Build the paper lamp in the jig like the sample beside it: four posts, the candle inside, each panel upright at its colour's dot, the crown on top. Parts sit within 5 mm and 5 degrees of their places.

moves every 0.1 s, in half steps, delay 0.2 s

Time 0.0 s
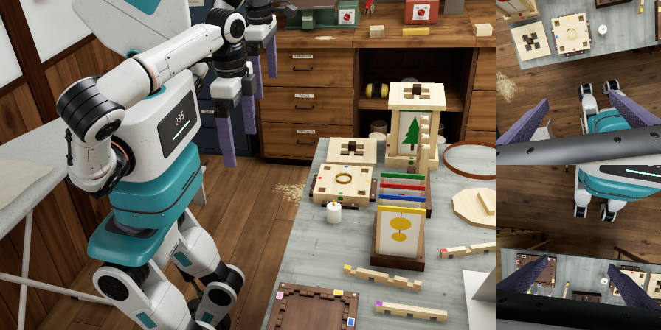C533 R483633478500600500531500595128e429579428 L500630552500600500469500405128e481582622

hold
R500494500 L500494500
R500482500e500482500 L500482500e500482500
R500466500e500464500 L500466500e500464500
R500454500e500456500 L500454500e500456500
R500448500e501456502 L500448500e499456498
R500452500e501458502 L500454500e499458498
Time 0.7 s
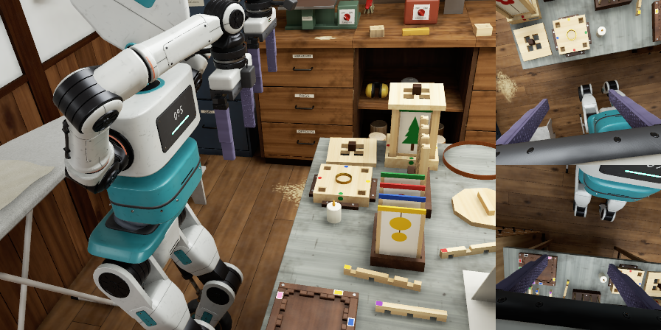C533 R483626478500600500531500595128e429572428 L500623552500600499469499405128e481575622

R500460500e500460500 L500460500e500460500
R500462500e500460500 L500462500e500460500
R500468500e499462498 L500468500e501462502
R500482500e501470496 L500482500e501472504
hold
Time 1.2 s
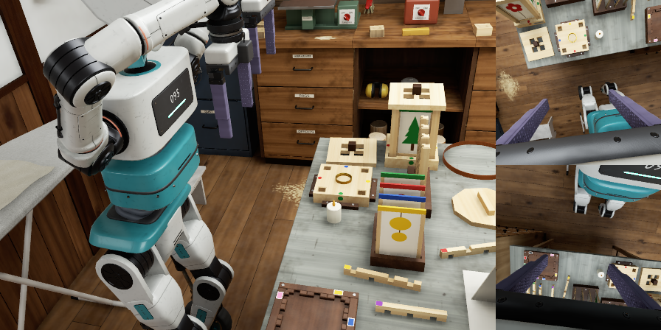C533 R483614478500600500531500595128e429561428 L500612552500600500469500405128e481564622

L500500500
hold
hold
R502500499500500500460 L497498503
R511508488500504500460 L487500512
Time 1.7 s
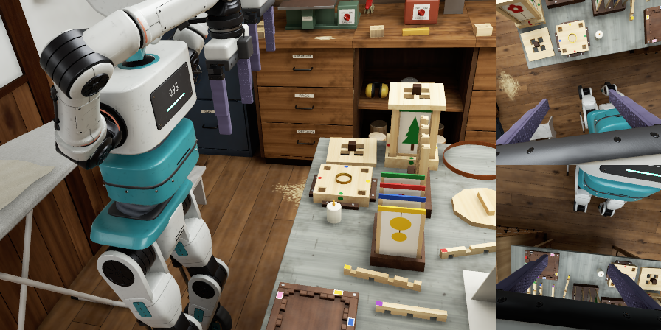C533 R484613478500600500531500595128e429559428 L500611552500600500469500405128e481562622

R526516476500510500460 L472500527
R548528457500518500500 L451500546e490526545
R565540439500526500500 L438500558e487534554
R575546430500530500460 L448500551e490532543
R578548425499530498460 L464498534e499526525
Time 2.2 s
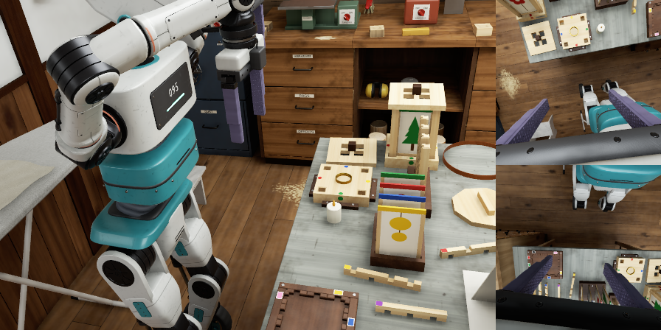C533 R493619469499600500543500590089e433563425 L490611562500600499469499405128e478567632

R581550422499530498460 L482500518502500501500e503514510
R582550424499532498460
R577546429498530499464
R571542435498526499500e541526513
R554532451499520498500e533520513
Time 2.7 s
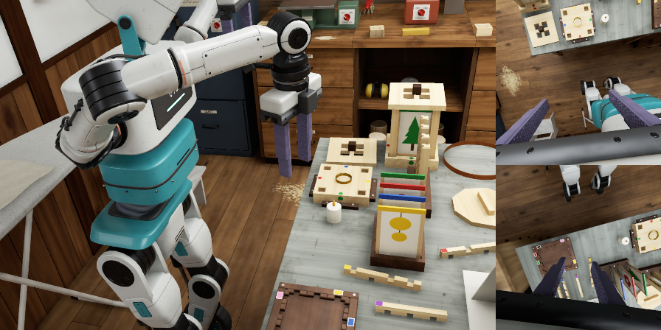C533 R515633448499600501568500574040e444572425 L485611566500600500469500405128e478571636

R537520468499514498500
R518508484
R505502496498502499500
hold
hold
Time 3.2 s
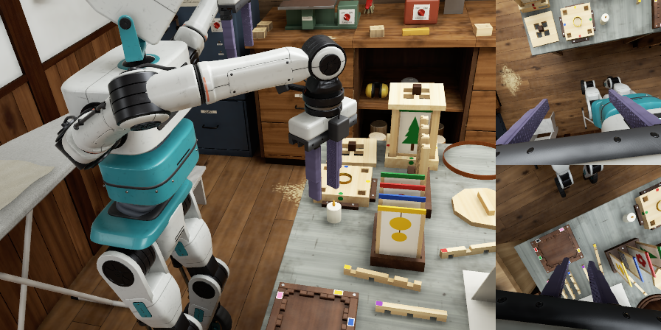C533 R524638440500600500576500565040e450576427 L485611566500600500469500405128e478571636

B500500501
B504500507
B511500519
L502500501 B518501534
B524501547
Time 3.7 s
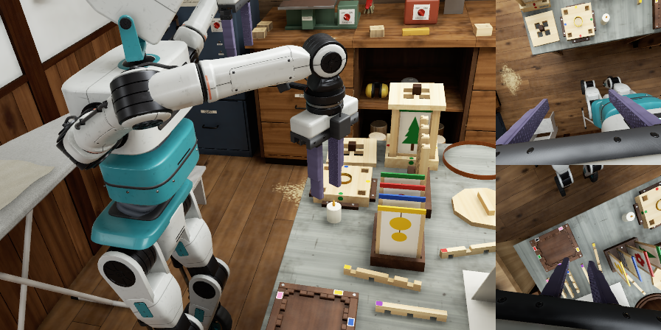C533 R527638442500600500574500567040e454576427 L485611568500600500472500404128e477571637

R503500503 B530501556
B534502564
R502502501 L500500500 B537503569
B538503572
B538502571
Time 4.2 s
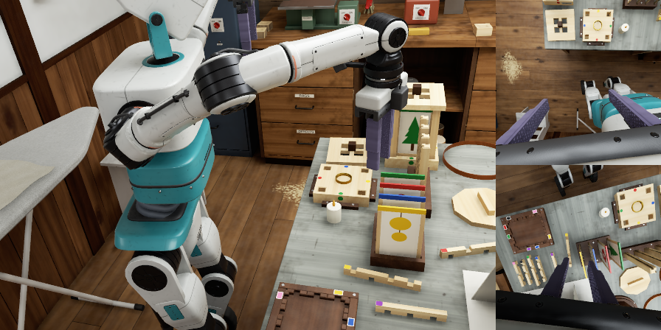C533 R562638468500600500557500582040e494576437 L493611581500600500494500400128e469571646

B536502568
B532502562
B527502554
L498500501 B522501543
R498498499 B516500530
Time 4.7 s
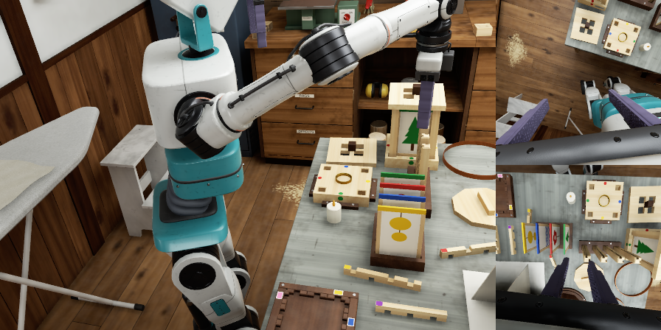C533 R592638505500600500535501594040e534576458 L497611597500600500519500402128e457571654

R499500496 B509500516
R498498494
L499500498
L499500498
hold
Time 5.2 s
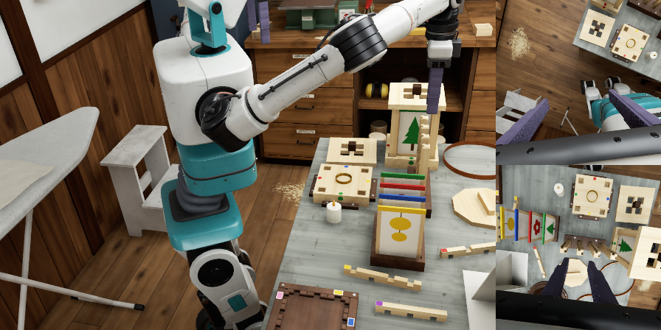C533 R598638514500600500529500596040e542576464 L497611601500600500525500403128e455571656

hold
R499520504
R496542507500498500500
R496568507
R498586507500498500500
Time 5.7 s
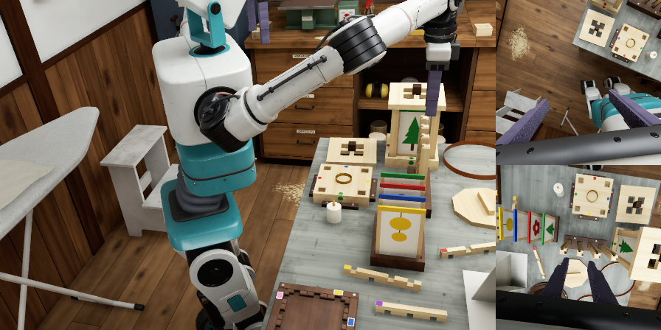C533 R597642515500600500529500596040e543577464 L497611601500600500525500403128e455571655

R498584507
R499570504e510520499
R500552500
R500536500
R500518500
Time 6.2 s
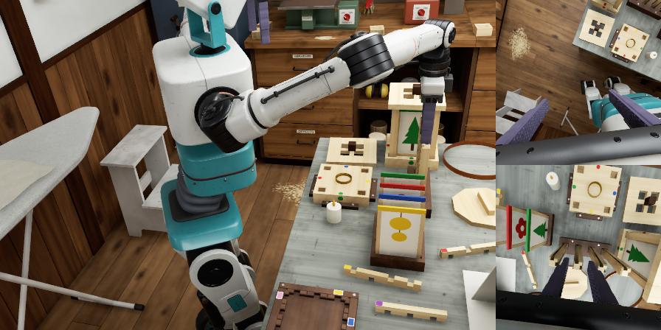C533 R597663516500600500528500596040e546584462 L498611601500600500525500403128e455571655

hold
hold
R500500500500500500460
hold
hold
hold
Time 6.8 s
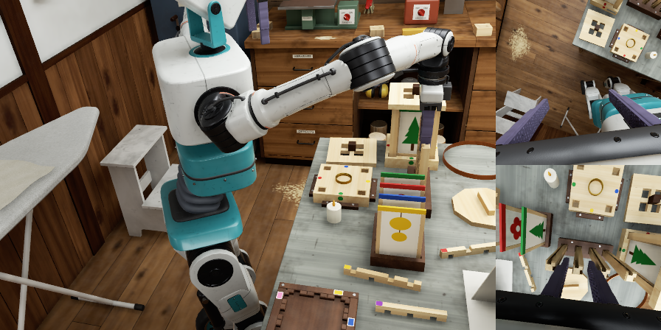C533 R597665516500600500528500596037e547585462 L498611601500600500525500403128e455571655

hold
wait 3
R500482500
R500460500
R498438501
R492428502
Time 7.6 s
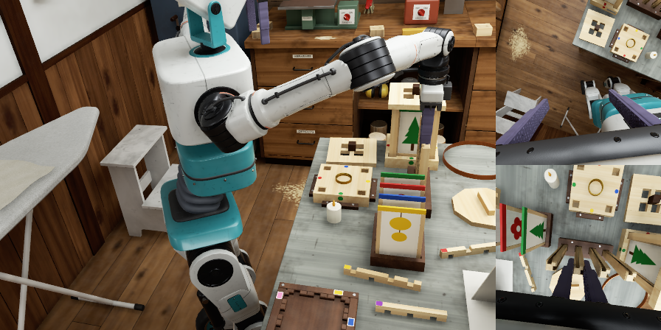C533 R597662516500600500528500596019e546583462 L498611601500600500525500403128e455571655

R461440503e478464488
R425464506e470462469
R397484505e467466458
R385498507e467472458
R386512509e471478465
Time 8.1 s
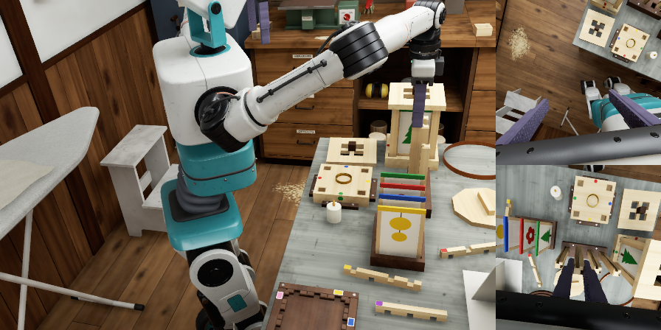C533 R586648517501600500528500596019e539574456 L498611601500600500525500403128e455571656

R396522508e478486475
R429530506e490496486
R463532503e501504496
R485520500
R496508501
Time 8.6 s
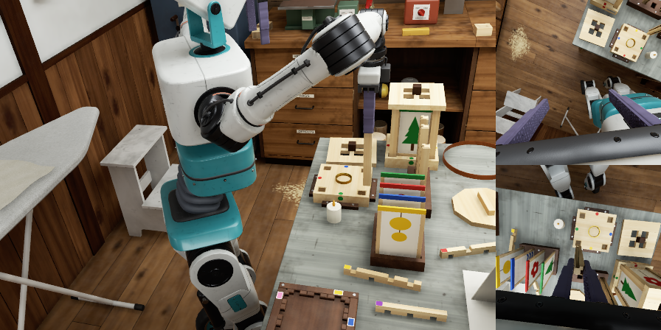C533 R560653519501600500528500596019e534571450 L497611601500600500525500403128e455571655

hold
hold
R500510500
R500522500
R500530500
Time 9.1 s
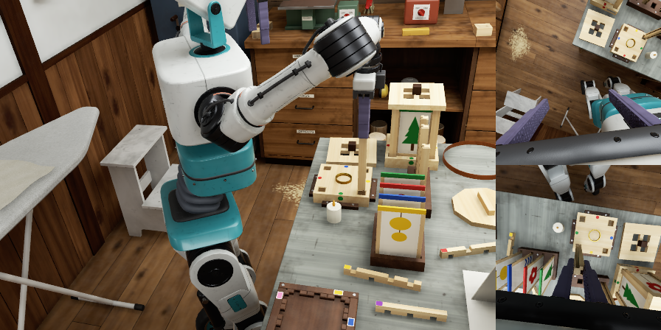C533 R559655520500600500528500596019e535572450 L498611601500600500525500403128e455571655

R500532500
R500530500
R500528500
R500518500
hold
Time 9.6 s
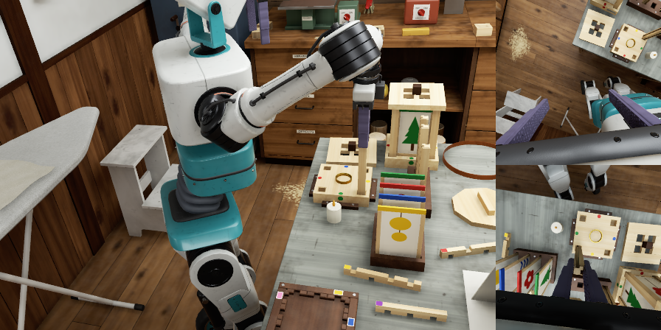C533 R559663520500600500528500596019e537575451 L498611601500600500525500403128e455571655

hold
R500502500502500499521
hold
hold
hold
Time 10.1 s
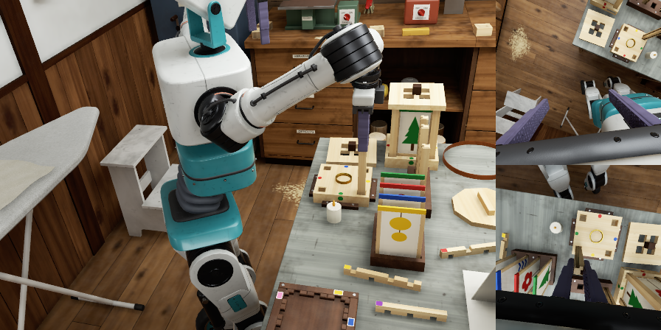C533 R559665519500600500528500596019e538575451 L497611601500600500525500403128e455571655

hold
hold
R500490500
R502474499e492486500
R508452498e484480496
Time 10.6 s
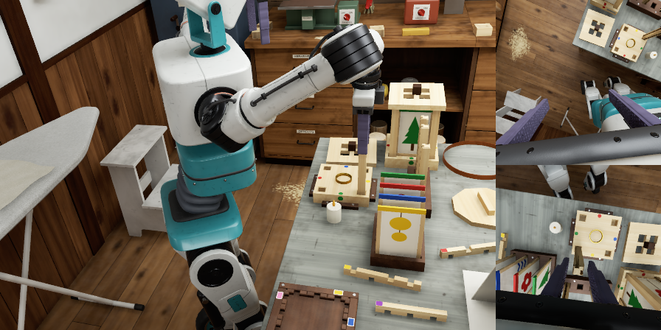C533 R559664520500600500528500596040e537575451 L498611601500600500525500403128e455571655

R515428494
R537428483
R567450472
R587474464
R598492458e516516506
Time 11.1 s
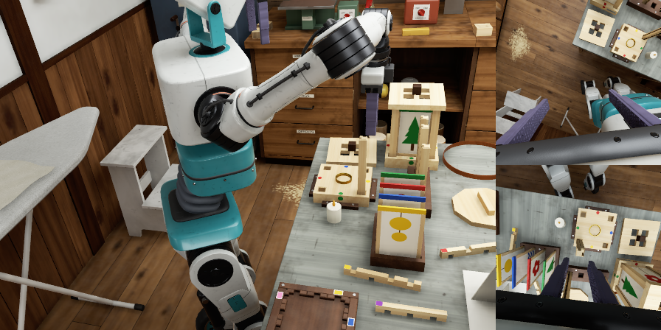C533 R568648516500600501528499596040e534572448 L497611601500600500525500403128e455571656

R598506458e519518513
R589516463
R567524472
R537530485e519530501
R515526494e515526494
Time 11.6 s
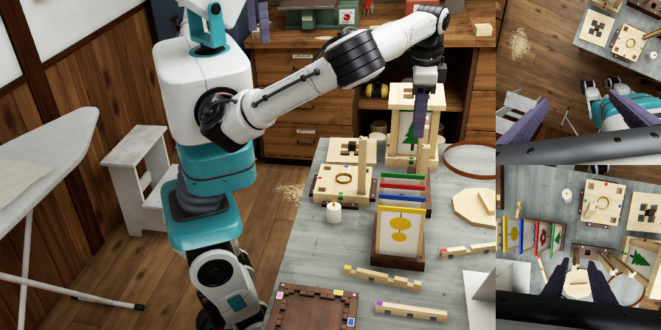C533 R592650505499600501528499596040e540578451 L498611601500600500525500403128e455571655

Re507512496
R500502500
hold
hold
hold
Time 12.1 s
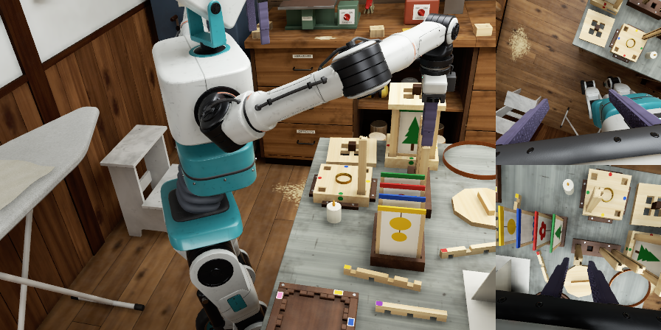C533 R594654504500600500528499596040e542582450 L498611601500600500525500403128e455571656

R500514500
R500528500498500501500
R500540500
R500542500
R500536500
R500524500
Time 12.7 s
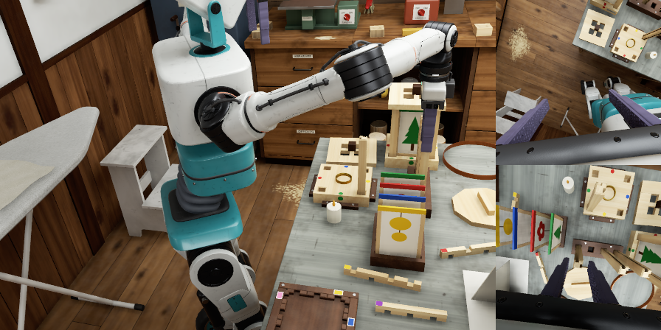C533 R594660504500600500528501596040e543585450 L498611601500600500525500403128e455571656

R500512500
hold
hold
R500500500500498500460
hold
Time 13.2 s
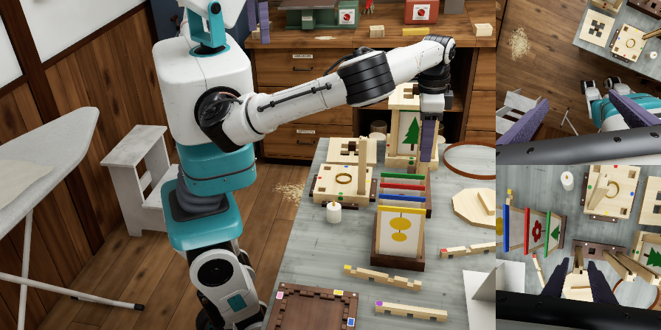C533 R594665504500600500528500596040e544586449 L498611601500600500525500403128e455571656

R500502500
hold
hold
hold
hold
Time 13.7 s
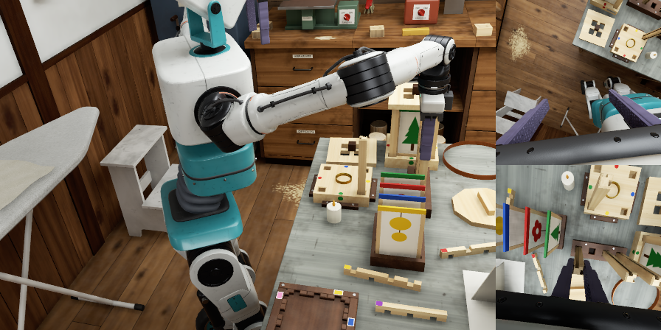C533 R594665504500600500527500596019e544587449 L498611601500600500525500403128e455571656

hold
R500478500
R500454500500502500500
R498438501500504500500
R493432506500510500500e486468508
R472448525500536500500e486462515
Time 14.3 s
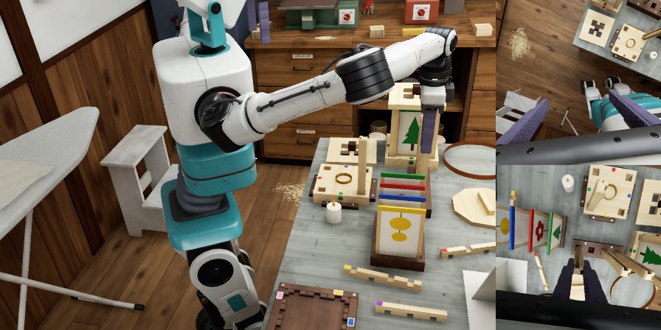C533 R593657504500600500528500596019e543584449 L498611601500600500525500403128e455571656

R451468546500564500500e484464517
R441484553500584500500e483464522
R437492556500596500500e483462526
R441496553501600502500e482460530
R444498550502600501500e481460533
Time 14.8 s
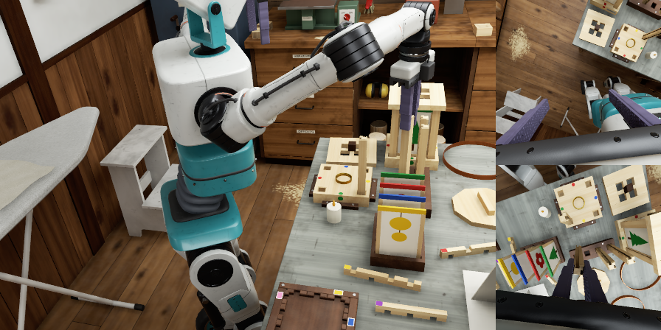C533 R581648516501600499580500561019e538573455 L498611601500600500525500403128e455571655

R446500549502600499500e481466533
R447502547500600500500e488478529
R447502547500600500500e490480530
R449502546500602500500e490480530
R447502547501602502500
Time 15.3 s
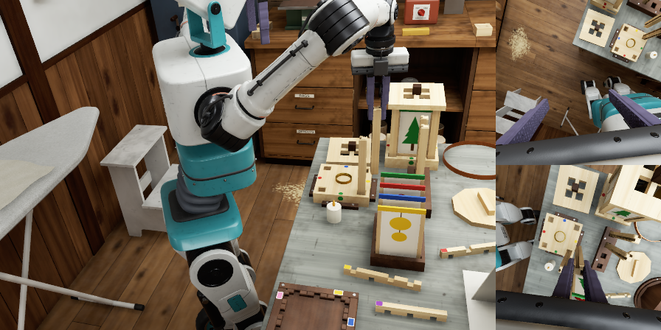C533 R566648530500600499595499469019e533564464 L498611601500600500525500403128e455571655

R446504549502600499500e479476542
R444504550500600500500e478476544
R442506551500600500500
R441512553500598500500e469476557
R441518553500590500500e474486554
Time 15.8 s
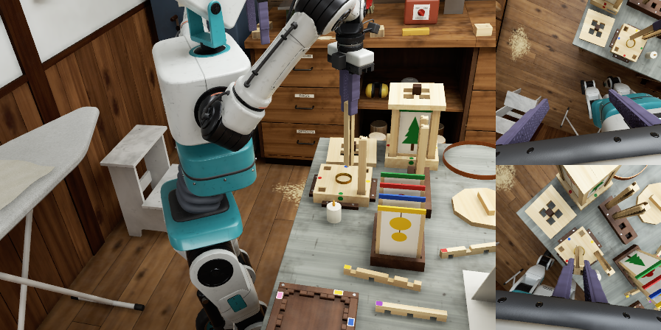C533 R550649544500600499529499404019e527557477 L498611601500600500525500403128e455571656

R454524543502568501500e478490546
R471526527502546499500e484492536
R487516512500524500500e493498519
R497506503e499500504
Re501500498
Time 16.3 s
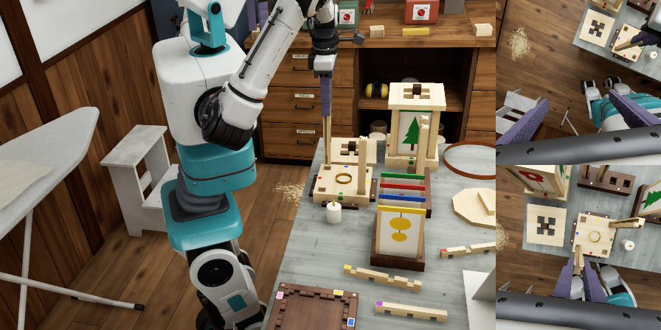C533 R540655554500600499473500404019e522554489 L497611601500600500525500403128e455571655

hold
hold
R501510498
R501522498
R500530500
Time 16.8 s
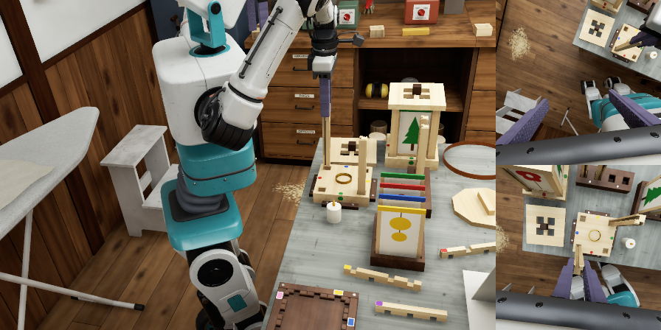C533 R540656553500600500473500404019e522555489 L497611601500600500525500403128e455571656

R500530500
R500530500
R500528500
R500518500
hold
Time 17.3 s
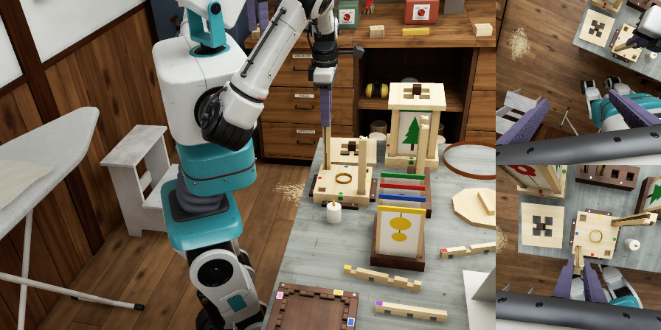C533 R540664553500600500473500404019e525557492 L498611601500600500525500403128e455571656

hold
R500502500500500500521
hold
hold
hold
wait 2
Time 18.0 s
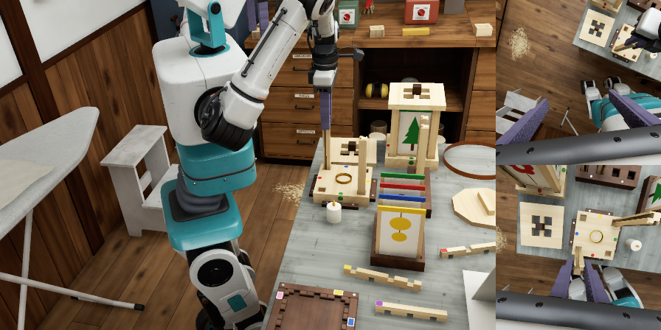C533 R540665553500600500473500404041e525557492 L498611601500600500525500403128e455571656

R500488500
R502468499
R517444493
R539424484
R567430474e523510450
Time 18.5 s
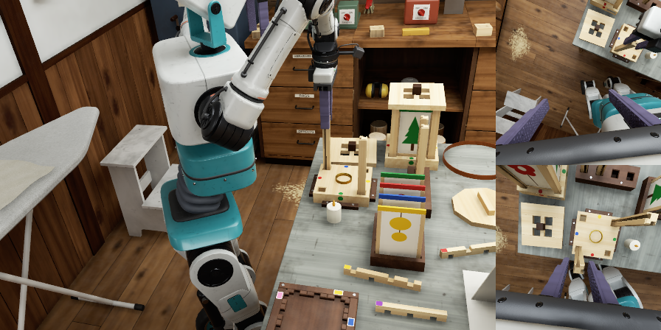C533 R540660553500600500473500404040e524555489 L498611601500600500525500403128e455571656

R597458461e544528452
R614484454e556546456
R617496453500500500500e561560459
R619502452e552558472
R619502452e544554485
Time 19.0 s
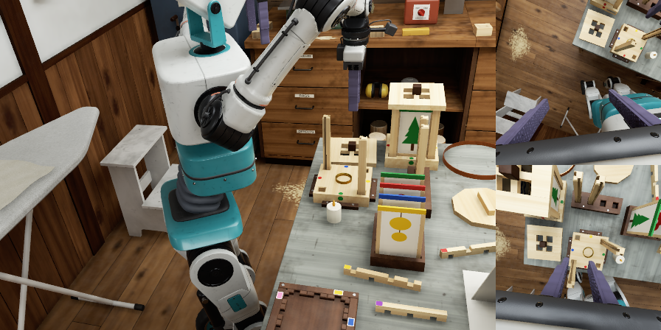C533 R564647543499600500473500404040e535565476 L498611601500600500525500403128e455571656

R616506453e540556494
R610514457
R588522466
R553530480
R523528493
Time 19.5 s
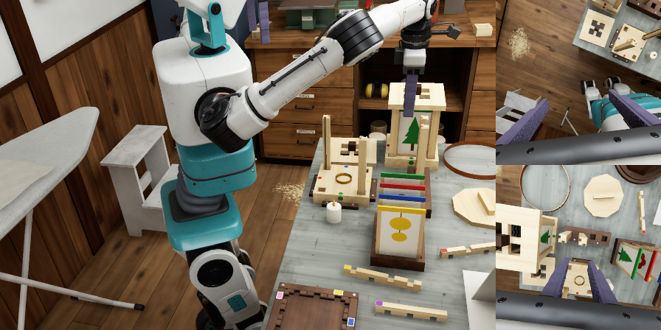C533 R596649530499600500473500404040e546579475 L498611601500600500525500403128e455571655

hold
R502502499
hold
hold
R501512502500502500500
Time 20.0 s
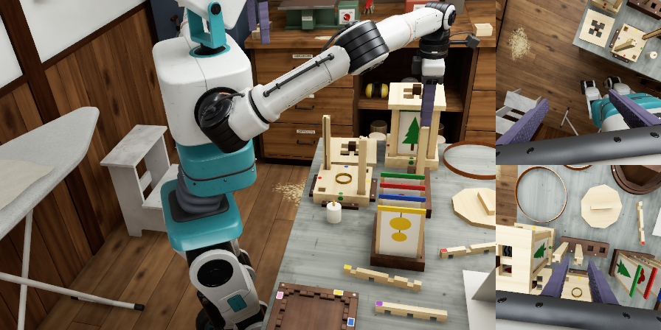C533 R600654528500600500473500404040e547582476 L498611601500600500525500403128e455571655

R501526502
R498538501
R498544501e513526488
R500538500e514526490
R502526499
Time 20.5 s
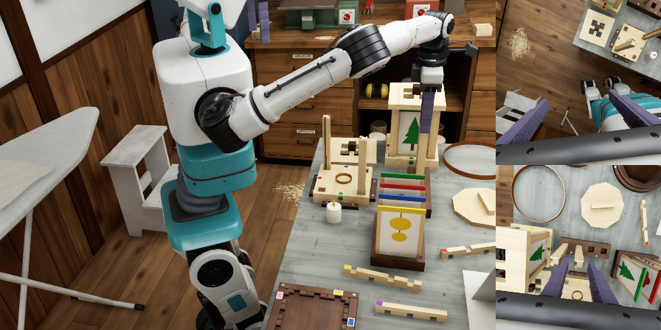C533 R600662528500600500472500404040e549585475 L497611601500600500525500403128e455571655

hold
hold
R500500500500500500460
hold
R500502500
hold
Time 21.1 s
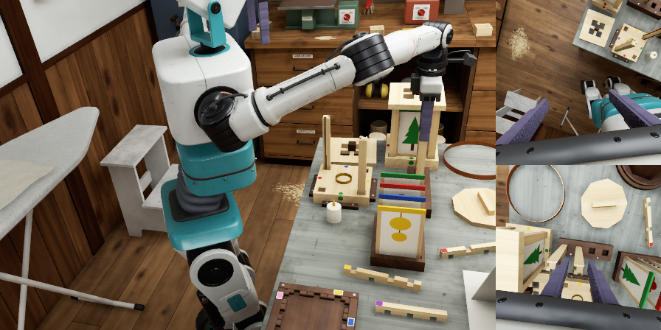C533 R600665528500600500472500404040e550587474 L498611601500600500525500403128e455571656

hold
hold
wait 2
R500480500
R500456500
R499434502500496500500
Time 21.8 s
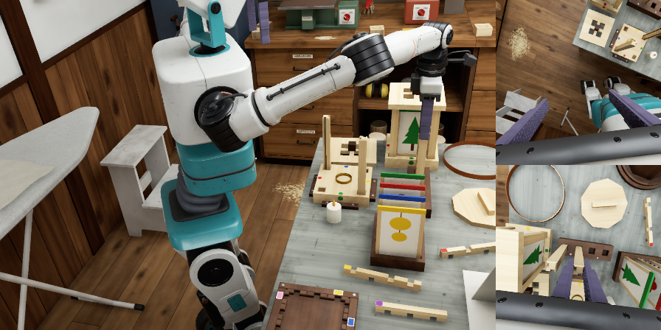C533 R600665528500600500472500404019e549587474 L498611601500600500525500403128e455571656

R491428505499486498500
R465444517500460500500
R440466530500432500500
R431484535500416500500
R429496536499408502500
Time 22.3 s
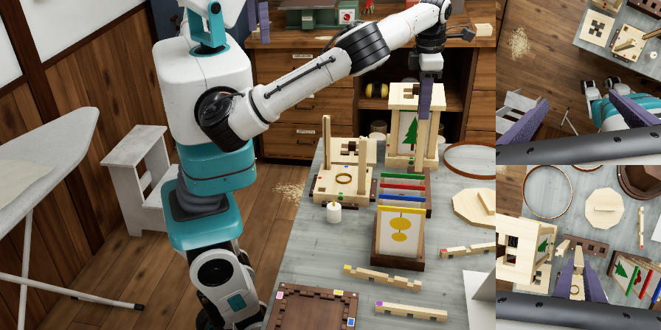C533 R595649531500600500494500400019e546580473 L498611601500600500525500403128e455571656

R431502535499404502500e498498499
R431508535501404502500e498498501
R431512535501408502500
R435520534501414502500
R451528525501434502500
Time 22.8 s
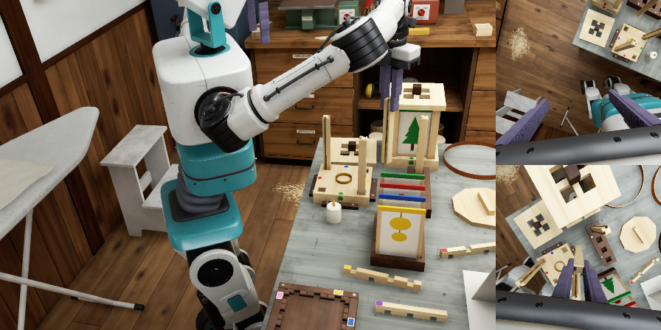C533 R576649541500600499575499434019e546579473 L498611601500600500525500403128e455571656

R471530515501458502500
R488520508501480502500
hold
R500500500
hold
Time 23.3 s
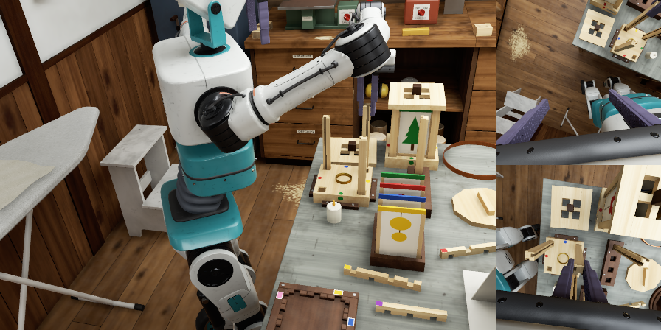C533 R566655546500600499596500473019e547582474 L498611601500600500525500403128e455571655

R499502498
R499512498
R499522498
R502528499
R502530499
R500532500501500498500
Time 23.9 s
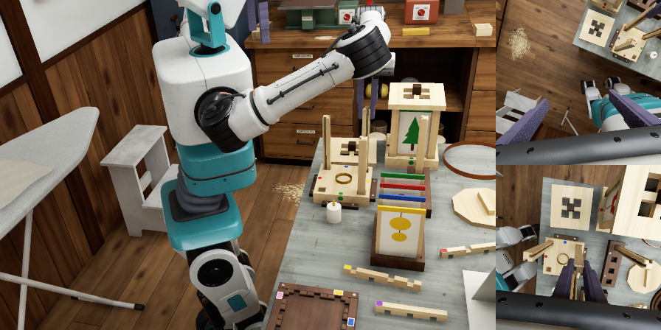C533 R566658546500600499596500473019e548584474 L498611601500600500525500403128e455571655

R500530500
R500516500500500500500
hold
R500502500
hold
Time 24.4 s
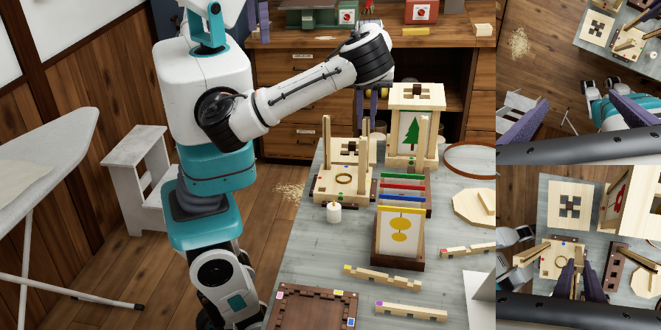C533 R566665546500600500596500472019e549586474 L498611601500600500525500403128e455571655

R500502500500500500521
hold
hold
hold
R500496500
R500482500
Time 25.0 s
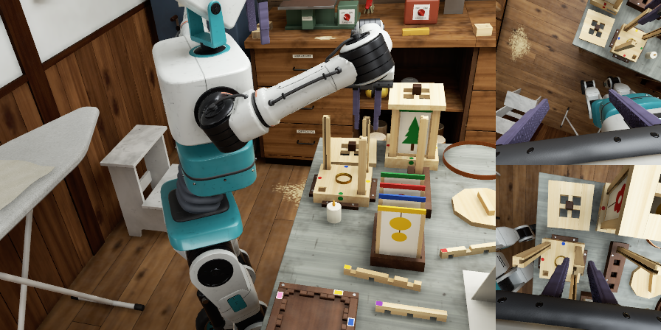C533 R566665546500600500596500472040e549586474 L498611601500600500525500403128e455571656

R500464500
R502444499e487472500
R510434499
R542446494
R578464489
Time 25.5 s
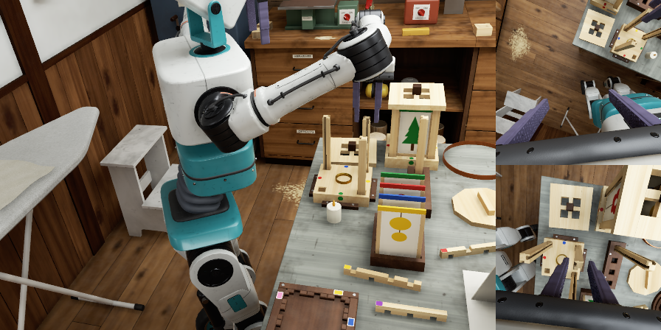C533 R567655546500600500596500472040e547581474 L498611601500600500525500403128e455571656

R602482486
R612494484
R609506482
R598516486
R568526490
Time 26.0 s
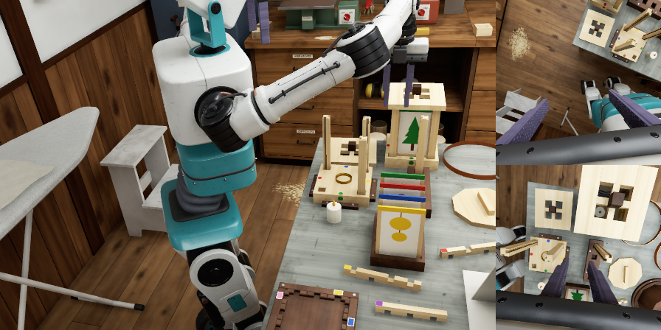C533 R591648542499600500596501472040e549587482 L498611601500600500525500403128e455571656

R536530496
R515518500
R504506501
hold
hold
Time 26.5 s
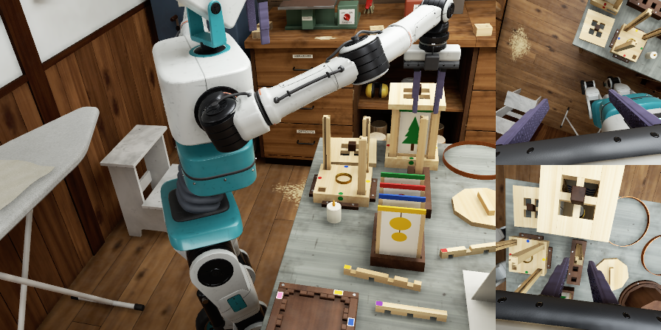C533 R604654540500600500596500472040e551593487 L498611601500600500525500403128e455571656

R500512500
R500526500
R500538500
R500542500
R500538500
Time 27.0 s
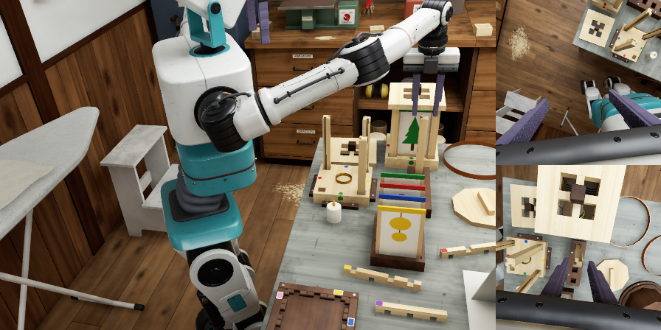C533 R604658540500600500596500472040e552594486 L498611601500600500525500403128e455571656

R500526500
R500512500
hold
R500500500
R500500500502500499460
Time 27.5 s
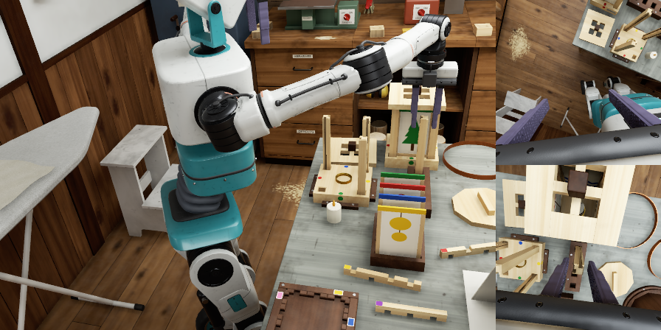C533 R604665540500600500596500472040e552597485 L498611601500600500525500403128e455571656

hold
R500500500
hold
hold
hold
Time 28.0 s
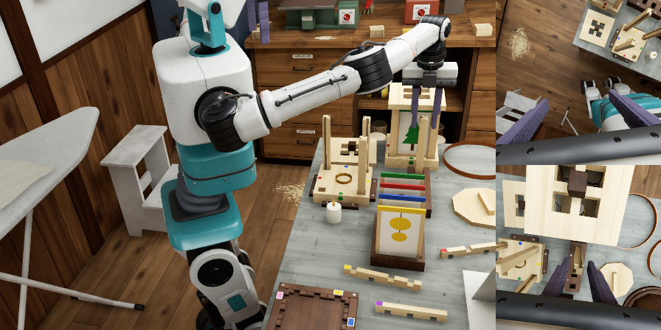C533 R604665540501600501596500472020e552597485 L498611601500600500525500403128e455571656

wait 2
R500478500
R500456500
R498438501500502500500
R489432499498508501500
R456446492498524501500e485454471
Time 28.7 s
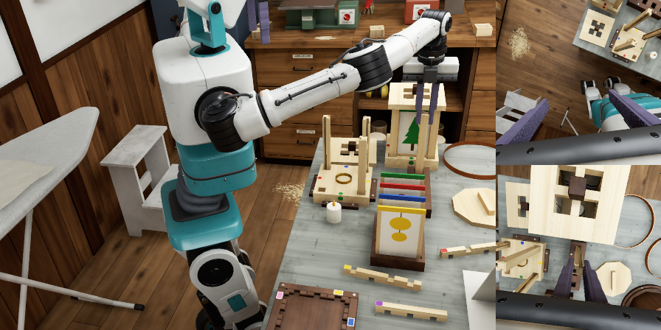C533 R604659540500600501596500472019e551594486 L498611601500600500525500403128e455571656

R420466484500542500500e483446430
R391484476502562501500e478448413
R374492475502576501500e473452416
R369498474501586502500e469454430
R370502476501592504500e463454444
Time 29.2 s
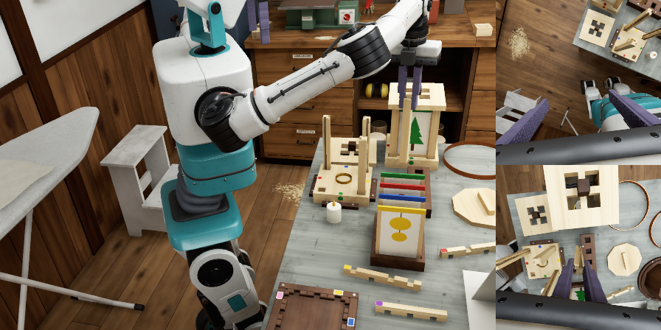C533 R584648537502600501578499438019e545580469 L498611601500600500525500403128e455571655

R369506474501592504500
R369508474501590502500
R374516477501582502500
R385522478499570502500e459460487
R416526483499548504500e472470498
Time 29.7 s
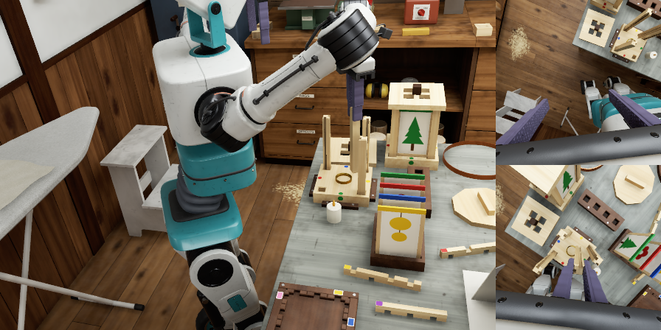C533 R548649530502600501505501400019e534567456 L498611601500600500525500403128e455571656

R450528492501528502500e488486501
R479520498501514502500
hold
R500500500
hold
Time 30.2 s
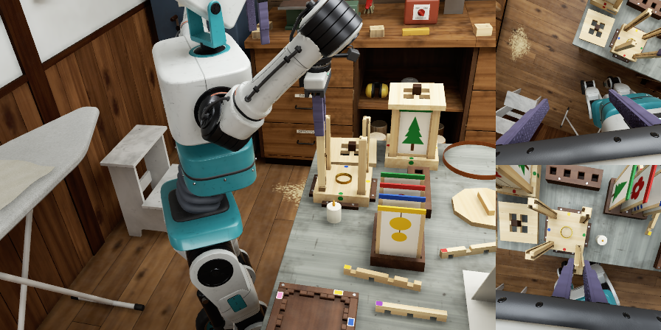C533 R532655527501600500472500404019e530563456 L498611601500600500525500403128e455571656

R500502500
R500510500
R500522500
R500528500
R500530500
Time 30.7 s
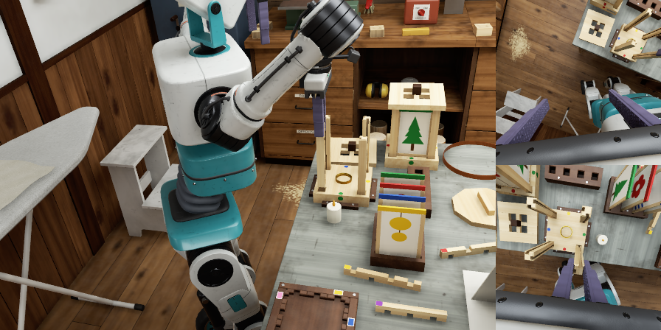C533 R532657527501600500472500404019e531564457 L498611601500600500525500403128e455571655

R500530500500500500500
R500528500
R500516500
hold
R500502500
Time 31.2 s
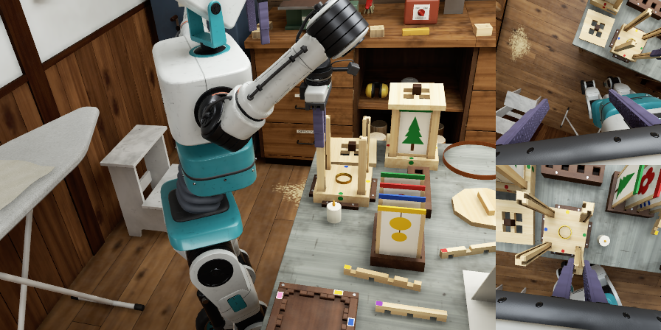C533 R532664527501600500472500404020e533566459 L498611601500600500525500403128e455571655

hold
R500502500500500500521
hold
hold
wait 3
R500496500
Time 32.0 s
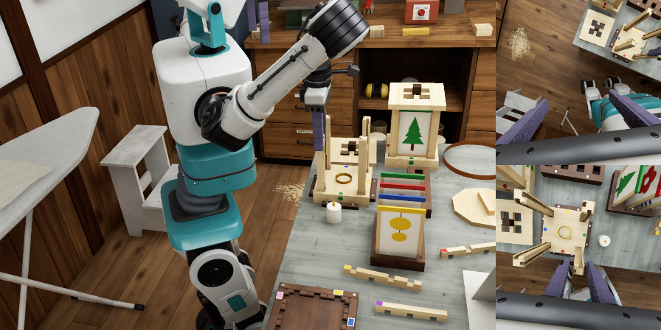C533 R532665527501600500472500404040e533566459 L498611601500600500525500403128e455571656

R500482500
R500464500
R501444498
R503432489500500500515
R508452458500502500500
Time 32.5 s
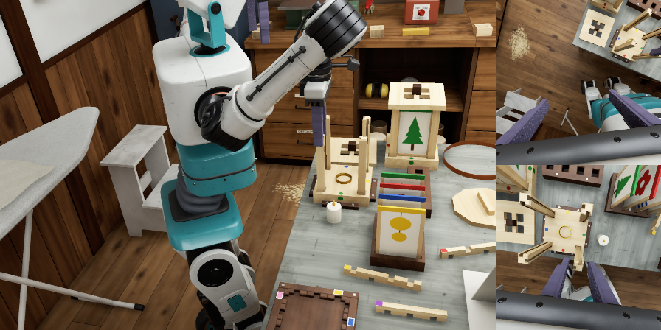C533 R532657527501600500472500404040e531564456 L498611601500600500525500403128e455571655

R518486426500504500500e475518422
R520528413499504502500e483534420
R518564420499504502500e498550430
R513592444500506500500e523566451
R507606467499506498500e542578473
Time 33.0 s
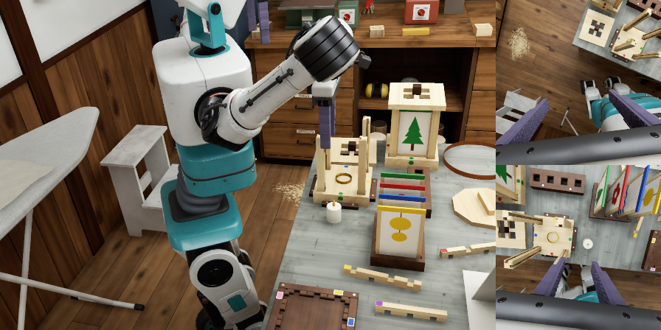C533 R536658509500600500469500405055e526571437 L497611601500600500525500403128e455571655

R505608482499506498500e546580493
R503600491500506500500e540570501
R501576498e530556504
R499548498e520544503
R500522500e508522500
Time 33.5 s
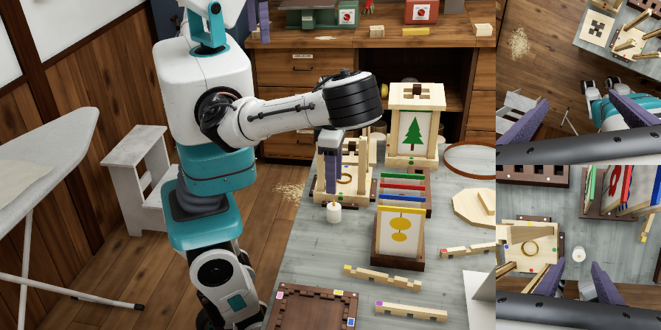C533 R537685503500600500464500407055e537591433 L498611601500600500525500403128e455571656

Re502508501
R500500500
hold
R500504500
R500516500
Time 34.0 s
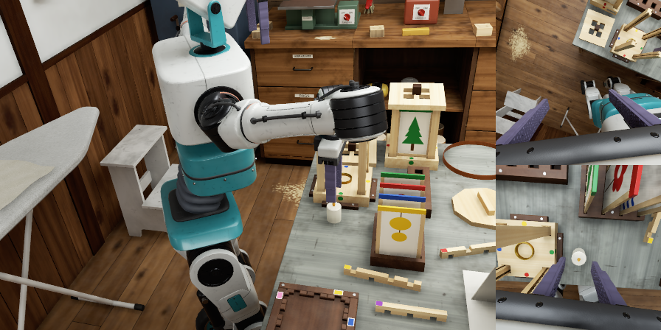C533 R537688503500600500465500407055e538594433 L498611601500600500525500403128e455571656

R499534498
R499548498e514536504
R500554500e516544506
R500544500e512532511
R500530500e507518510
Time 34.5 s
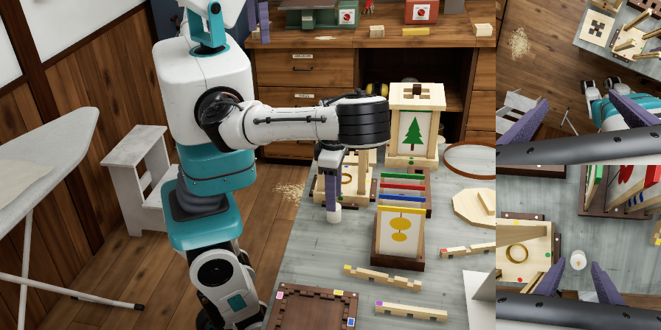C533 R537698503500600500465500407055e541601434 L498611601500600500525500403128e455571656

R500516500e504510507
Re501504502
hold
R500500500500500500476
hold
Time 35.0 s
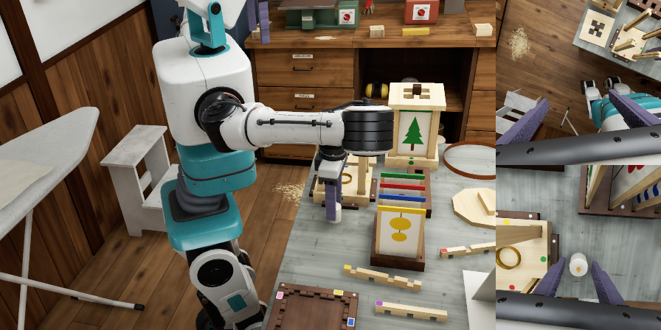C533 R537702503500600500465500407055e542604435 L498611601500600500525500403128e455571655

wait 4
R500500500500500500492
hold
hold
R500482500
R501458504
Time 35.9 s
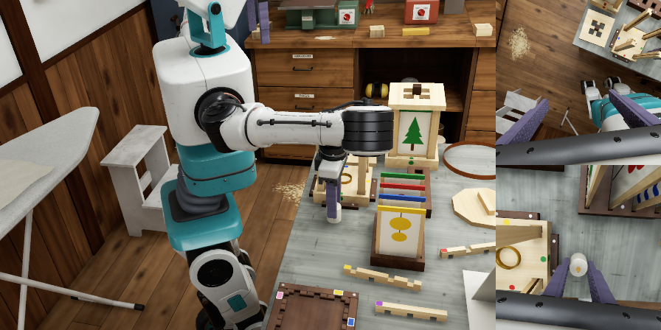C533 R537702503500600500465500407037e542604435 L498611601500600500525500403128e455571655

R507436525500498500500
R517426551498496501500
R530442581498494501500
R536464602500492500500e537472597
R536486608502492499500e535486604
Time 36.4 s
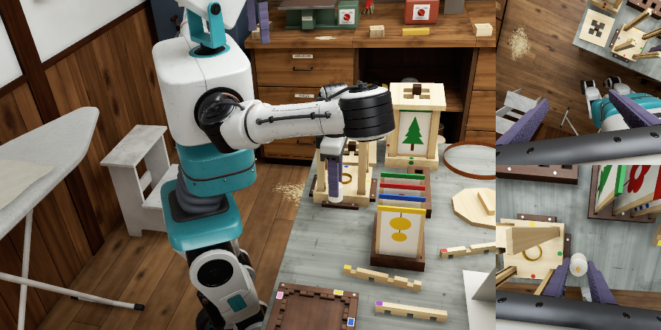C533 R541687514500600499467499406037e544595443 L497611601500600500525500403128e455571655

R534502601502494499500e529502598
R525518570502496499500e520512567
R515526535
R508520512
hold
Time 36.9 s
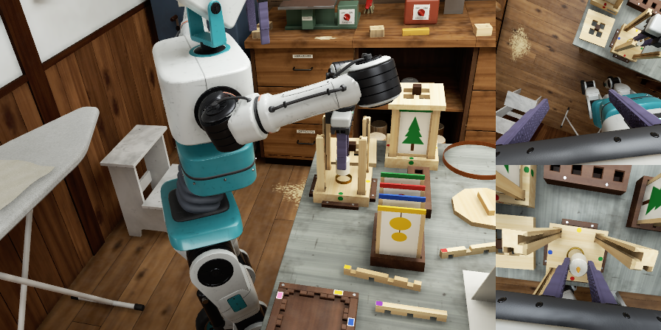C533 R549688536500600499472499404037e552596466 L498611601500600500525500403128e455571656

hold
R500500500500498500500
R500500500
hold
R500502500
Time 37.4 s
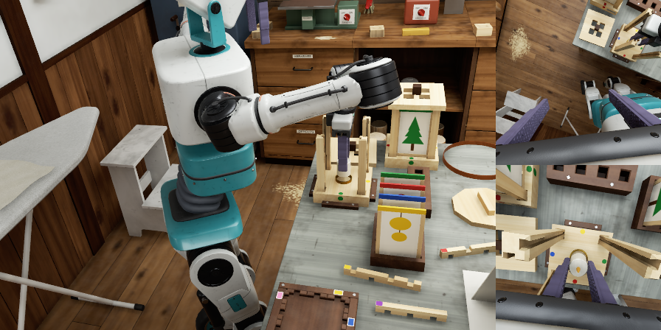C533 R549689536500600500473500404037e552596466 L498611601500600500525500403128e455571656

R499510498
R499520498
R500524500
R501520502
R500512500
hold
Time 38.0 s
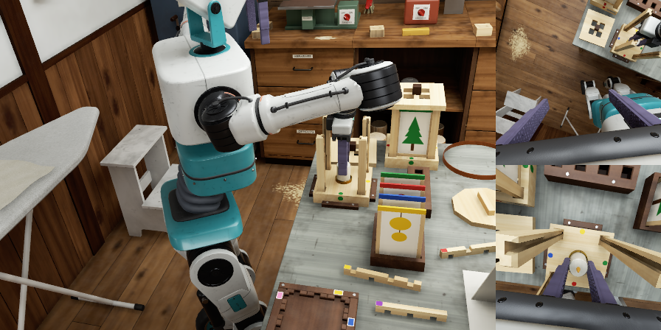C533 R549693536500600500473500404037e553599467 L498611601500600500525500403128e455571656

hold
hold
R499502498500500500518
hold
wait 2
R500502500
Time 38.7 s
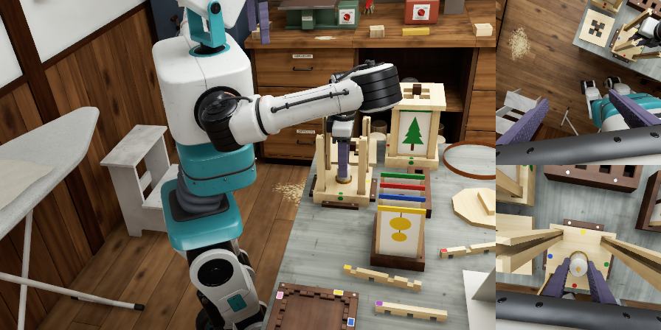C533 R549694536500600500473500404037e553599466 L497611601500600500525500403128e455571656

hold
R500488500
R500468500
R500438500
R501404498
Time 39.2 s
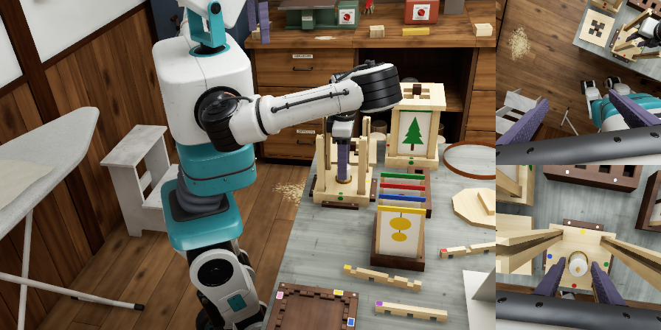C533 R549692536500600500473500404055e552597466 L498611601500600500525500403128e455571656

R505384490
R510376485e471444473
R520384469498502501472
R530400447
R544432422
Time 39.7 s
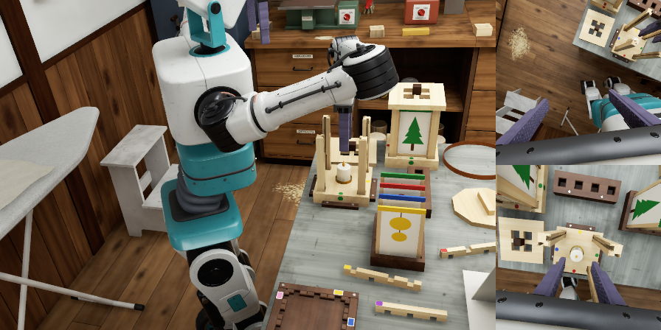C533 R551663534501600500473501404055e545584458 L498611601500600500525500403128e455571655

R558472401
R566498391
R567506388
R562516394e472530435
R555536404e476532447
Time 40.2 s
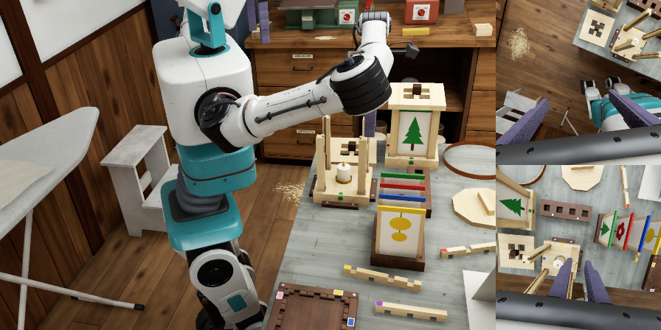C533 R565651509500600500472500404027e538589436 L498611601500600500525500403128e455571655

R542550429e485532465
R521552465e495524483
R507538489
R502518499
R500504500500500500500
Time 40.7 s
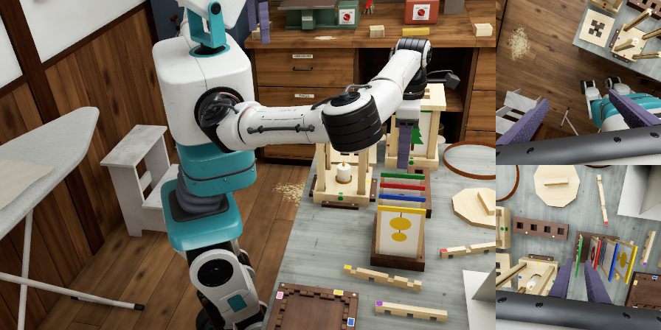C533 R576662490500600500472500404027e534596427 L498611601500600500525500403128e455571656

hold
hold
R501520502
R501542502
R500548500
R500538500
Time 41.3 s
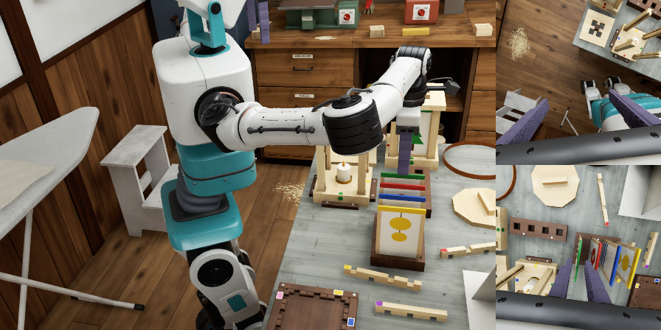C533 R576666490500600500472500404027e535598427 L497611601500600500525500403128e455571656

R500520500
R500506500
hold
R500500500500498500473
R500500500
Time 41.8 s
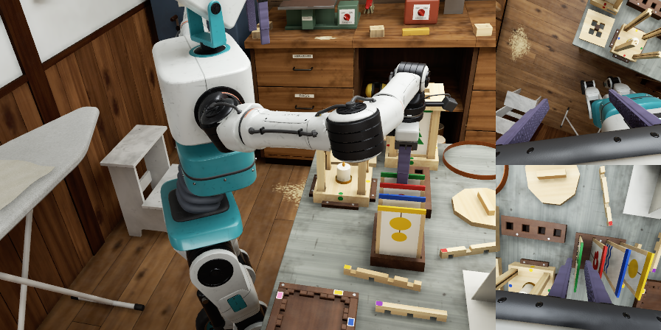C533 R576673490500600500472500404027e535600427 L498611601500600500525500403128e455571656

R500500500500500500500
hold
hold
hold
hold
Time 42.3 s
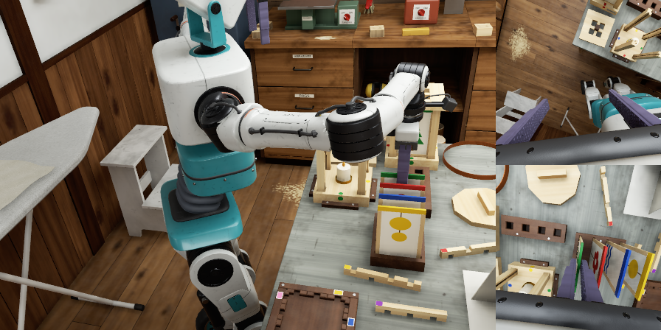C533 R576673490500600500473500404004e535600427 L498611601500600500525500403128e455571656

hold
R500480500
R500454500
R497420503e493468506
R492394509e493456511
R481382520e495452518
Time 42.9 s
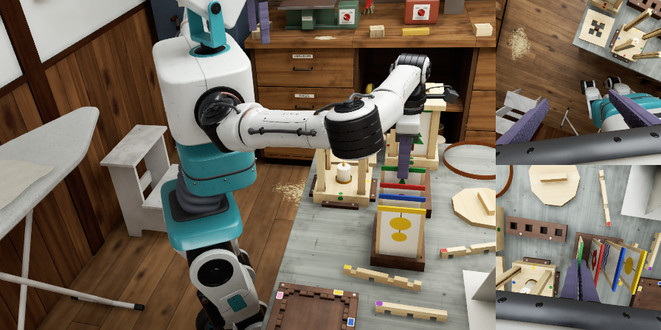C533 R576663490500600500472500404004e534596427 L498611601500600500525500403128e455571655

R470382532
R455392547
R442404559
R433418570
R427430578e496444551
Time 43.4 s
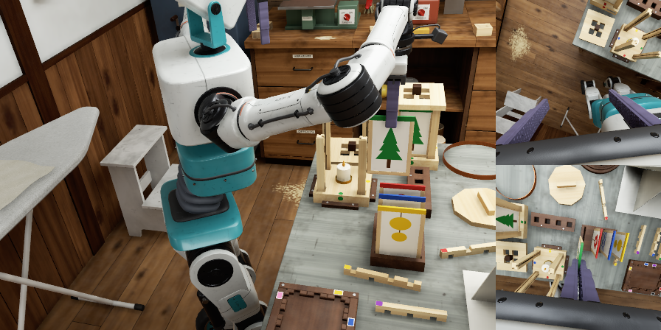C533 R566632501500600500473500404004e534583435 L498611601500600500525500403128e455571655

R423444579e495446554
R427458576e495454554
R446484556
R468506534
R488510516
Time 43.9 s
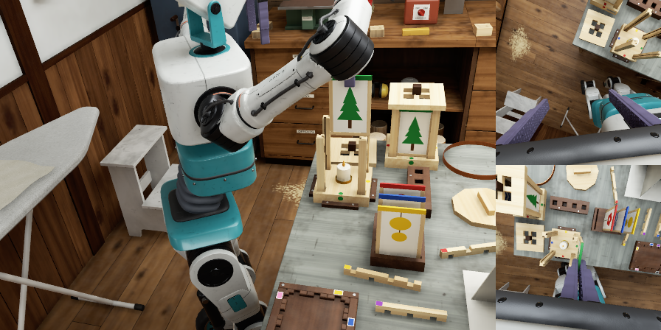C533 R547619520500600499473499404004e533570449 L497611601500600500525500403128e455571655

hold
hold
R499500498
R499502498
R500508500
R500516500
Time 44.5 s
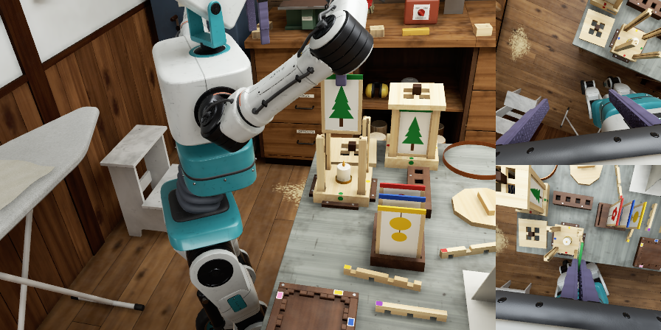C533 R545620522500600500473500404004e533569450 L498611601500600500525500403128e455571655

R500522500
R500526500
R500544500
R500566500
R502584499
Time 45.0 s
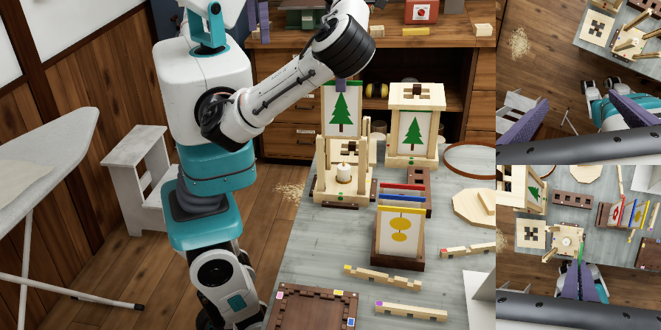C533 R545626522500600500473500404004e535572449 L498611601500600500525500403128e455571655

R502596499
R500600500e517530495
R500598500
R500586500
R500570500
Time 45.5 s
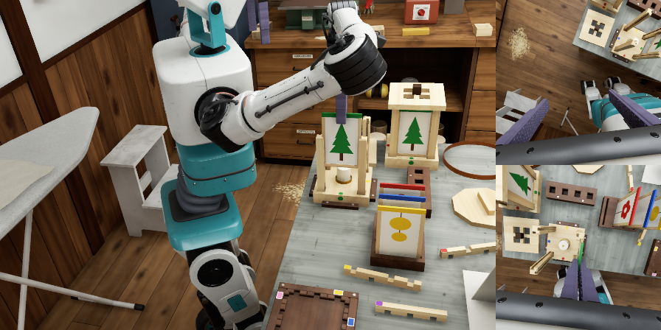C533 R545651522500600500473500404004e540581448 L498611601500600500525500403128e455571655

R500550500
R500530500
R500514500
hold
hold
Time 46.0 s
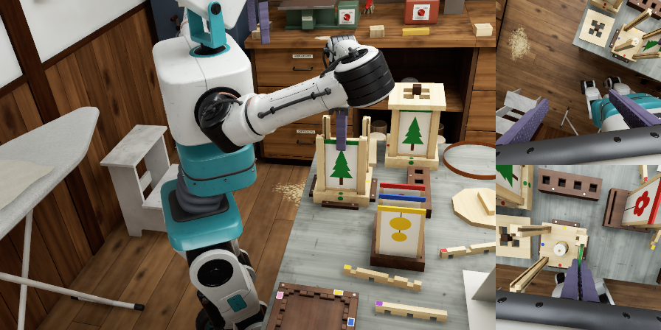C533 R545666522500600500473500404004e543586448 L498611601500600500525500403128e455571655

R500502500500500500523
hold
hold
hold
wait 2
R500490500
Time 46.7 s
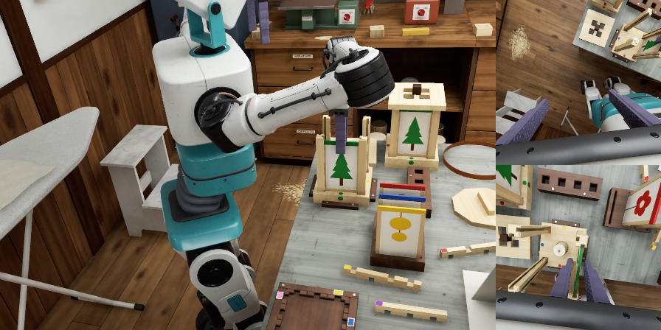C533 R545667522500600500473500404027e543586449 L498611601500600500525500403128e455571655

R500474500
R503448495
R510422485
R523426464e473480464
R542454438
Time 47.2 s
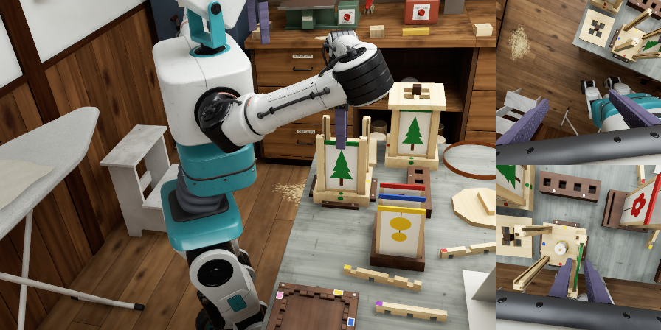C533 R546658522500600500473500404027e540582446 L498611601500600500525500403128e455571655

R555486417
R560510407
R561522405
R564524406
R561530411e474534455
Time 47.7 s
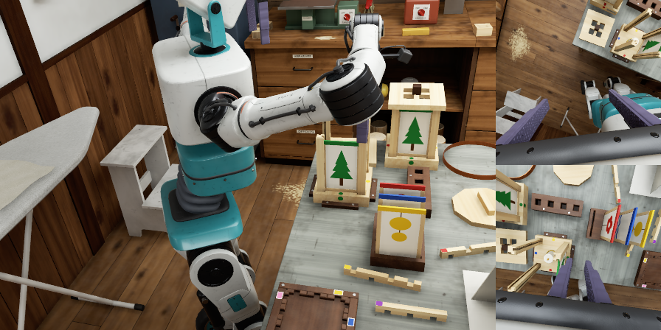C533 R559651501500600501473501404027e532590429 L498611601500600500525500403128e455571656

R555538417e477530463
R540538438e484526475
R523538466e492518486
R511528488
R503512497
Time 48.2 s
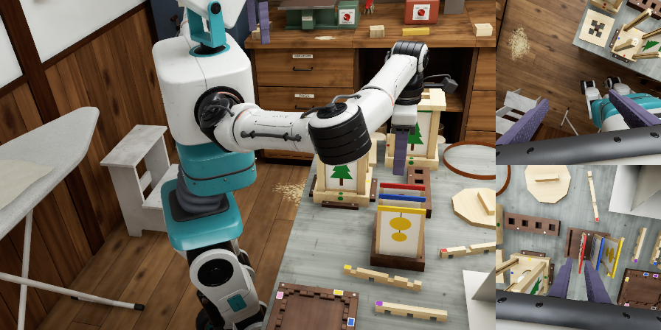C533 R572661480499600500473500404027e527598420 L498611601500600500525500403128e455571656

hold
hold
hold
R499522502
R499544502
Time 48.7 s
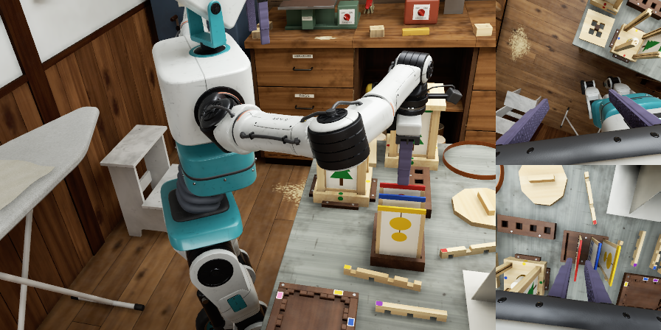C533 R573663479500600500473500404027e527598420 L498611601500600500525500403128e455571656

R500548500
R502538499
R500522500
hold
hold
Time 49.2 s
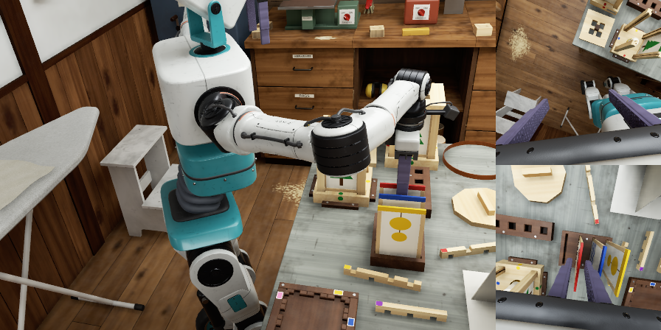C533 R573673479500600500473500404027e528601420 L498611601500600500525500403128e455571656

R500498500500502500473
R500500500
hold
hold
hold
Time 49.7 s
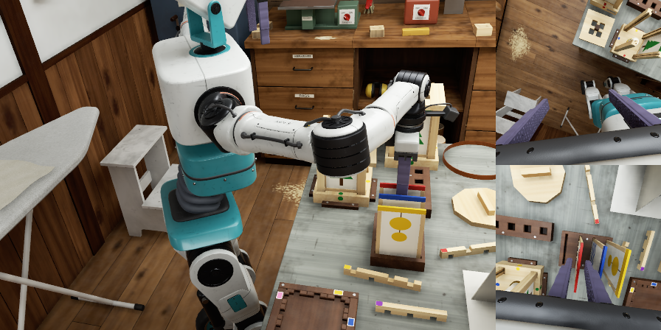C533 R573673479500600500472500404015e528601419 L498611601500600500525500403128e455571656

hold
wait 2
R500478500
R500452500500498500500
R501418502499492498500
R497390503500484500500e497462509
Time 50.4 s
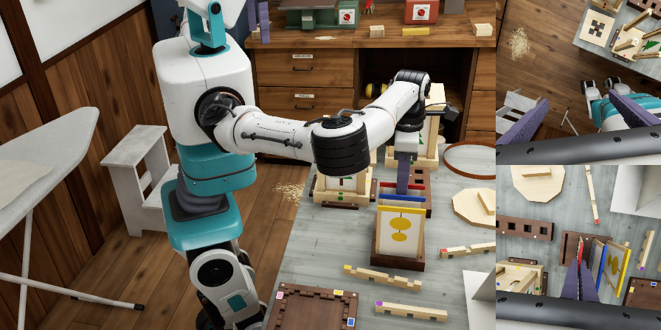C533 R573670479500600500472500404004e528600419 L498611601500600500525500403128e455571656

R493376511500468500500e499452517
R486374523500452500500e505454526
R476382538498442501500e511450536
R465394556498438501500e514446546
R452412577500434500500e518448553
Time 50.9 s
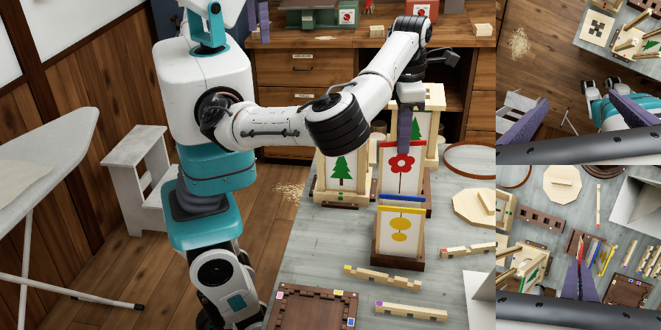C533 R571638483501600500502500400004e528588425 L498611601500600500525500403128e455571655

R442434592501430502500e519454559
R436458602501430502500e521460565
R434478607500430500500e523466570
R432490610500432500500e525470576
R430496610501436502500e522474583
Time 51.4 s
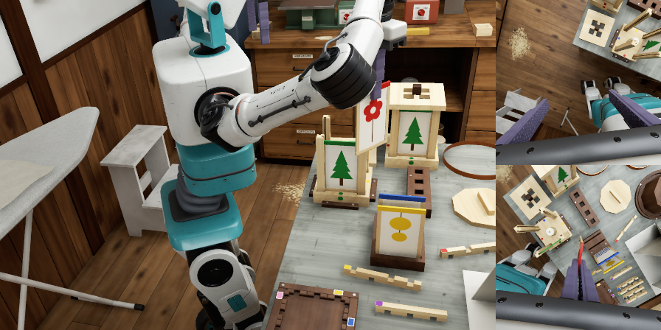C533 R556619507501600500563499422004e534575442 L498611601500600500525500403128e455571655

R432500608502444501500e519478586
R438504602502454501500e514484583
R454510576502468501500e509490566
R470514548502480501500e506498540
R488508522
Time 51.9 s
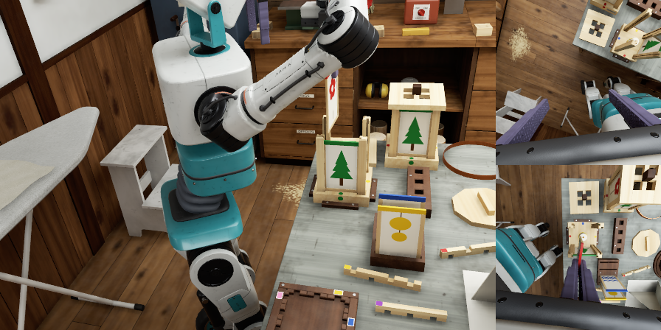C533 R538619536501600499594499466004e538569465 L497611601500600500525500403128e455571655

hold
hold
R500502500500500500500
hold
R502508499
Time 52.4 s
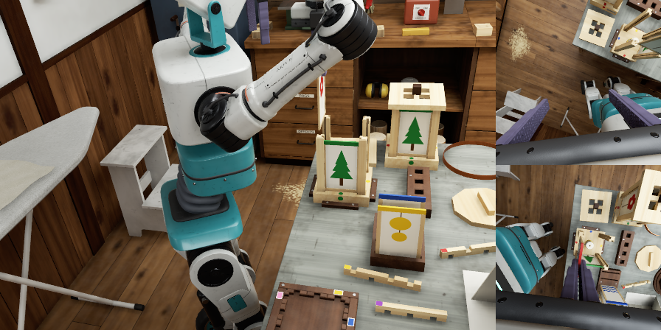C533 R535620541500600500596500472004e539570467 L498611601500600500525500403128e455571656

R501516498
R501522498
R502526499
R500544500
R500566500
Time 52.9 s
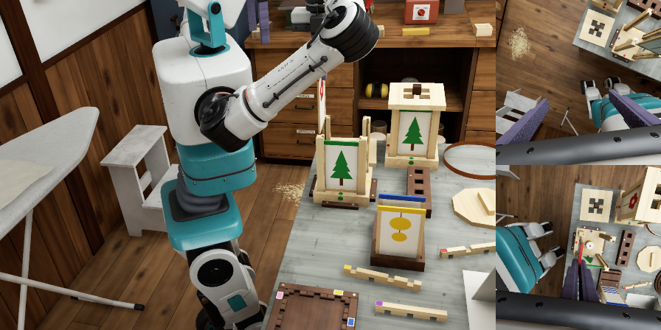C533 R535624540500600500596500472004e540571467 L498611601500600500525500403128e455571656

R502584499
R500596500
R500600500e520534503
R500598500500500500500e518532505
R500586500e516532506
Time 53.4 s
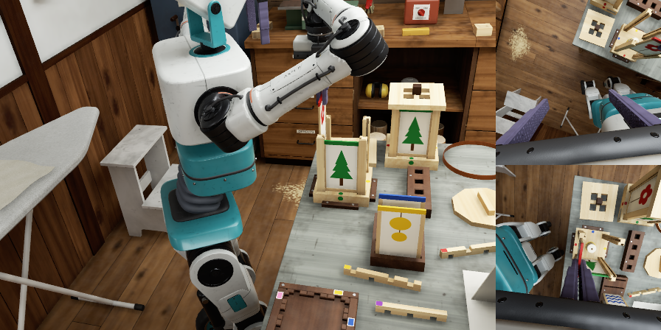C533 R536646540500600500596500472004e545580466 L498611601500600500525500403128e455571656

R500570500
R500550500
R500530500
R500514500
hold
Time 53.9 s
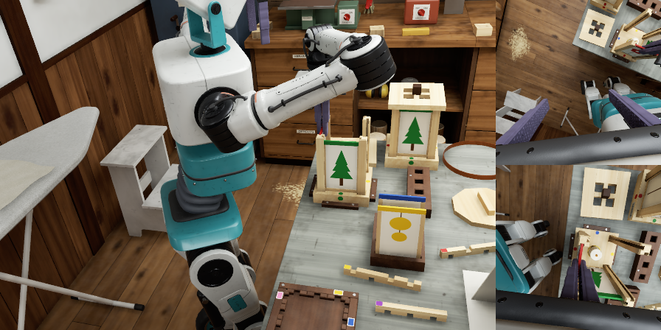C533 R536666540500600500596500472004e549587467 L498611601500600500525500403128e455571655

hold
hold
R500504500500498500523
hold
R500504500500500500500
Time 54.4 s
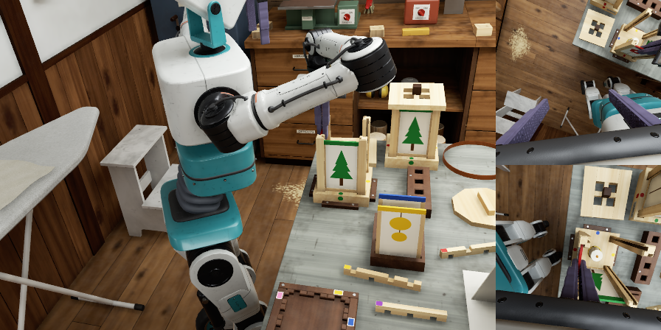C533 R536666540500600500596500472004e549587468 L497611601500600500525500403128e455571655

hold
hold
hold
R500486500
R500466500
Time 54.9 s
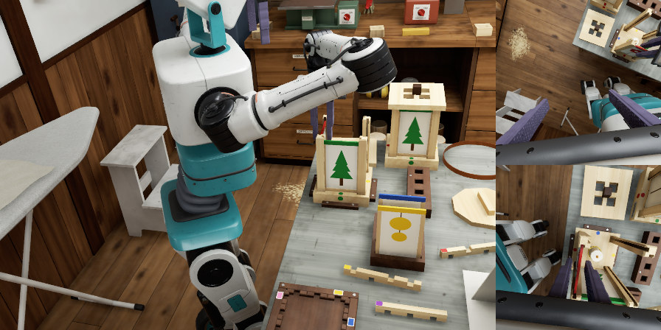C533 R535667540500600500596500473027e549588468 L498611601500600500525500403128e455571655

R501450498
R502442493500496500500
R512448471500486500500
R526470434498472501500
R538488403498456501500e483522401
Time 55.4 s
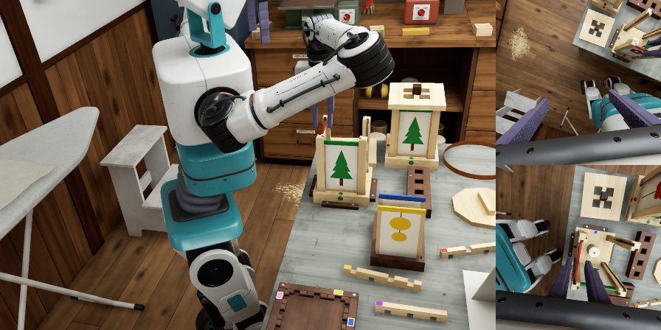C533 R537654538501600500597500477027e546584463 L497611601500600500525500403128e455571655

R546496386500444500500e474538385
R548502381500434500500e466550385
R548506380498428501500e456550394
R547510378498424501500e446548403
R549510377498422499500
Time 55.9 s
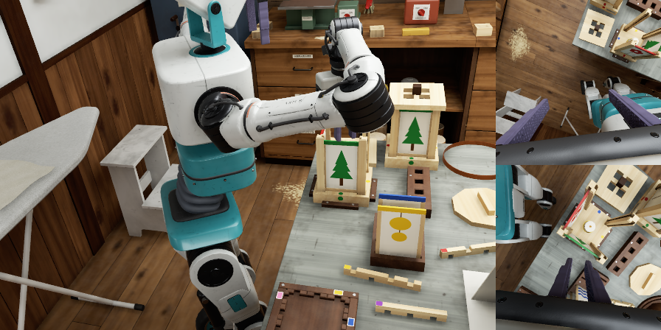C533 R549653507500600501595500532027e538595433 L498611601500600500525500403128e455571656

R549512377498424499500
R550516379498428499500
R548520381498432499500
R546524386498440501500
R537528408496454501500
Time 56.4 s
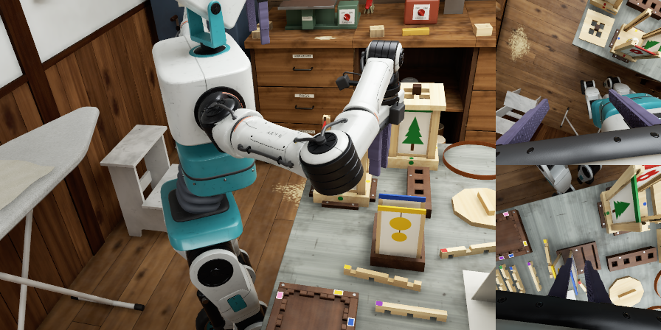C533 R561657473500600501551499586027e520608412 L498611601500600500525500403128e455571656

R526530440498470499500
R516524468498484499500
R507512488
hold
hold
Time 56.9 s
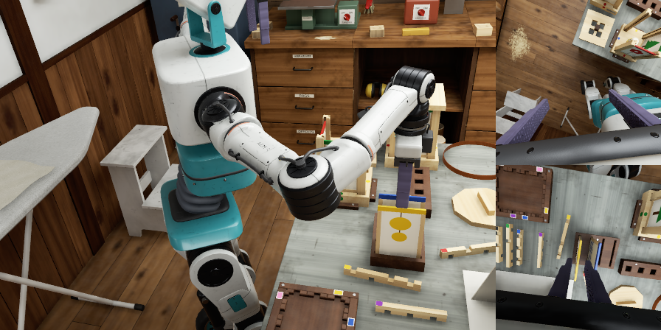C533 R567663458500600500528500596027e514612408 L498611601500600500525500403128e455571656

R501522502
R501544502
R500548500
R500538500
R500520500
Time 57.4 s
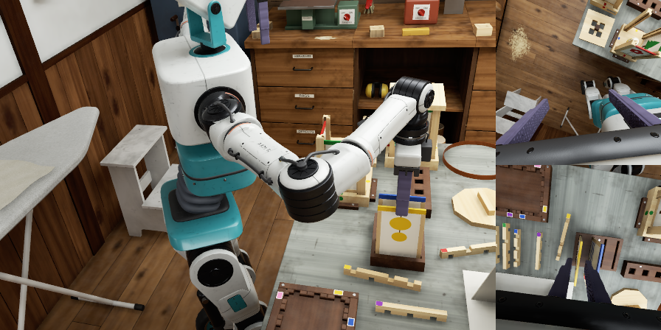C533 R567671458500600500528501596027e513613408 L498611601500600500525500403128e455571655

R500506500
hold
R500500500499500498473
hold
R500500500
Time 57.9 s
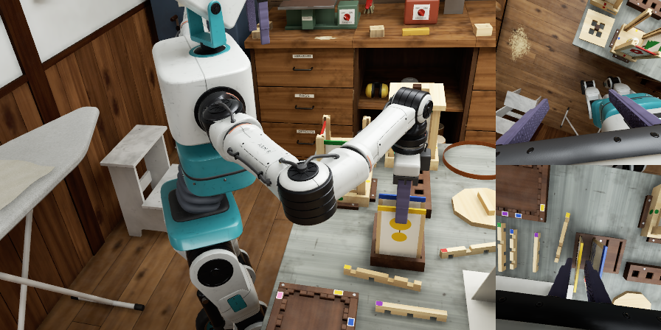C533 R567673458500600499528500596027e513614407 L498611601500600500525500403128e455571655

hold
hold
hold
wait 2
R500480500
R500456500
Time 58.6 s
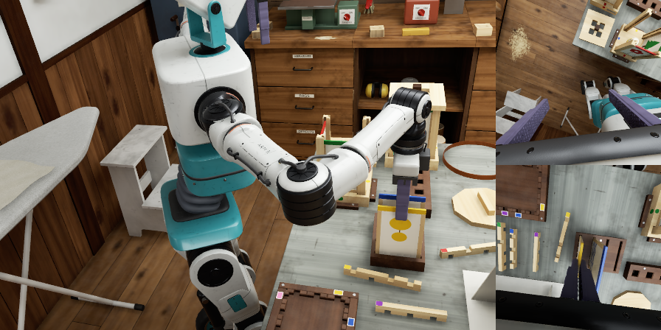C533 R567673458501600499528500596004e513614407 L498611601500600500525500403128e455571656

R500424500e509476508
R499398502e516468512
R499384502501508502500
R499382504501520502500
R500390515500532500500e529452527
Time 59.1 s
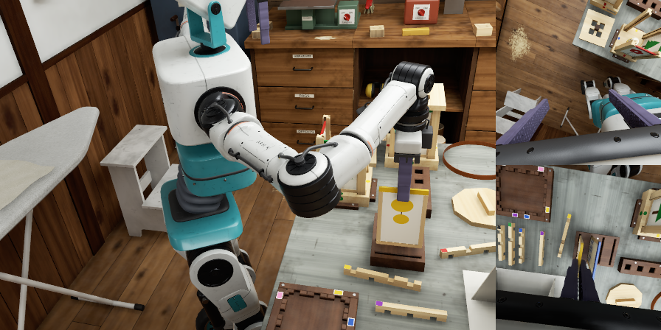C533 R567654458501600500529500596004e516608409 L498611601500600500525500403128e455571655

R497400526500538500500e519432528
R497412547500546500500e515418535
R495424574500558500500e514406548
R494446600500566500500e516408560
R493472617499570498500e522424567
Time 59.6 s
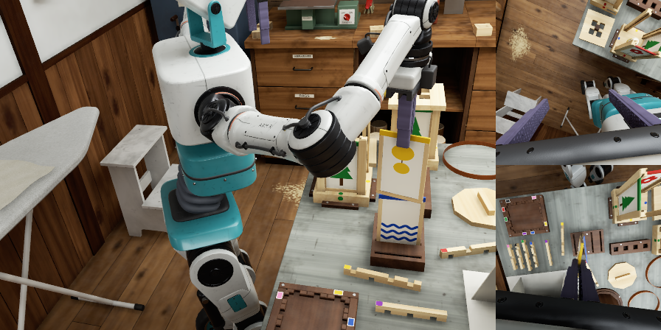C533 R567626467500600500561500579004e521588419 L497611601500600500525500403128e455571655

R493488623499570498500e525438572
R493494623502570499500e525444578
R493494625504568499500e523450585
R493494625504566499500e521454592
R493496623502560499500e516462597
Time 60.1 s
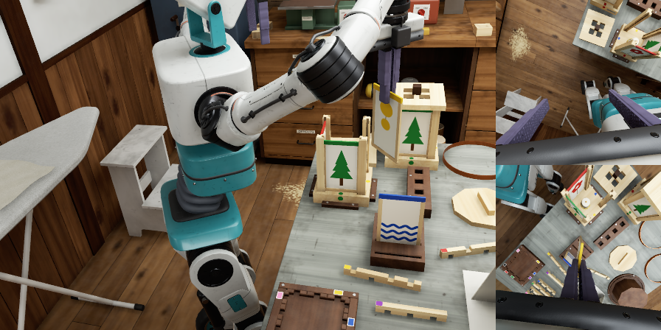C533 R565619499500600498597500524004e528570441 L498611601500600500525500403128e455571655

R493500619502552499500e514470598
R494508600502540499500e509480581
R496514566502524499500
R499514534502512499500
R500508513
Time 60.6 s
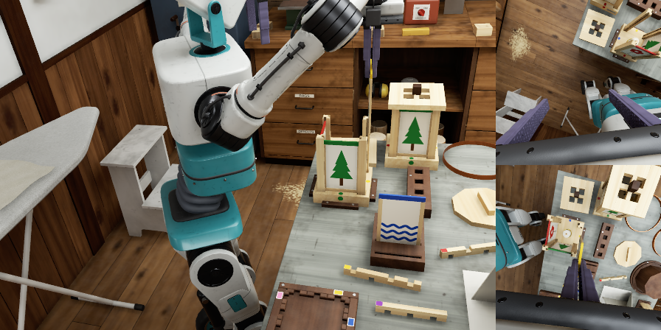C533 R563619530500600498597499476004e531562465 L498611601500600500525500403128e455571655

hold
R500500500
hold
R500504500
R501512498
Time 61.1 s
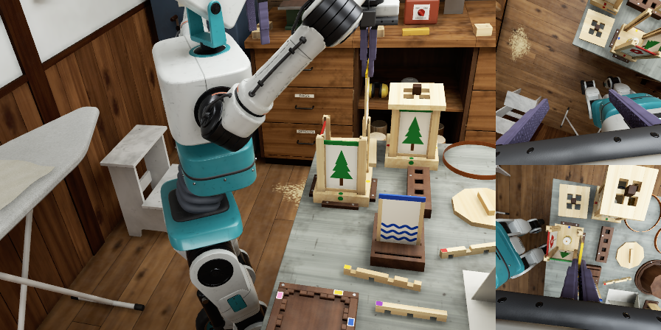C533 R563620533500600499596499473004e532562466 L498611601500600500525500403128e455571656

R501520498502500499500
R500522500
R500534500
R500556500
R500578500
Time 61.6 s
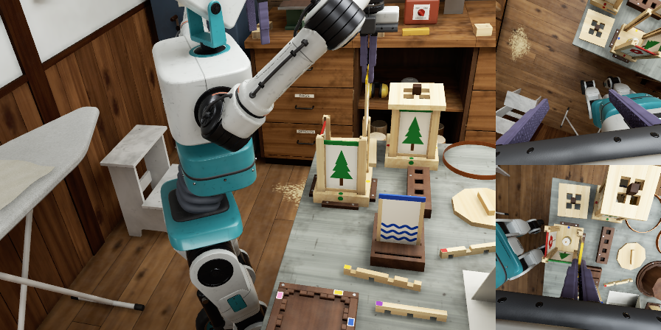C533 R563626532500600499596499473004e533564464 L497611601500600500525500403128e455571656

R502592499e518522497
R502598499e519524501
R500600500e523528501
R500592500
R500578500
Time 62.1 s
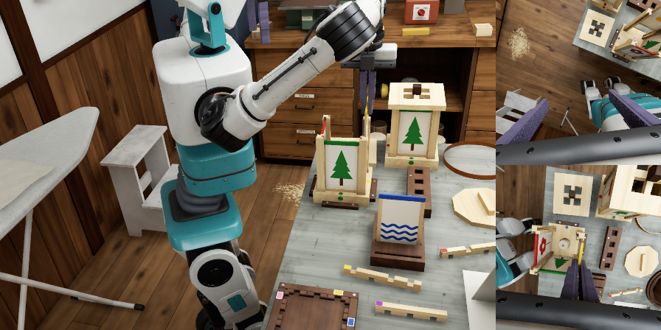C533 R563652532500600499596500473004e539571463 L498611601500600500525500403128e455571655

R500558500
R500538500500500500500
R500522500
R500508500
hold
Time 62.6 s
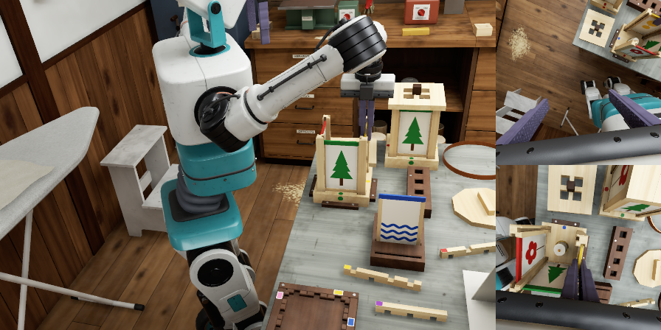C533 R563666532500600499596500473004e543576464 L498611601500600500525500403128e455571656

hold
R500502500500500500523
hold
hold
hold
hold
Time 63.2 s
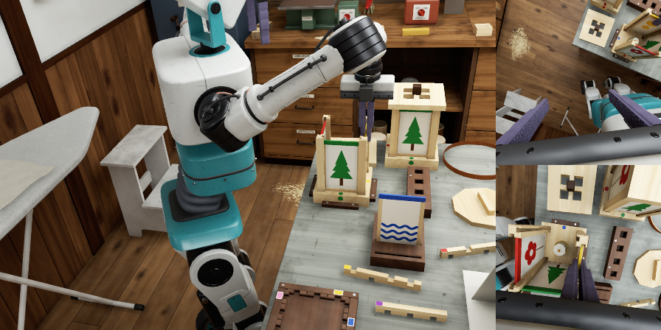C533 R563666532500600499596499473007e543576464 L497611601500600500525500403128e455571656

hold
R500488500500498500500
R500468500500496500500
R503442489500482500500
R505416467500460500500e477482459
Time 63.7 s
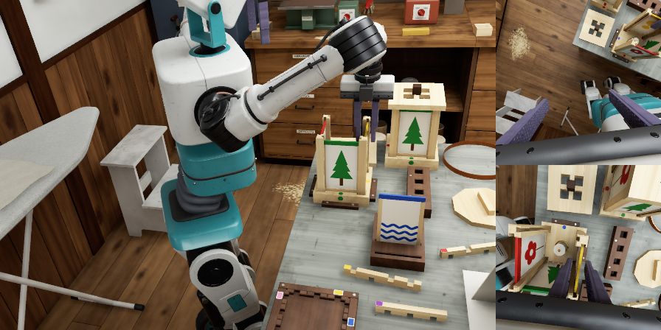C533 R563665532500600499597500474027e542575464 L498611601500600500525500403128e455571656

R507426433501440502500e476494432
R512462399500426500500e478520404
R514496377500418500500e476540390
R514514373498414501500e470552392
R514522373498412501500e464560400
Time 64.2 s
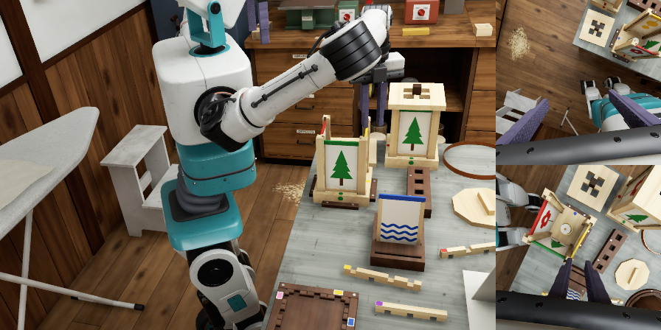C533 R565649515501600500597499524027e535578442 L497611601500600500525500403128e455571656

R514524373498412501500e458562408
R515528375498420501500e453558420
R515536381498430501500
R510540407498444501500
R506542444496464501500
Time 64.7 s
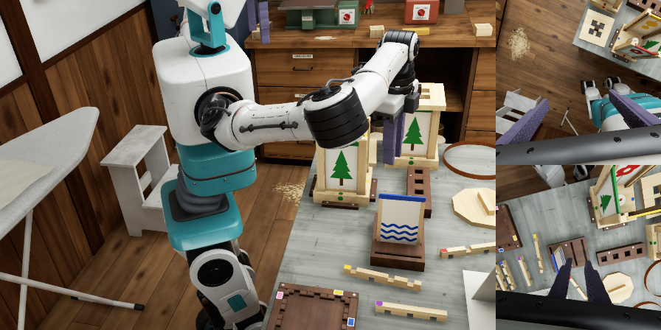C533 R569656480501600501550498587027e522595417 L498611601500600500525500403128e455571656

R503532476496482499500
R502514493498494499500
hold
hold
R502512499
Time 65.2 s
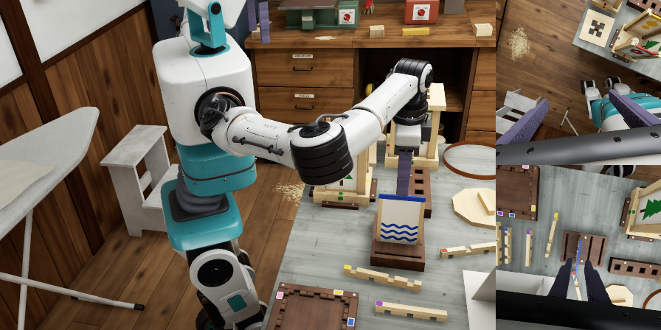C533 R570663469500600500528500596027e519600413 L498611601500600500525500403128e455571656

R501526498
R499536498
R500538500
R500532500
R500524500500498500500
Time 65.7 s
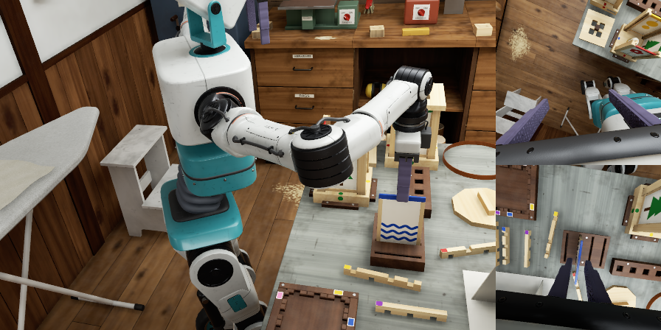C533 R570669469500600500528500596027e520602413 L498611601500600500525500403128e455571655

R500512500
R500504500500500500500
R500500500
R500500500500500500473
hold
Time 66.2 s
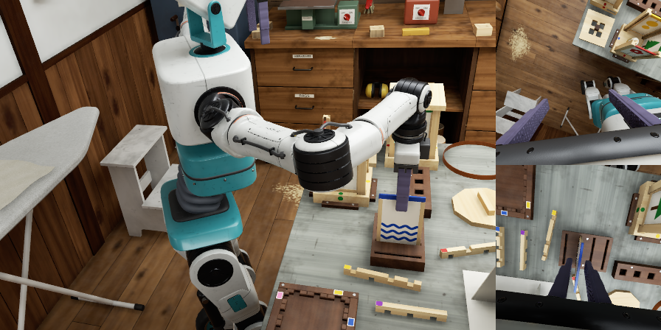C533 R570674469500600500527500596027e520603413 L498611601500600500525500403128e455571655

hold
hold
hold
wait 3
R500480500
R500456500
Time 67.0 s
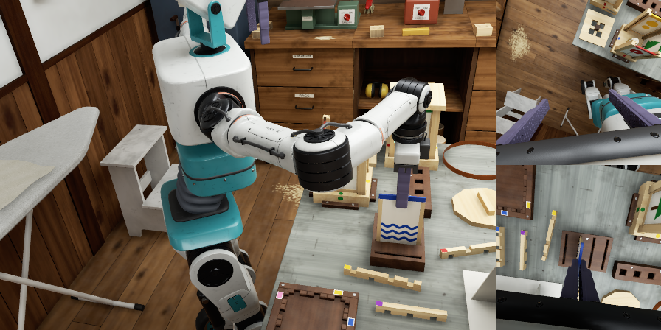C533 R570674469500600500527500596004e520603413 L498611601500600500525500403128e455571655

R499424504e500474506
R498400509e501460512
R496386520
R492384536
R487392554
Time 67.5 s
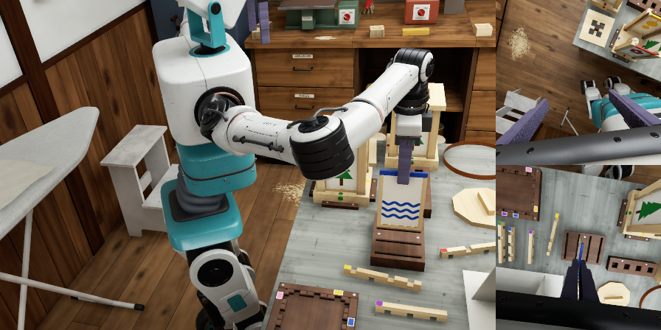C533 R570651471500600500527500596004e520595415 L498611601500600500525500403128e455571655

R484404572e522434552
R482420589e523432562
R479434600e525438570
R476450609e525446576
R476464616e524452581
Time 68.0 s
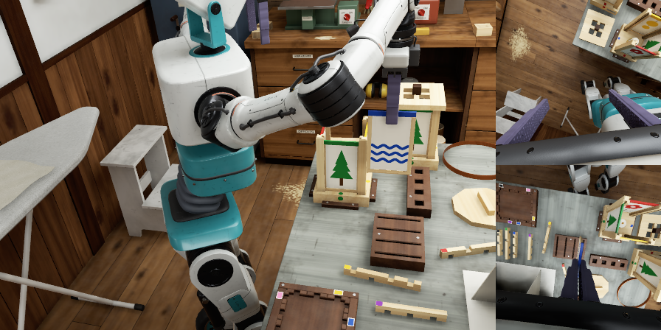C533 R565626492500600499527501596004e527578431 L498611601500600500525500403128e455571655

R474474618e522456587
R475482620e518462590
R475486620e514468596
R475488620e509474600
R476496616e506482598
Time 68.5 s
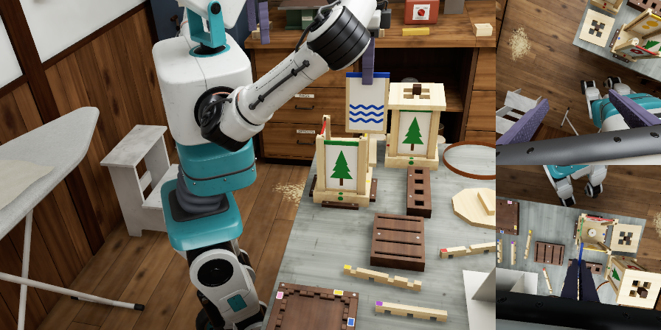C533 R559618525500600499527501596004e533566457 L498611601500600500525500403128e455571655

R477502607e504490591
R483512576e502498564
R490518545
R497514518
hold
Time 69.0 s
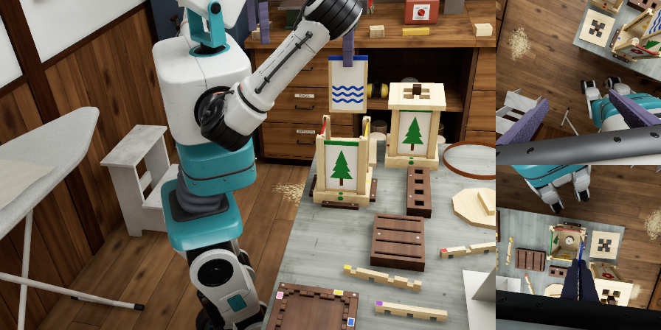C533 R553620550500600499527501596004e534564478 L498611601500600500525500403128e455571655

hold
hold
R500508500
R499518498
R501522498
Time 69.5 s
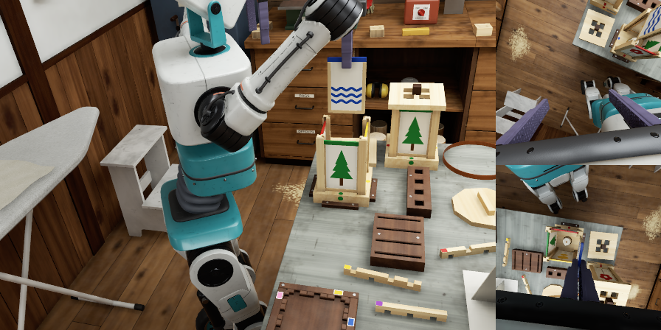C533 R553621550500600500527500596004e534564478 L498611601500600500525500403128e455571655

R502526499
R500544500
R500566500
R500586500e517522495
R502596499e518524499
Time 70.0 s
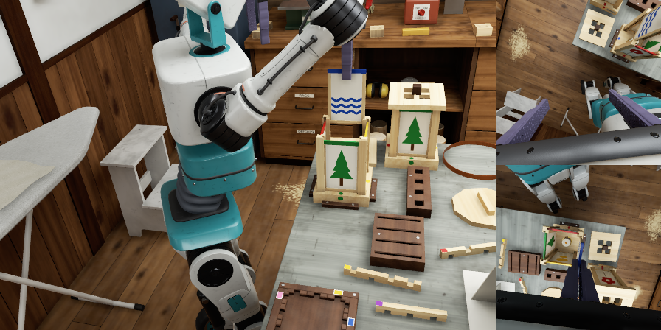C533 R553633550500600500527500596004e538568477 L497611601500600500525500403128e455571656

R500598500e523530500
R500596500e524532503
R500586500e519528507
R500570500
R500548500
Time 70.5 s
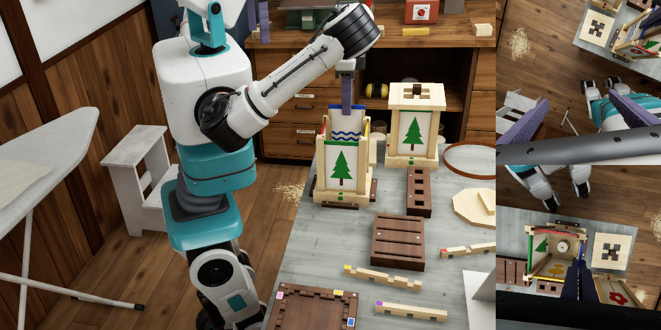C533 R554659550500600500527500596004e543575478 L498611601500600500525500403128e455571655

R500530500
R500514500
hold
hold
R500502500500500500523
hold
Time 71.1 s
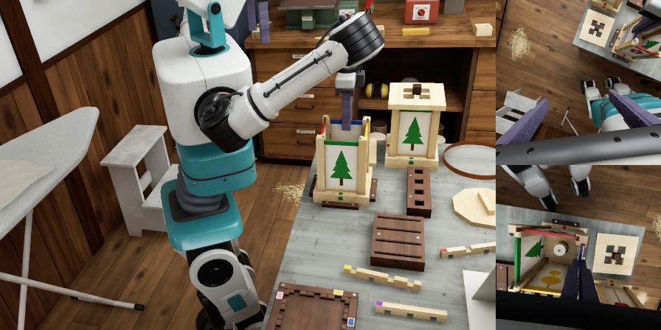C533 R554667550500600500527500596004e545578478 L497611601500600500525500403128e455571655

hold
hold
hold
hold
R500488500
R500468500
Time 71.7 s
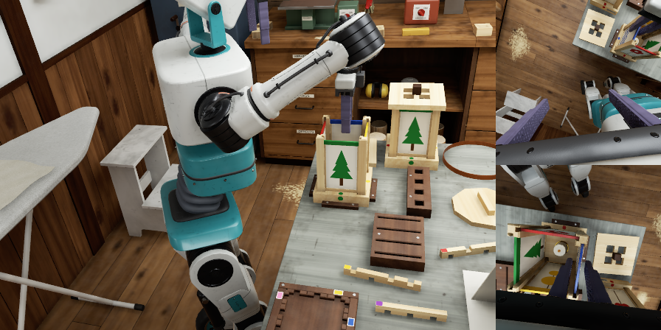C533 R554667550500600500527500596027e545578479 L498611601500600500525500403128e455571655

R501450502
R502440506
R509456529500500500518
R518494561500498500500e498506563
R527530586e504526591
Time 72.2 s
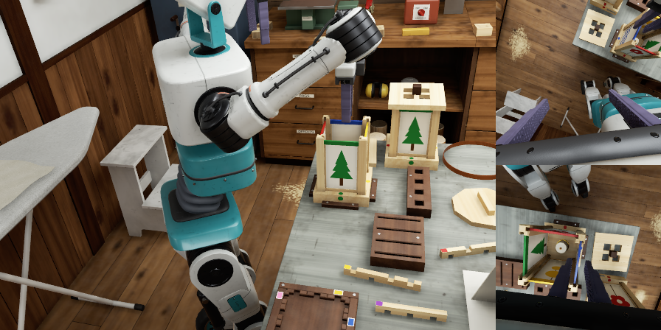C533 R554656552500600500528500596027e543575480 L497611601500600500525500403128e455571655

R531552599500496500500e506548605
R530572595e503562601
R526594582501496498500
R520606561501496498500
R514612540
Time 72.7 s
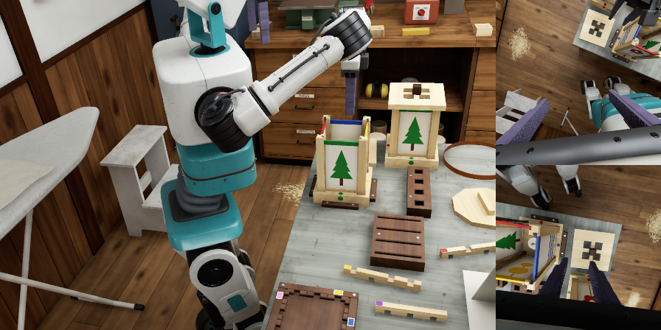C533 R562668575499600499525501597045e544589506 L498611601500600500525500403128e455571655

R509600522502498499500
R505574509
R502544501
R502518499501500498500
hold
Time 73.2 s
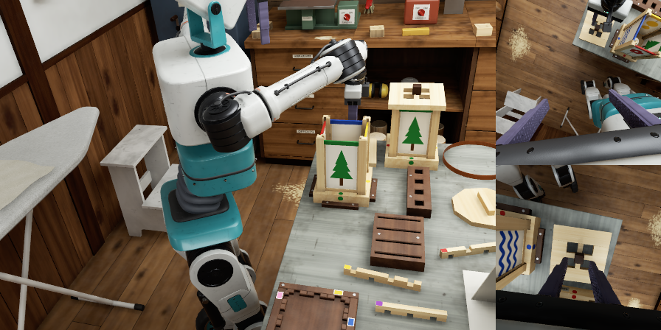C533 R564693583499600499523501597045e544604514 L498611601500600500525500403128e455571655

hold
R500520500
R499540502
R499544502
R500536500
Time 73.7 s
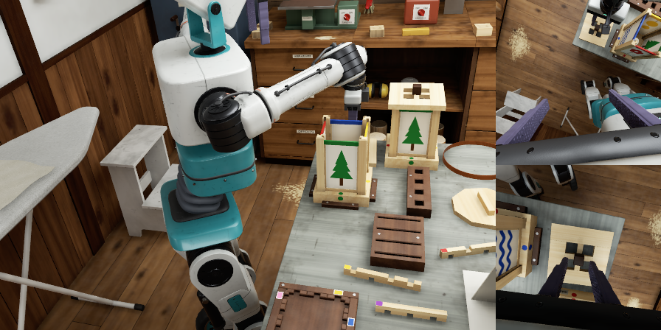C533 R564697583500600500523500597045e545607515 L497611601500600500525500403128e455571655

R499520498
R500506500
hold
R500500500500500500460
R500500500500500500460
R500500500500500500460
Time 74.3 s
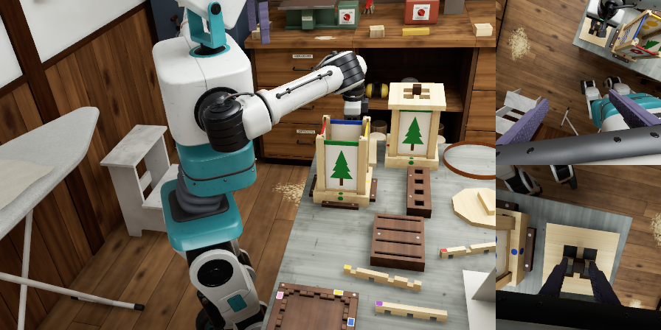C533 R564703583500600500523500597045e545610515 L498611601500600500525500403128e455571655

hold
hold
R500500500500500500474
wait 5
R500482500
R500460500e498470494
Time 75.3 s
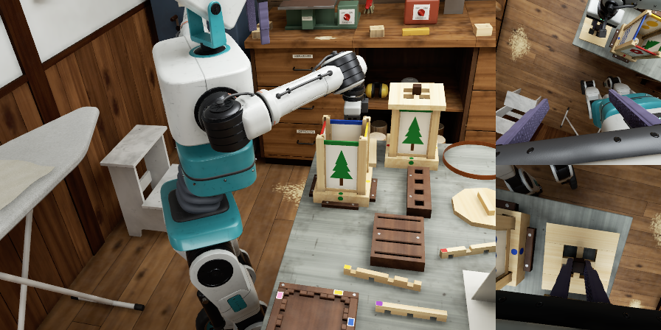C533 R564703583500600500523500597024e545610515 L498611601500600500525500403128e455571655

R500428500e496452493
R500402500e495444489
R499386498e492440488
R499382496
R495382491
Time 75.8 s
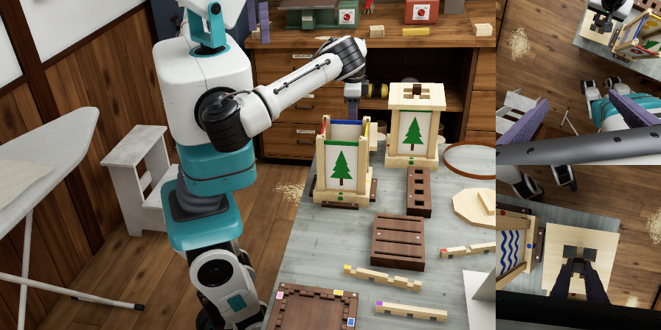C533 R564682583500600500523500597024e544597513 L498611601500600500525500403128e455571655

R495382485500502500500
R491386469500504500500
R486400452
R478434427498502501500e499444425
R472470404e503452403
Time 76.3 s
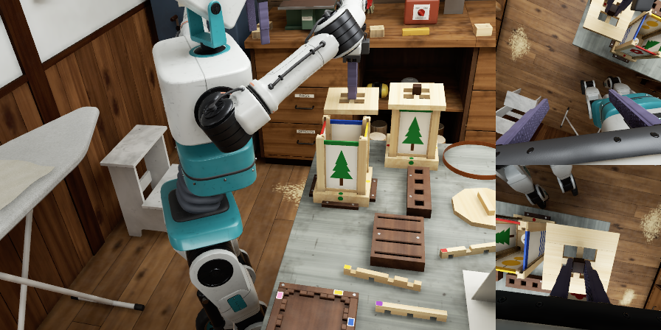C533 R562651576501600500524499597024e541581503 L498611601500600500525500403128e455571656

R468490391499502502500e503464389
R467496387499504502500
R468500391
R471504400
R478512427
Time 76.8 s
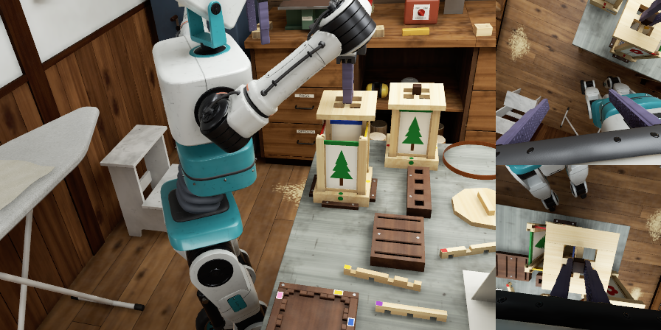C533 R553646547501600500527499596024e540571473 L498611601500600500525500403128e455571656

R488518458
R494514481
R498504494500502500500e496496495
R500500500e496494501
R500500500500500500500
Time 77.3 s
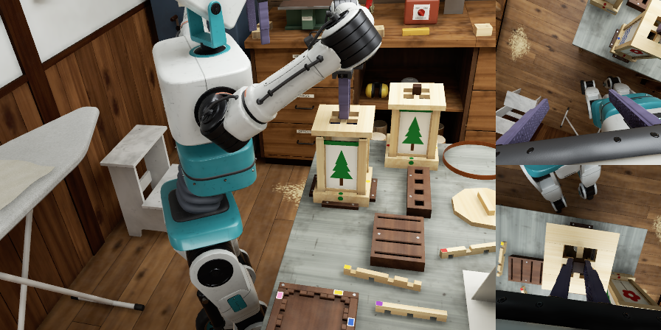C533 R550649536500600500527500596024e539572462 L498611601500600500525500403128e455571656

R500502500
R501508502
R499518502
R498522501
R500522500
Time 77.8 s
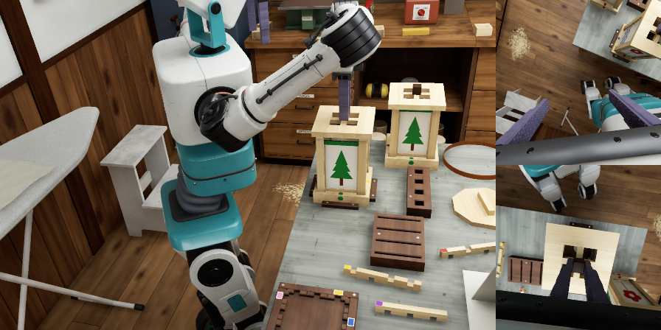C533 R550651536500600500527500596024e540572463 L498611601500600500525500403128e455571656

R500514500
hold
hold
hold
R500502500500500500522
hold
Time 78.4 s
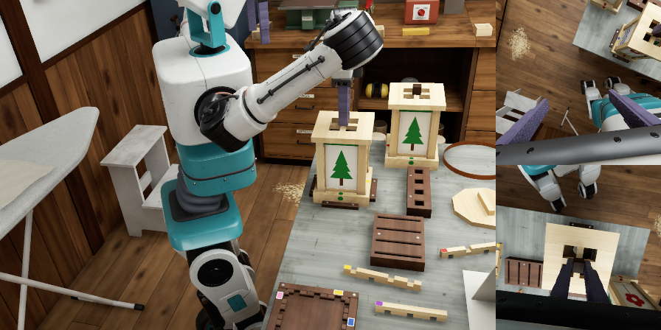C533 R549654536500600500527500596024e540573463 L498611601500600500525500403128e455571656

hold
hold
hold
hold
R500490500
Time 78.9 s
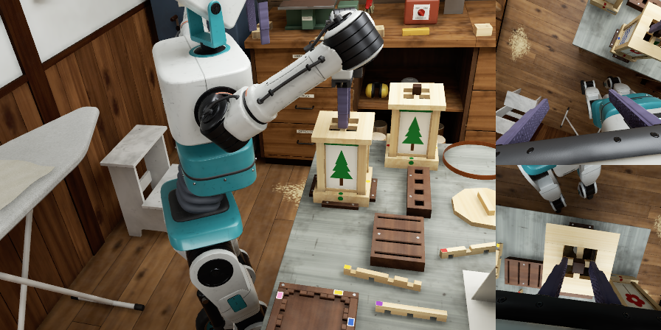C533 R549654536500600500527500596046e541573463 L498611601500600500525500403128e455571656

R502472499
R502448493
R501424481e475474478
R498426452500500500540
R498452415500500500540
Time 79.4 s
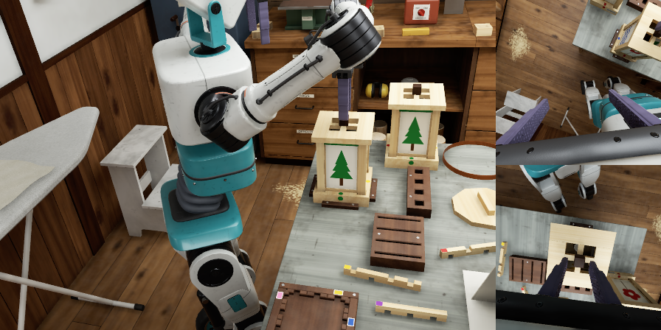C533 R550643534501600500527500596046e537570460 L498611601500600500525500403128e455571656

R500478394499500502540
R501490391499500502540e468524405
R502494408498500501540e466522420
R500496435498500501540
R499500463498500501540
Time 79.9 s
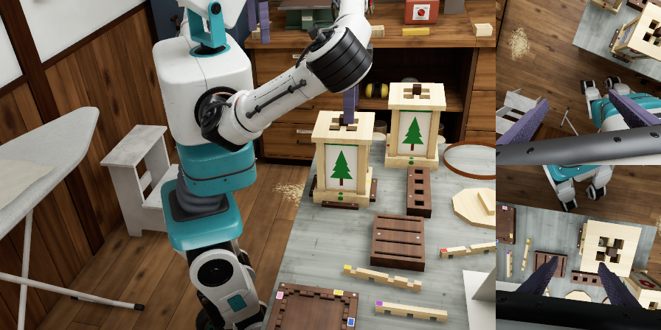C533 R549635509500600501527499596086e528574436 L498611601500600500525500403128e455571656

R502500485498500499540
R501500498498500501528
hold
hold
hold
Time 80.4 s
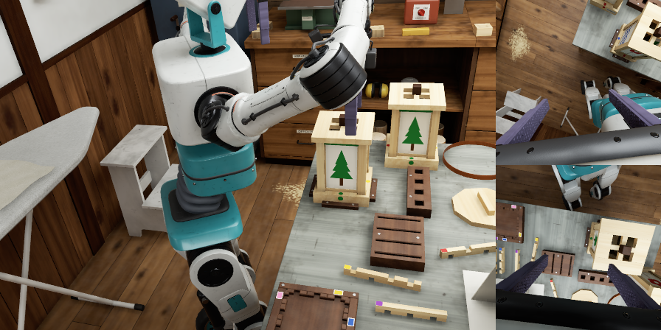C533 R549635504500600500527500596128e527576433 L498611601500600500525500403128e455571656

hold
hold
hold
hold
hold
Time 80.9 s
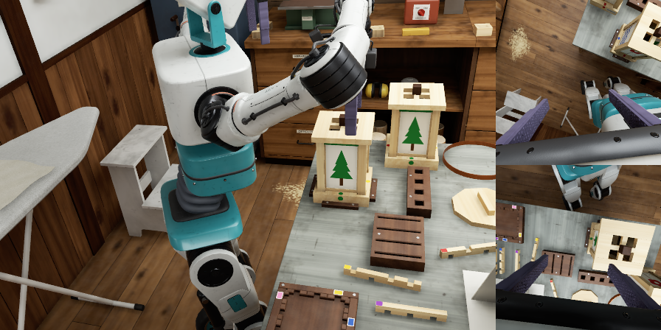C533 R549635504500600500527500596128e527576433 L498611601500600500525500403128e455571655

hold
hold
hold
hold
hold
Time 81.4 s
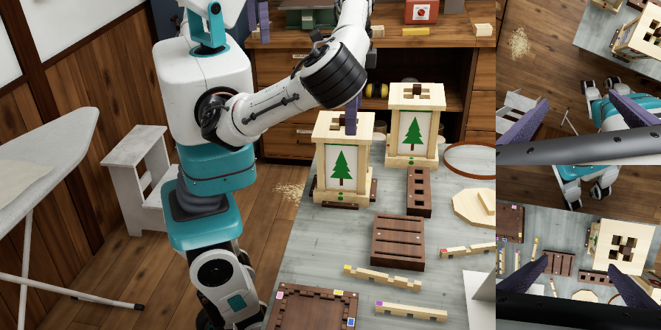C533 R549635504500600500527500596128e527576433 L498611601500600500525500403128e455571655

done
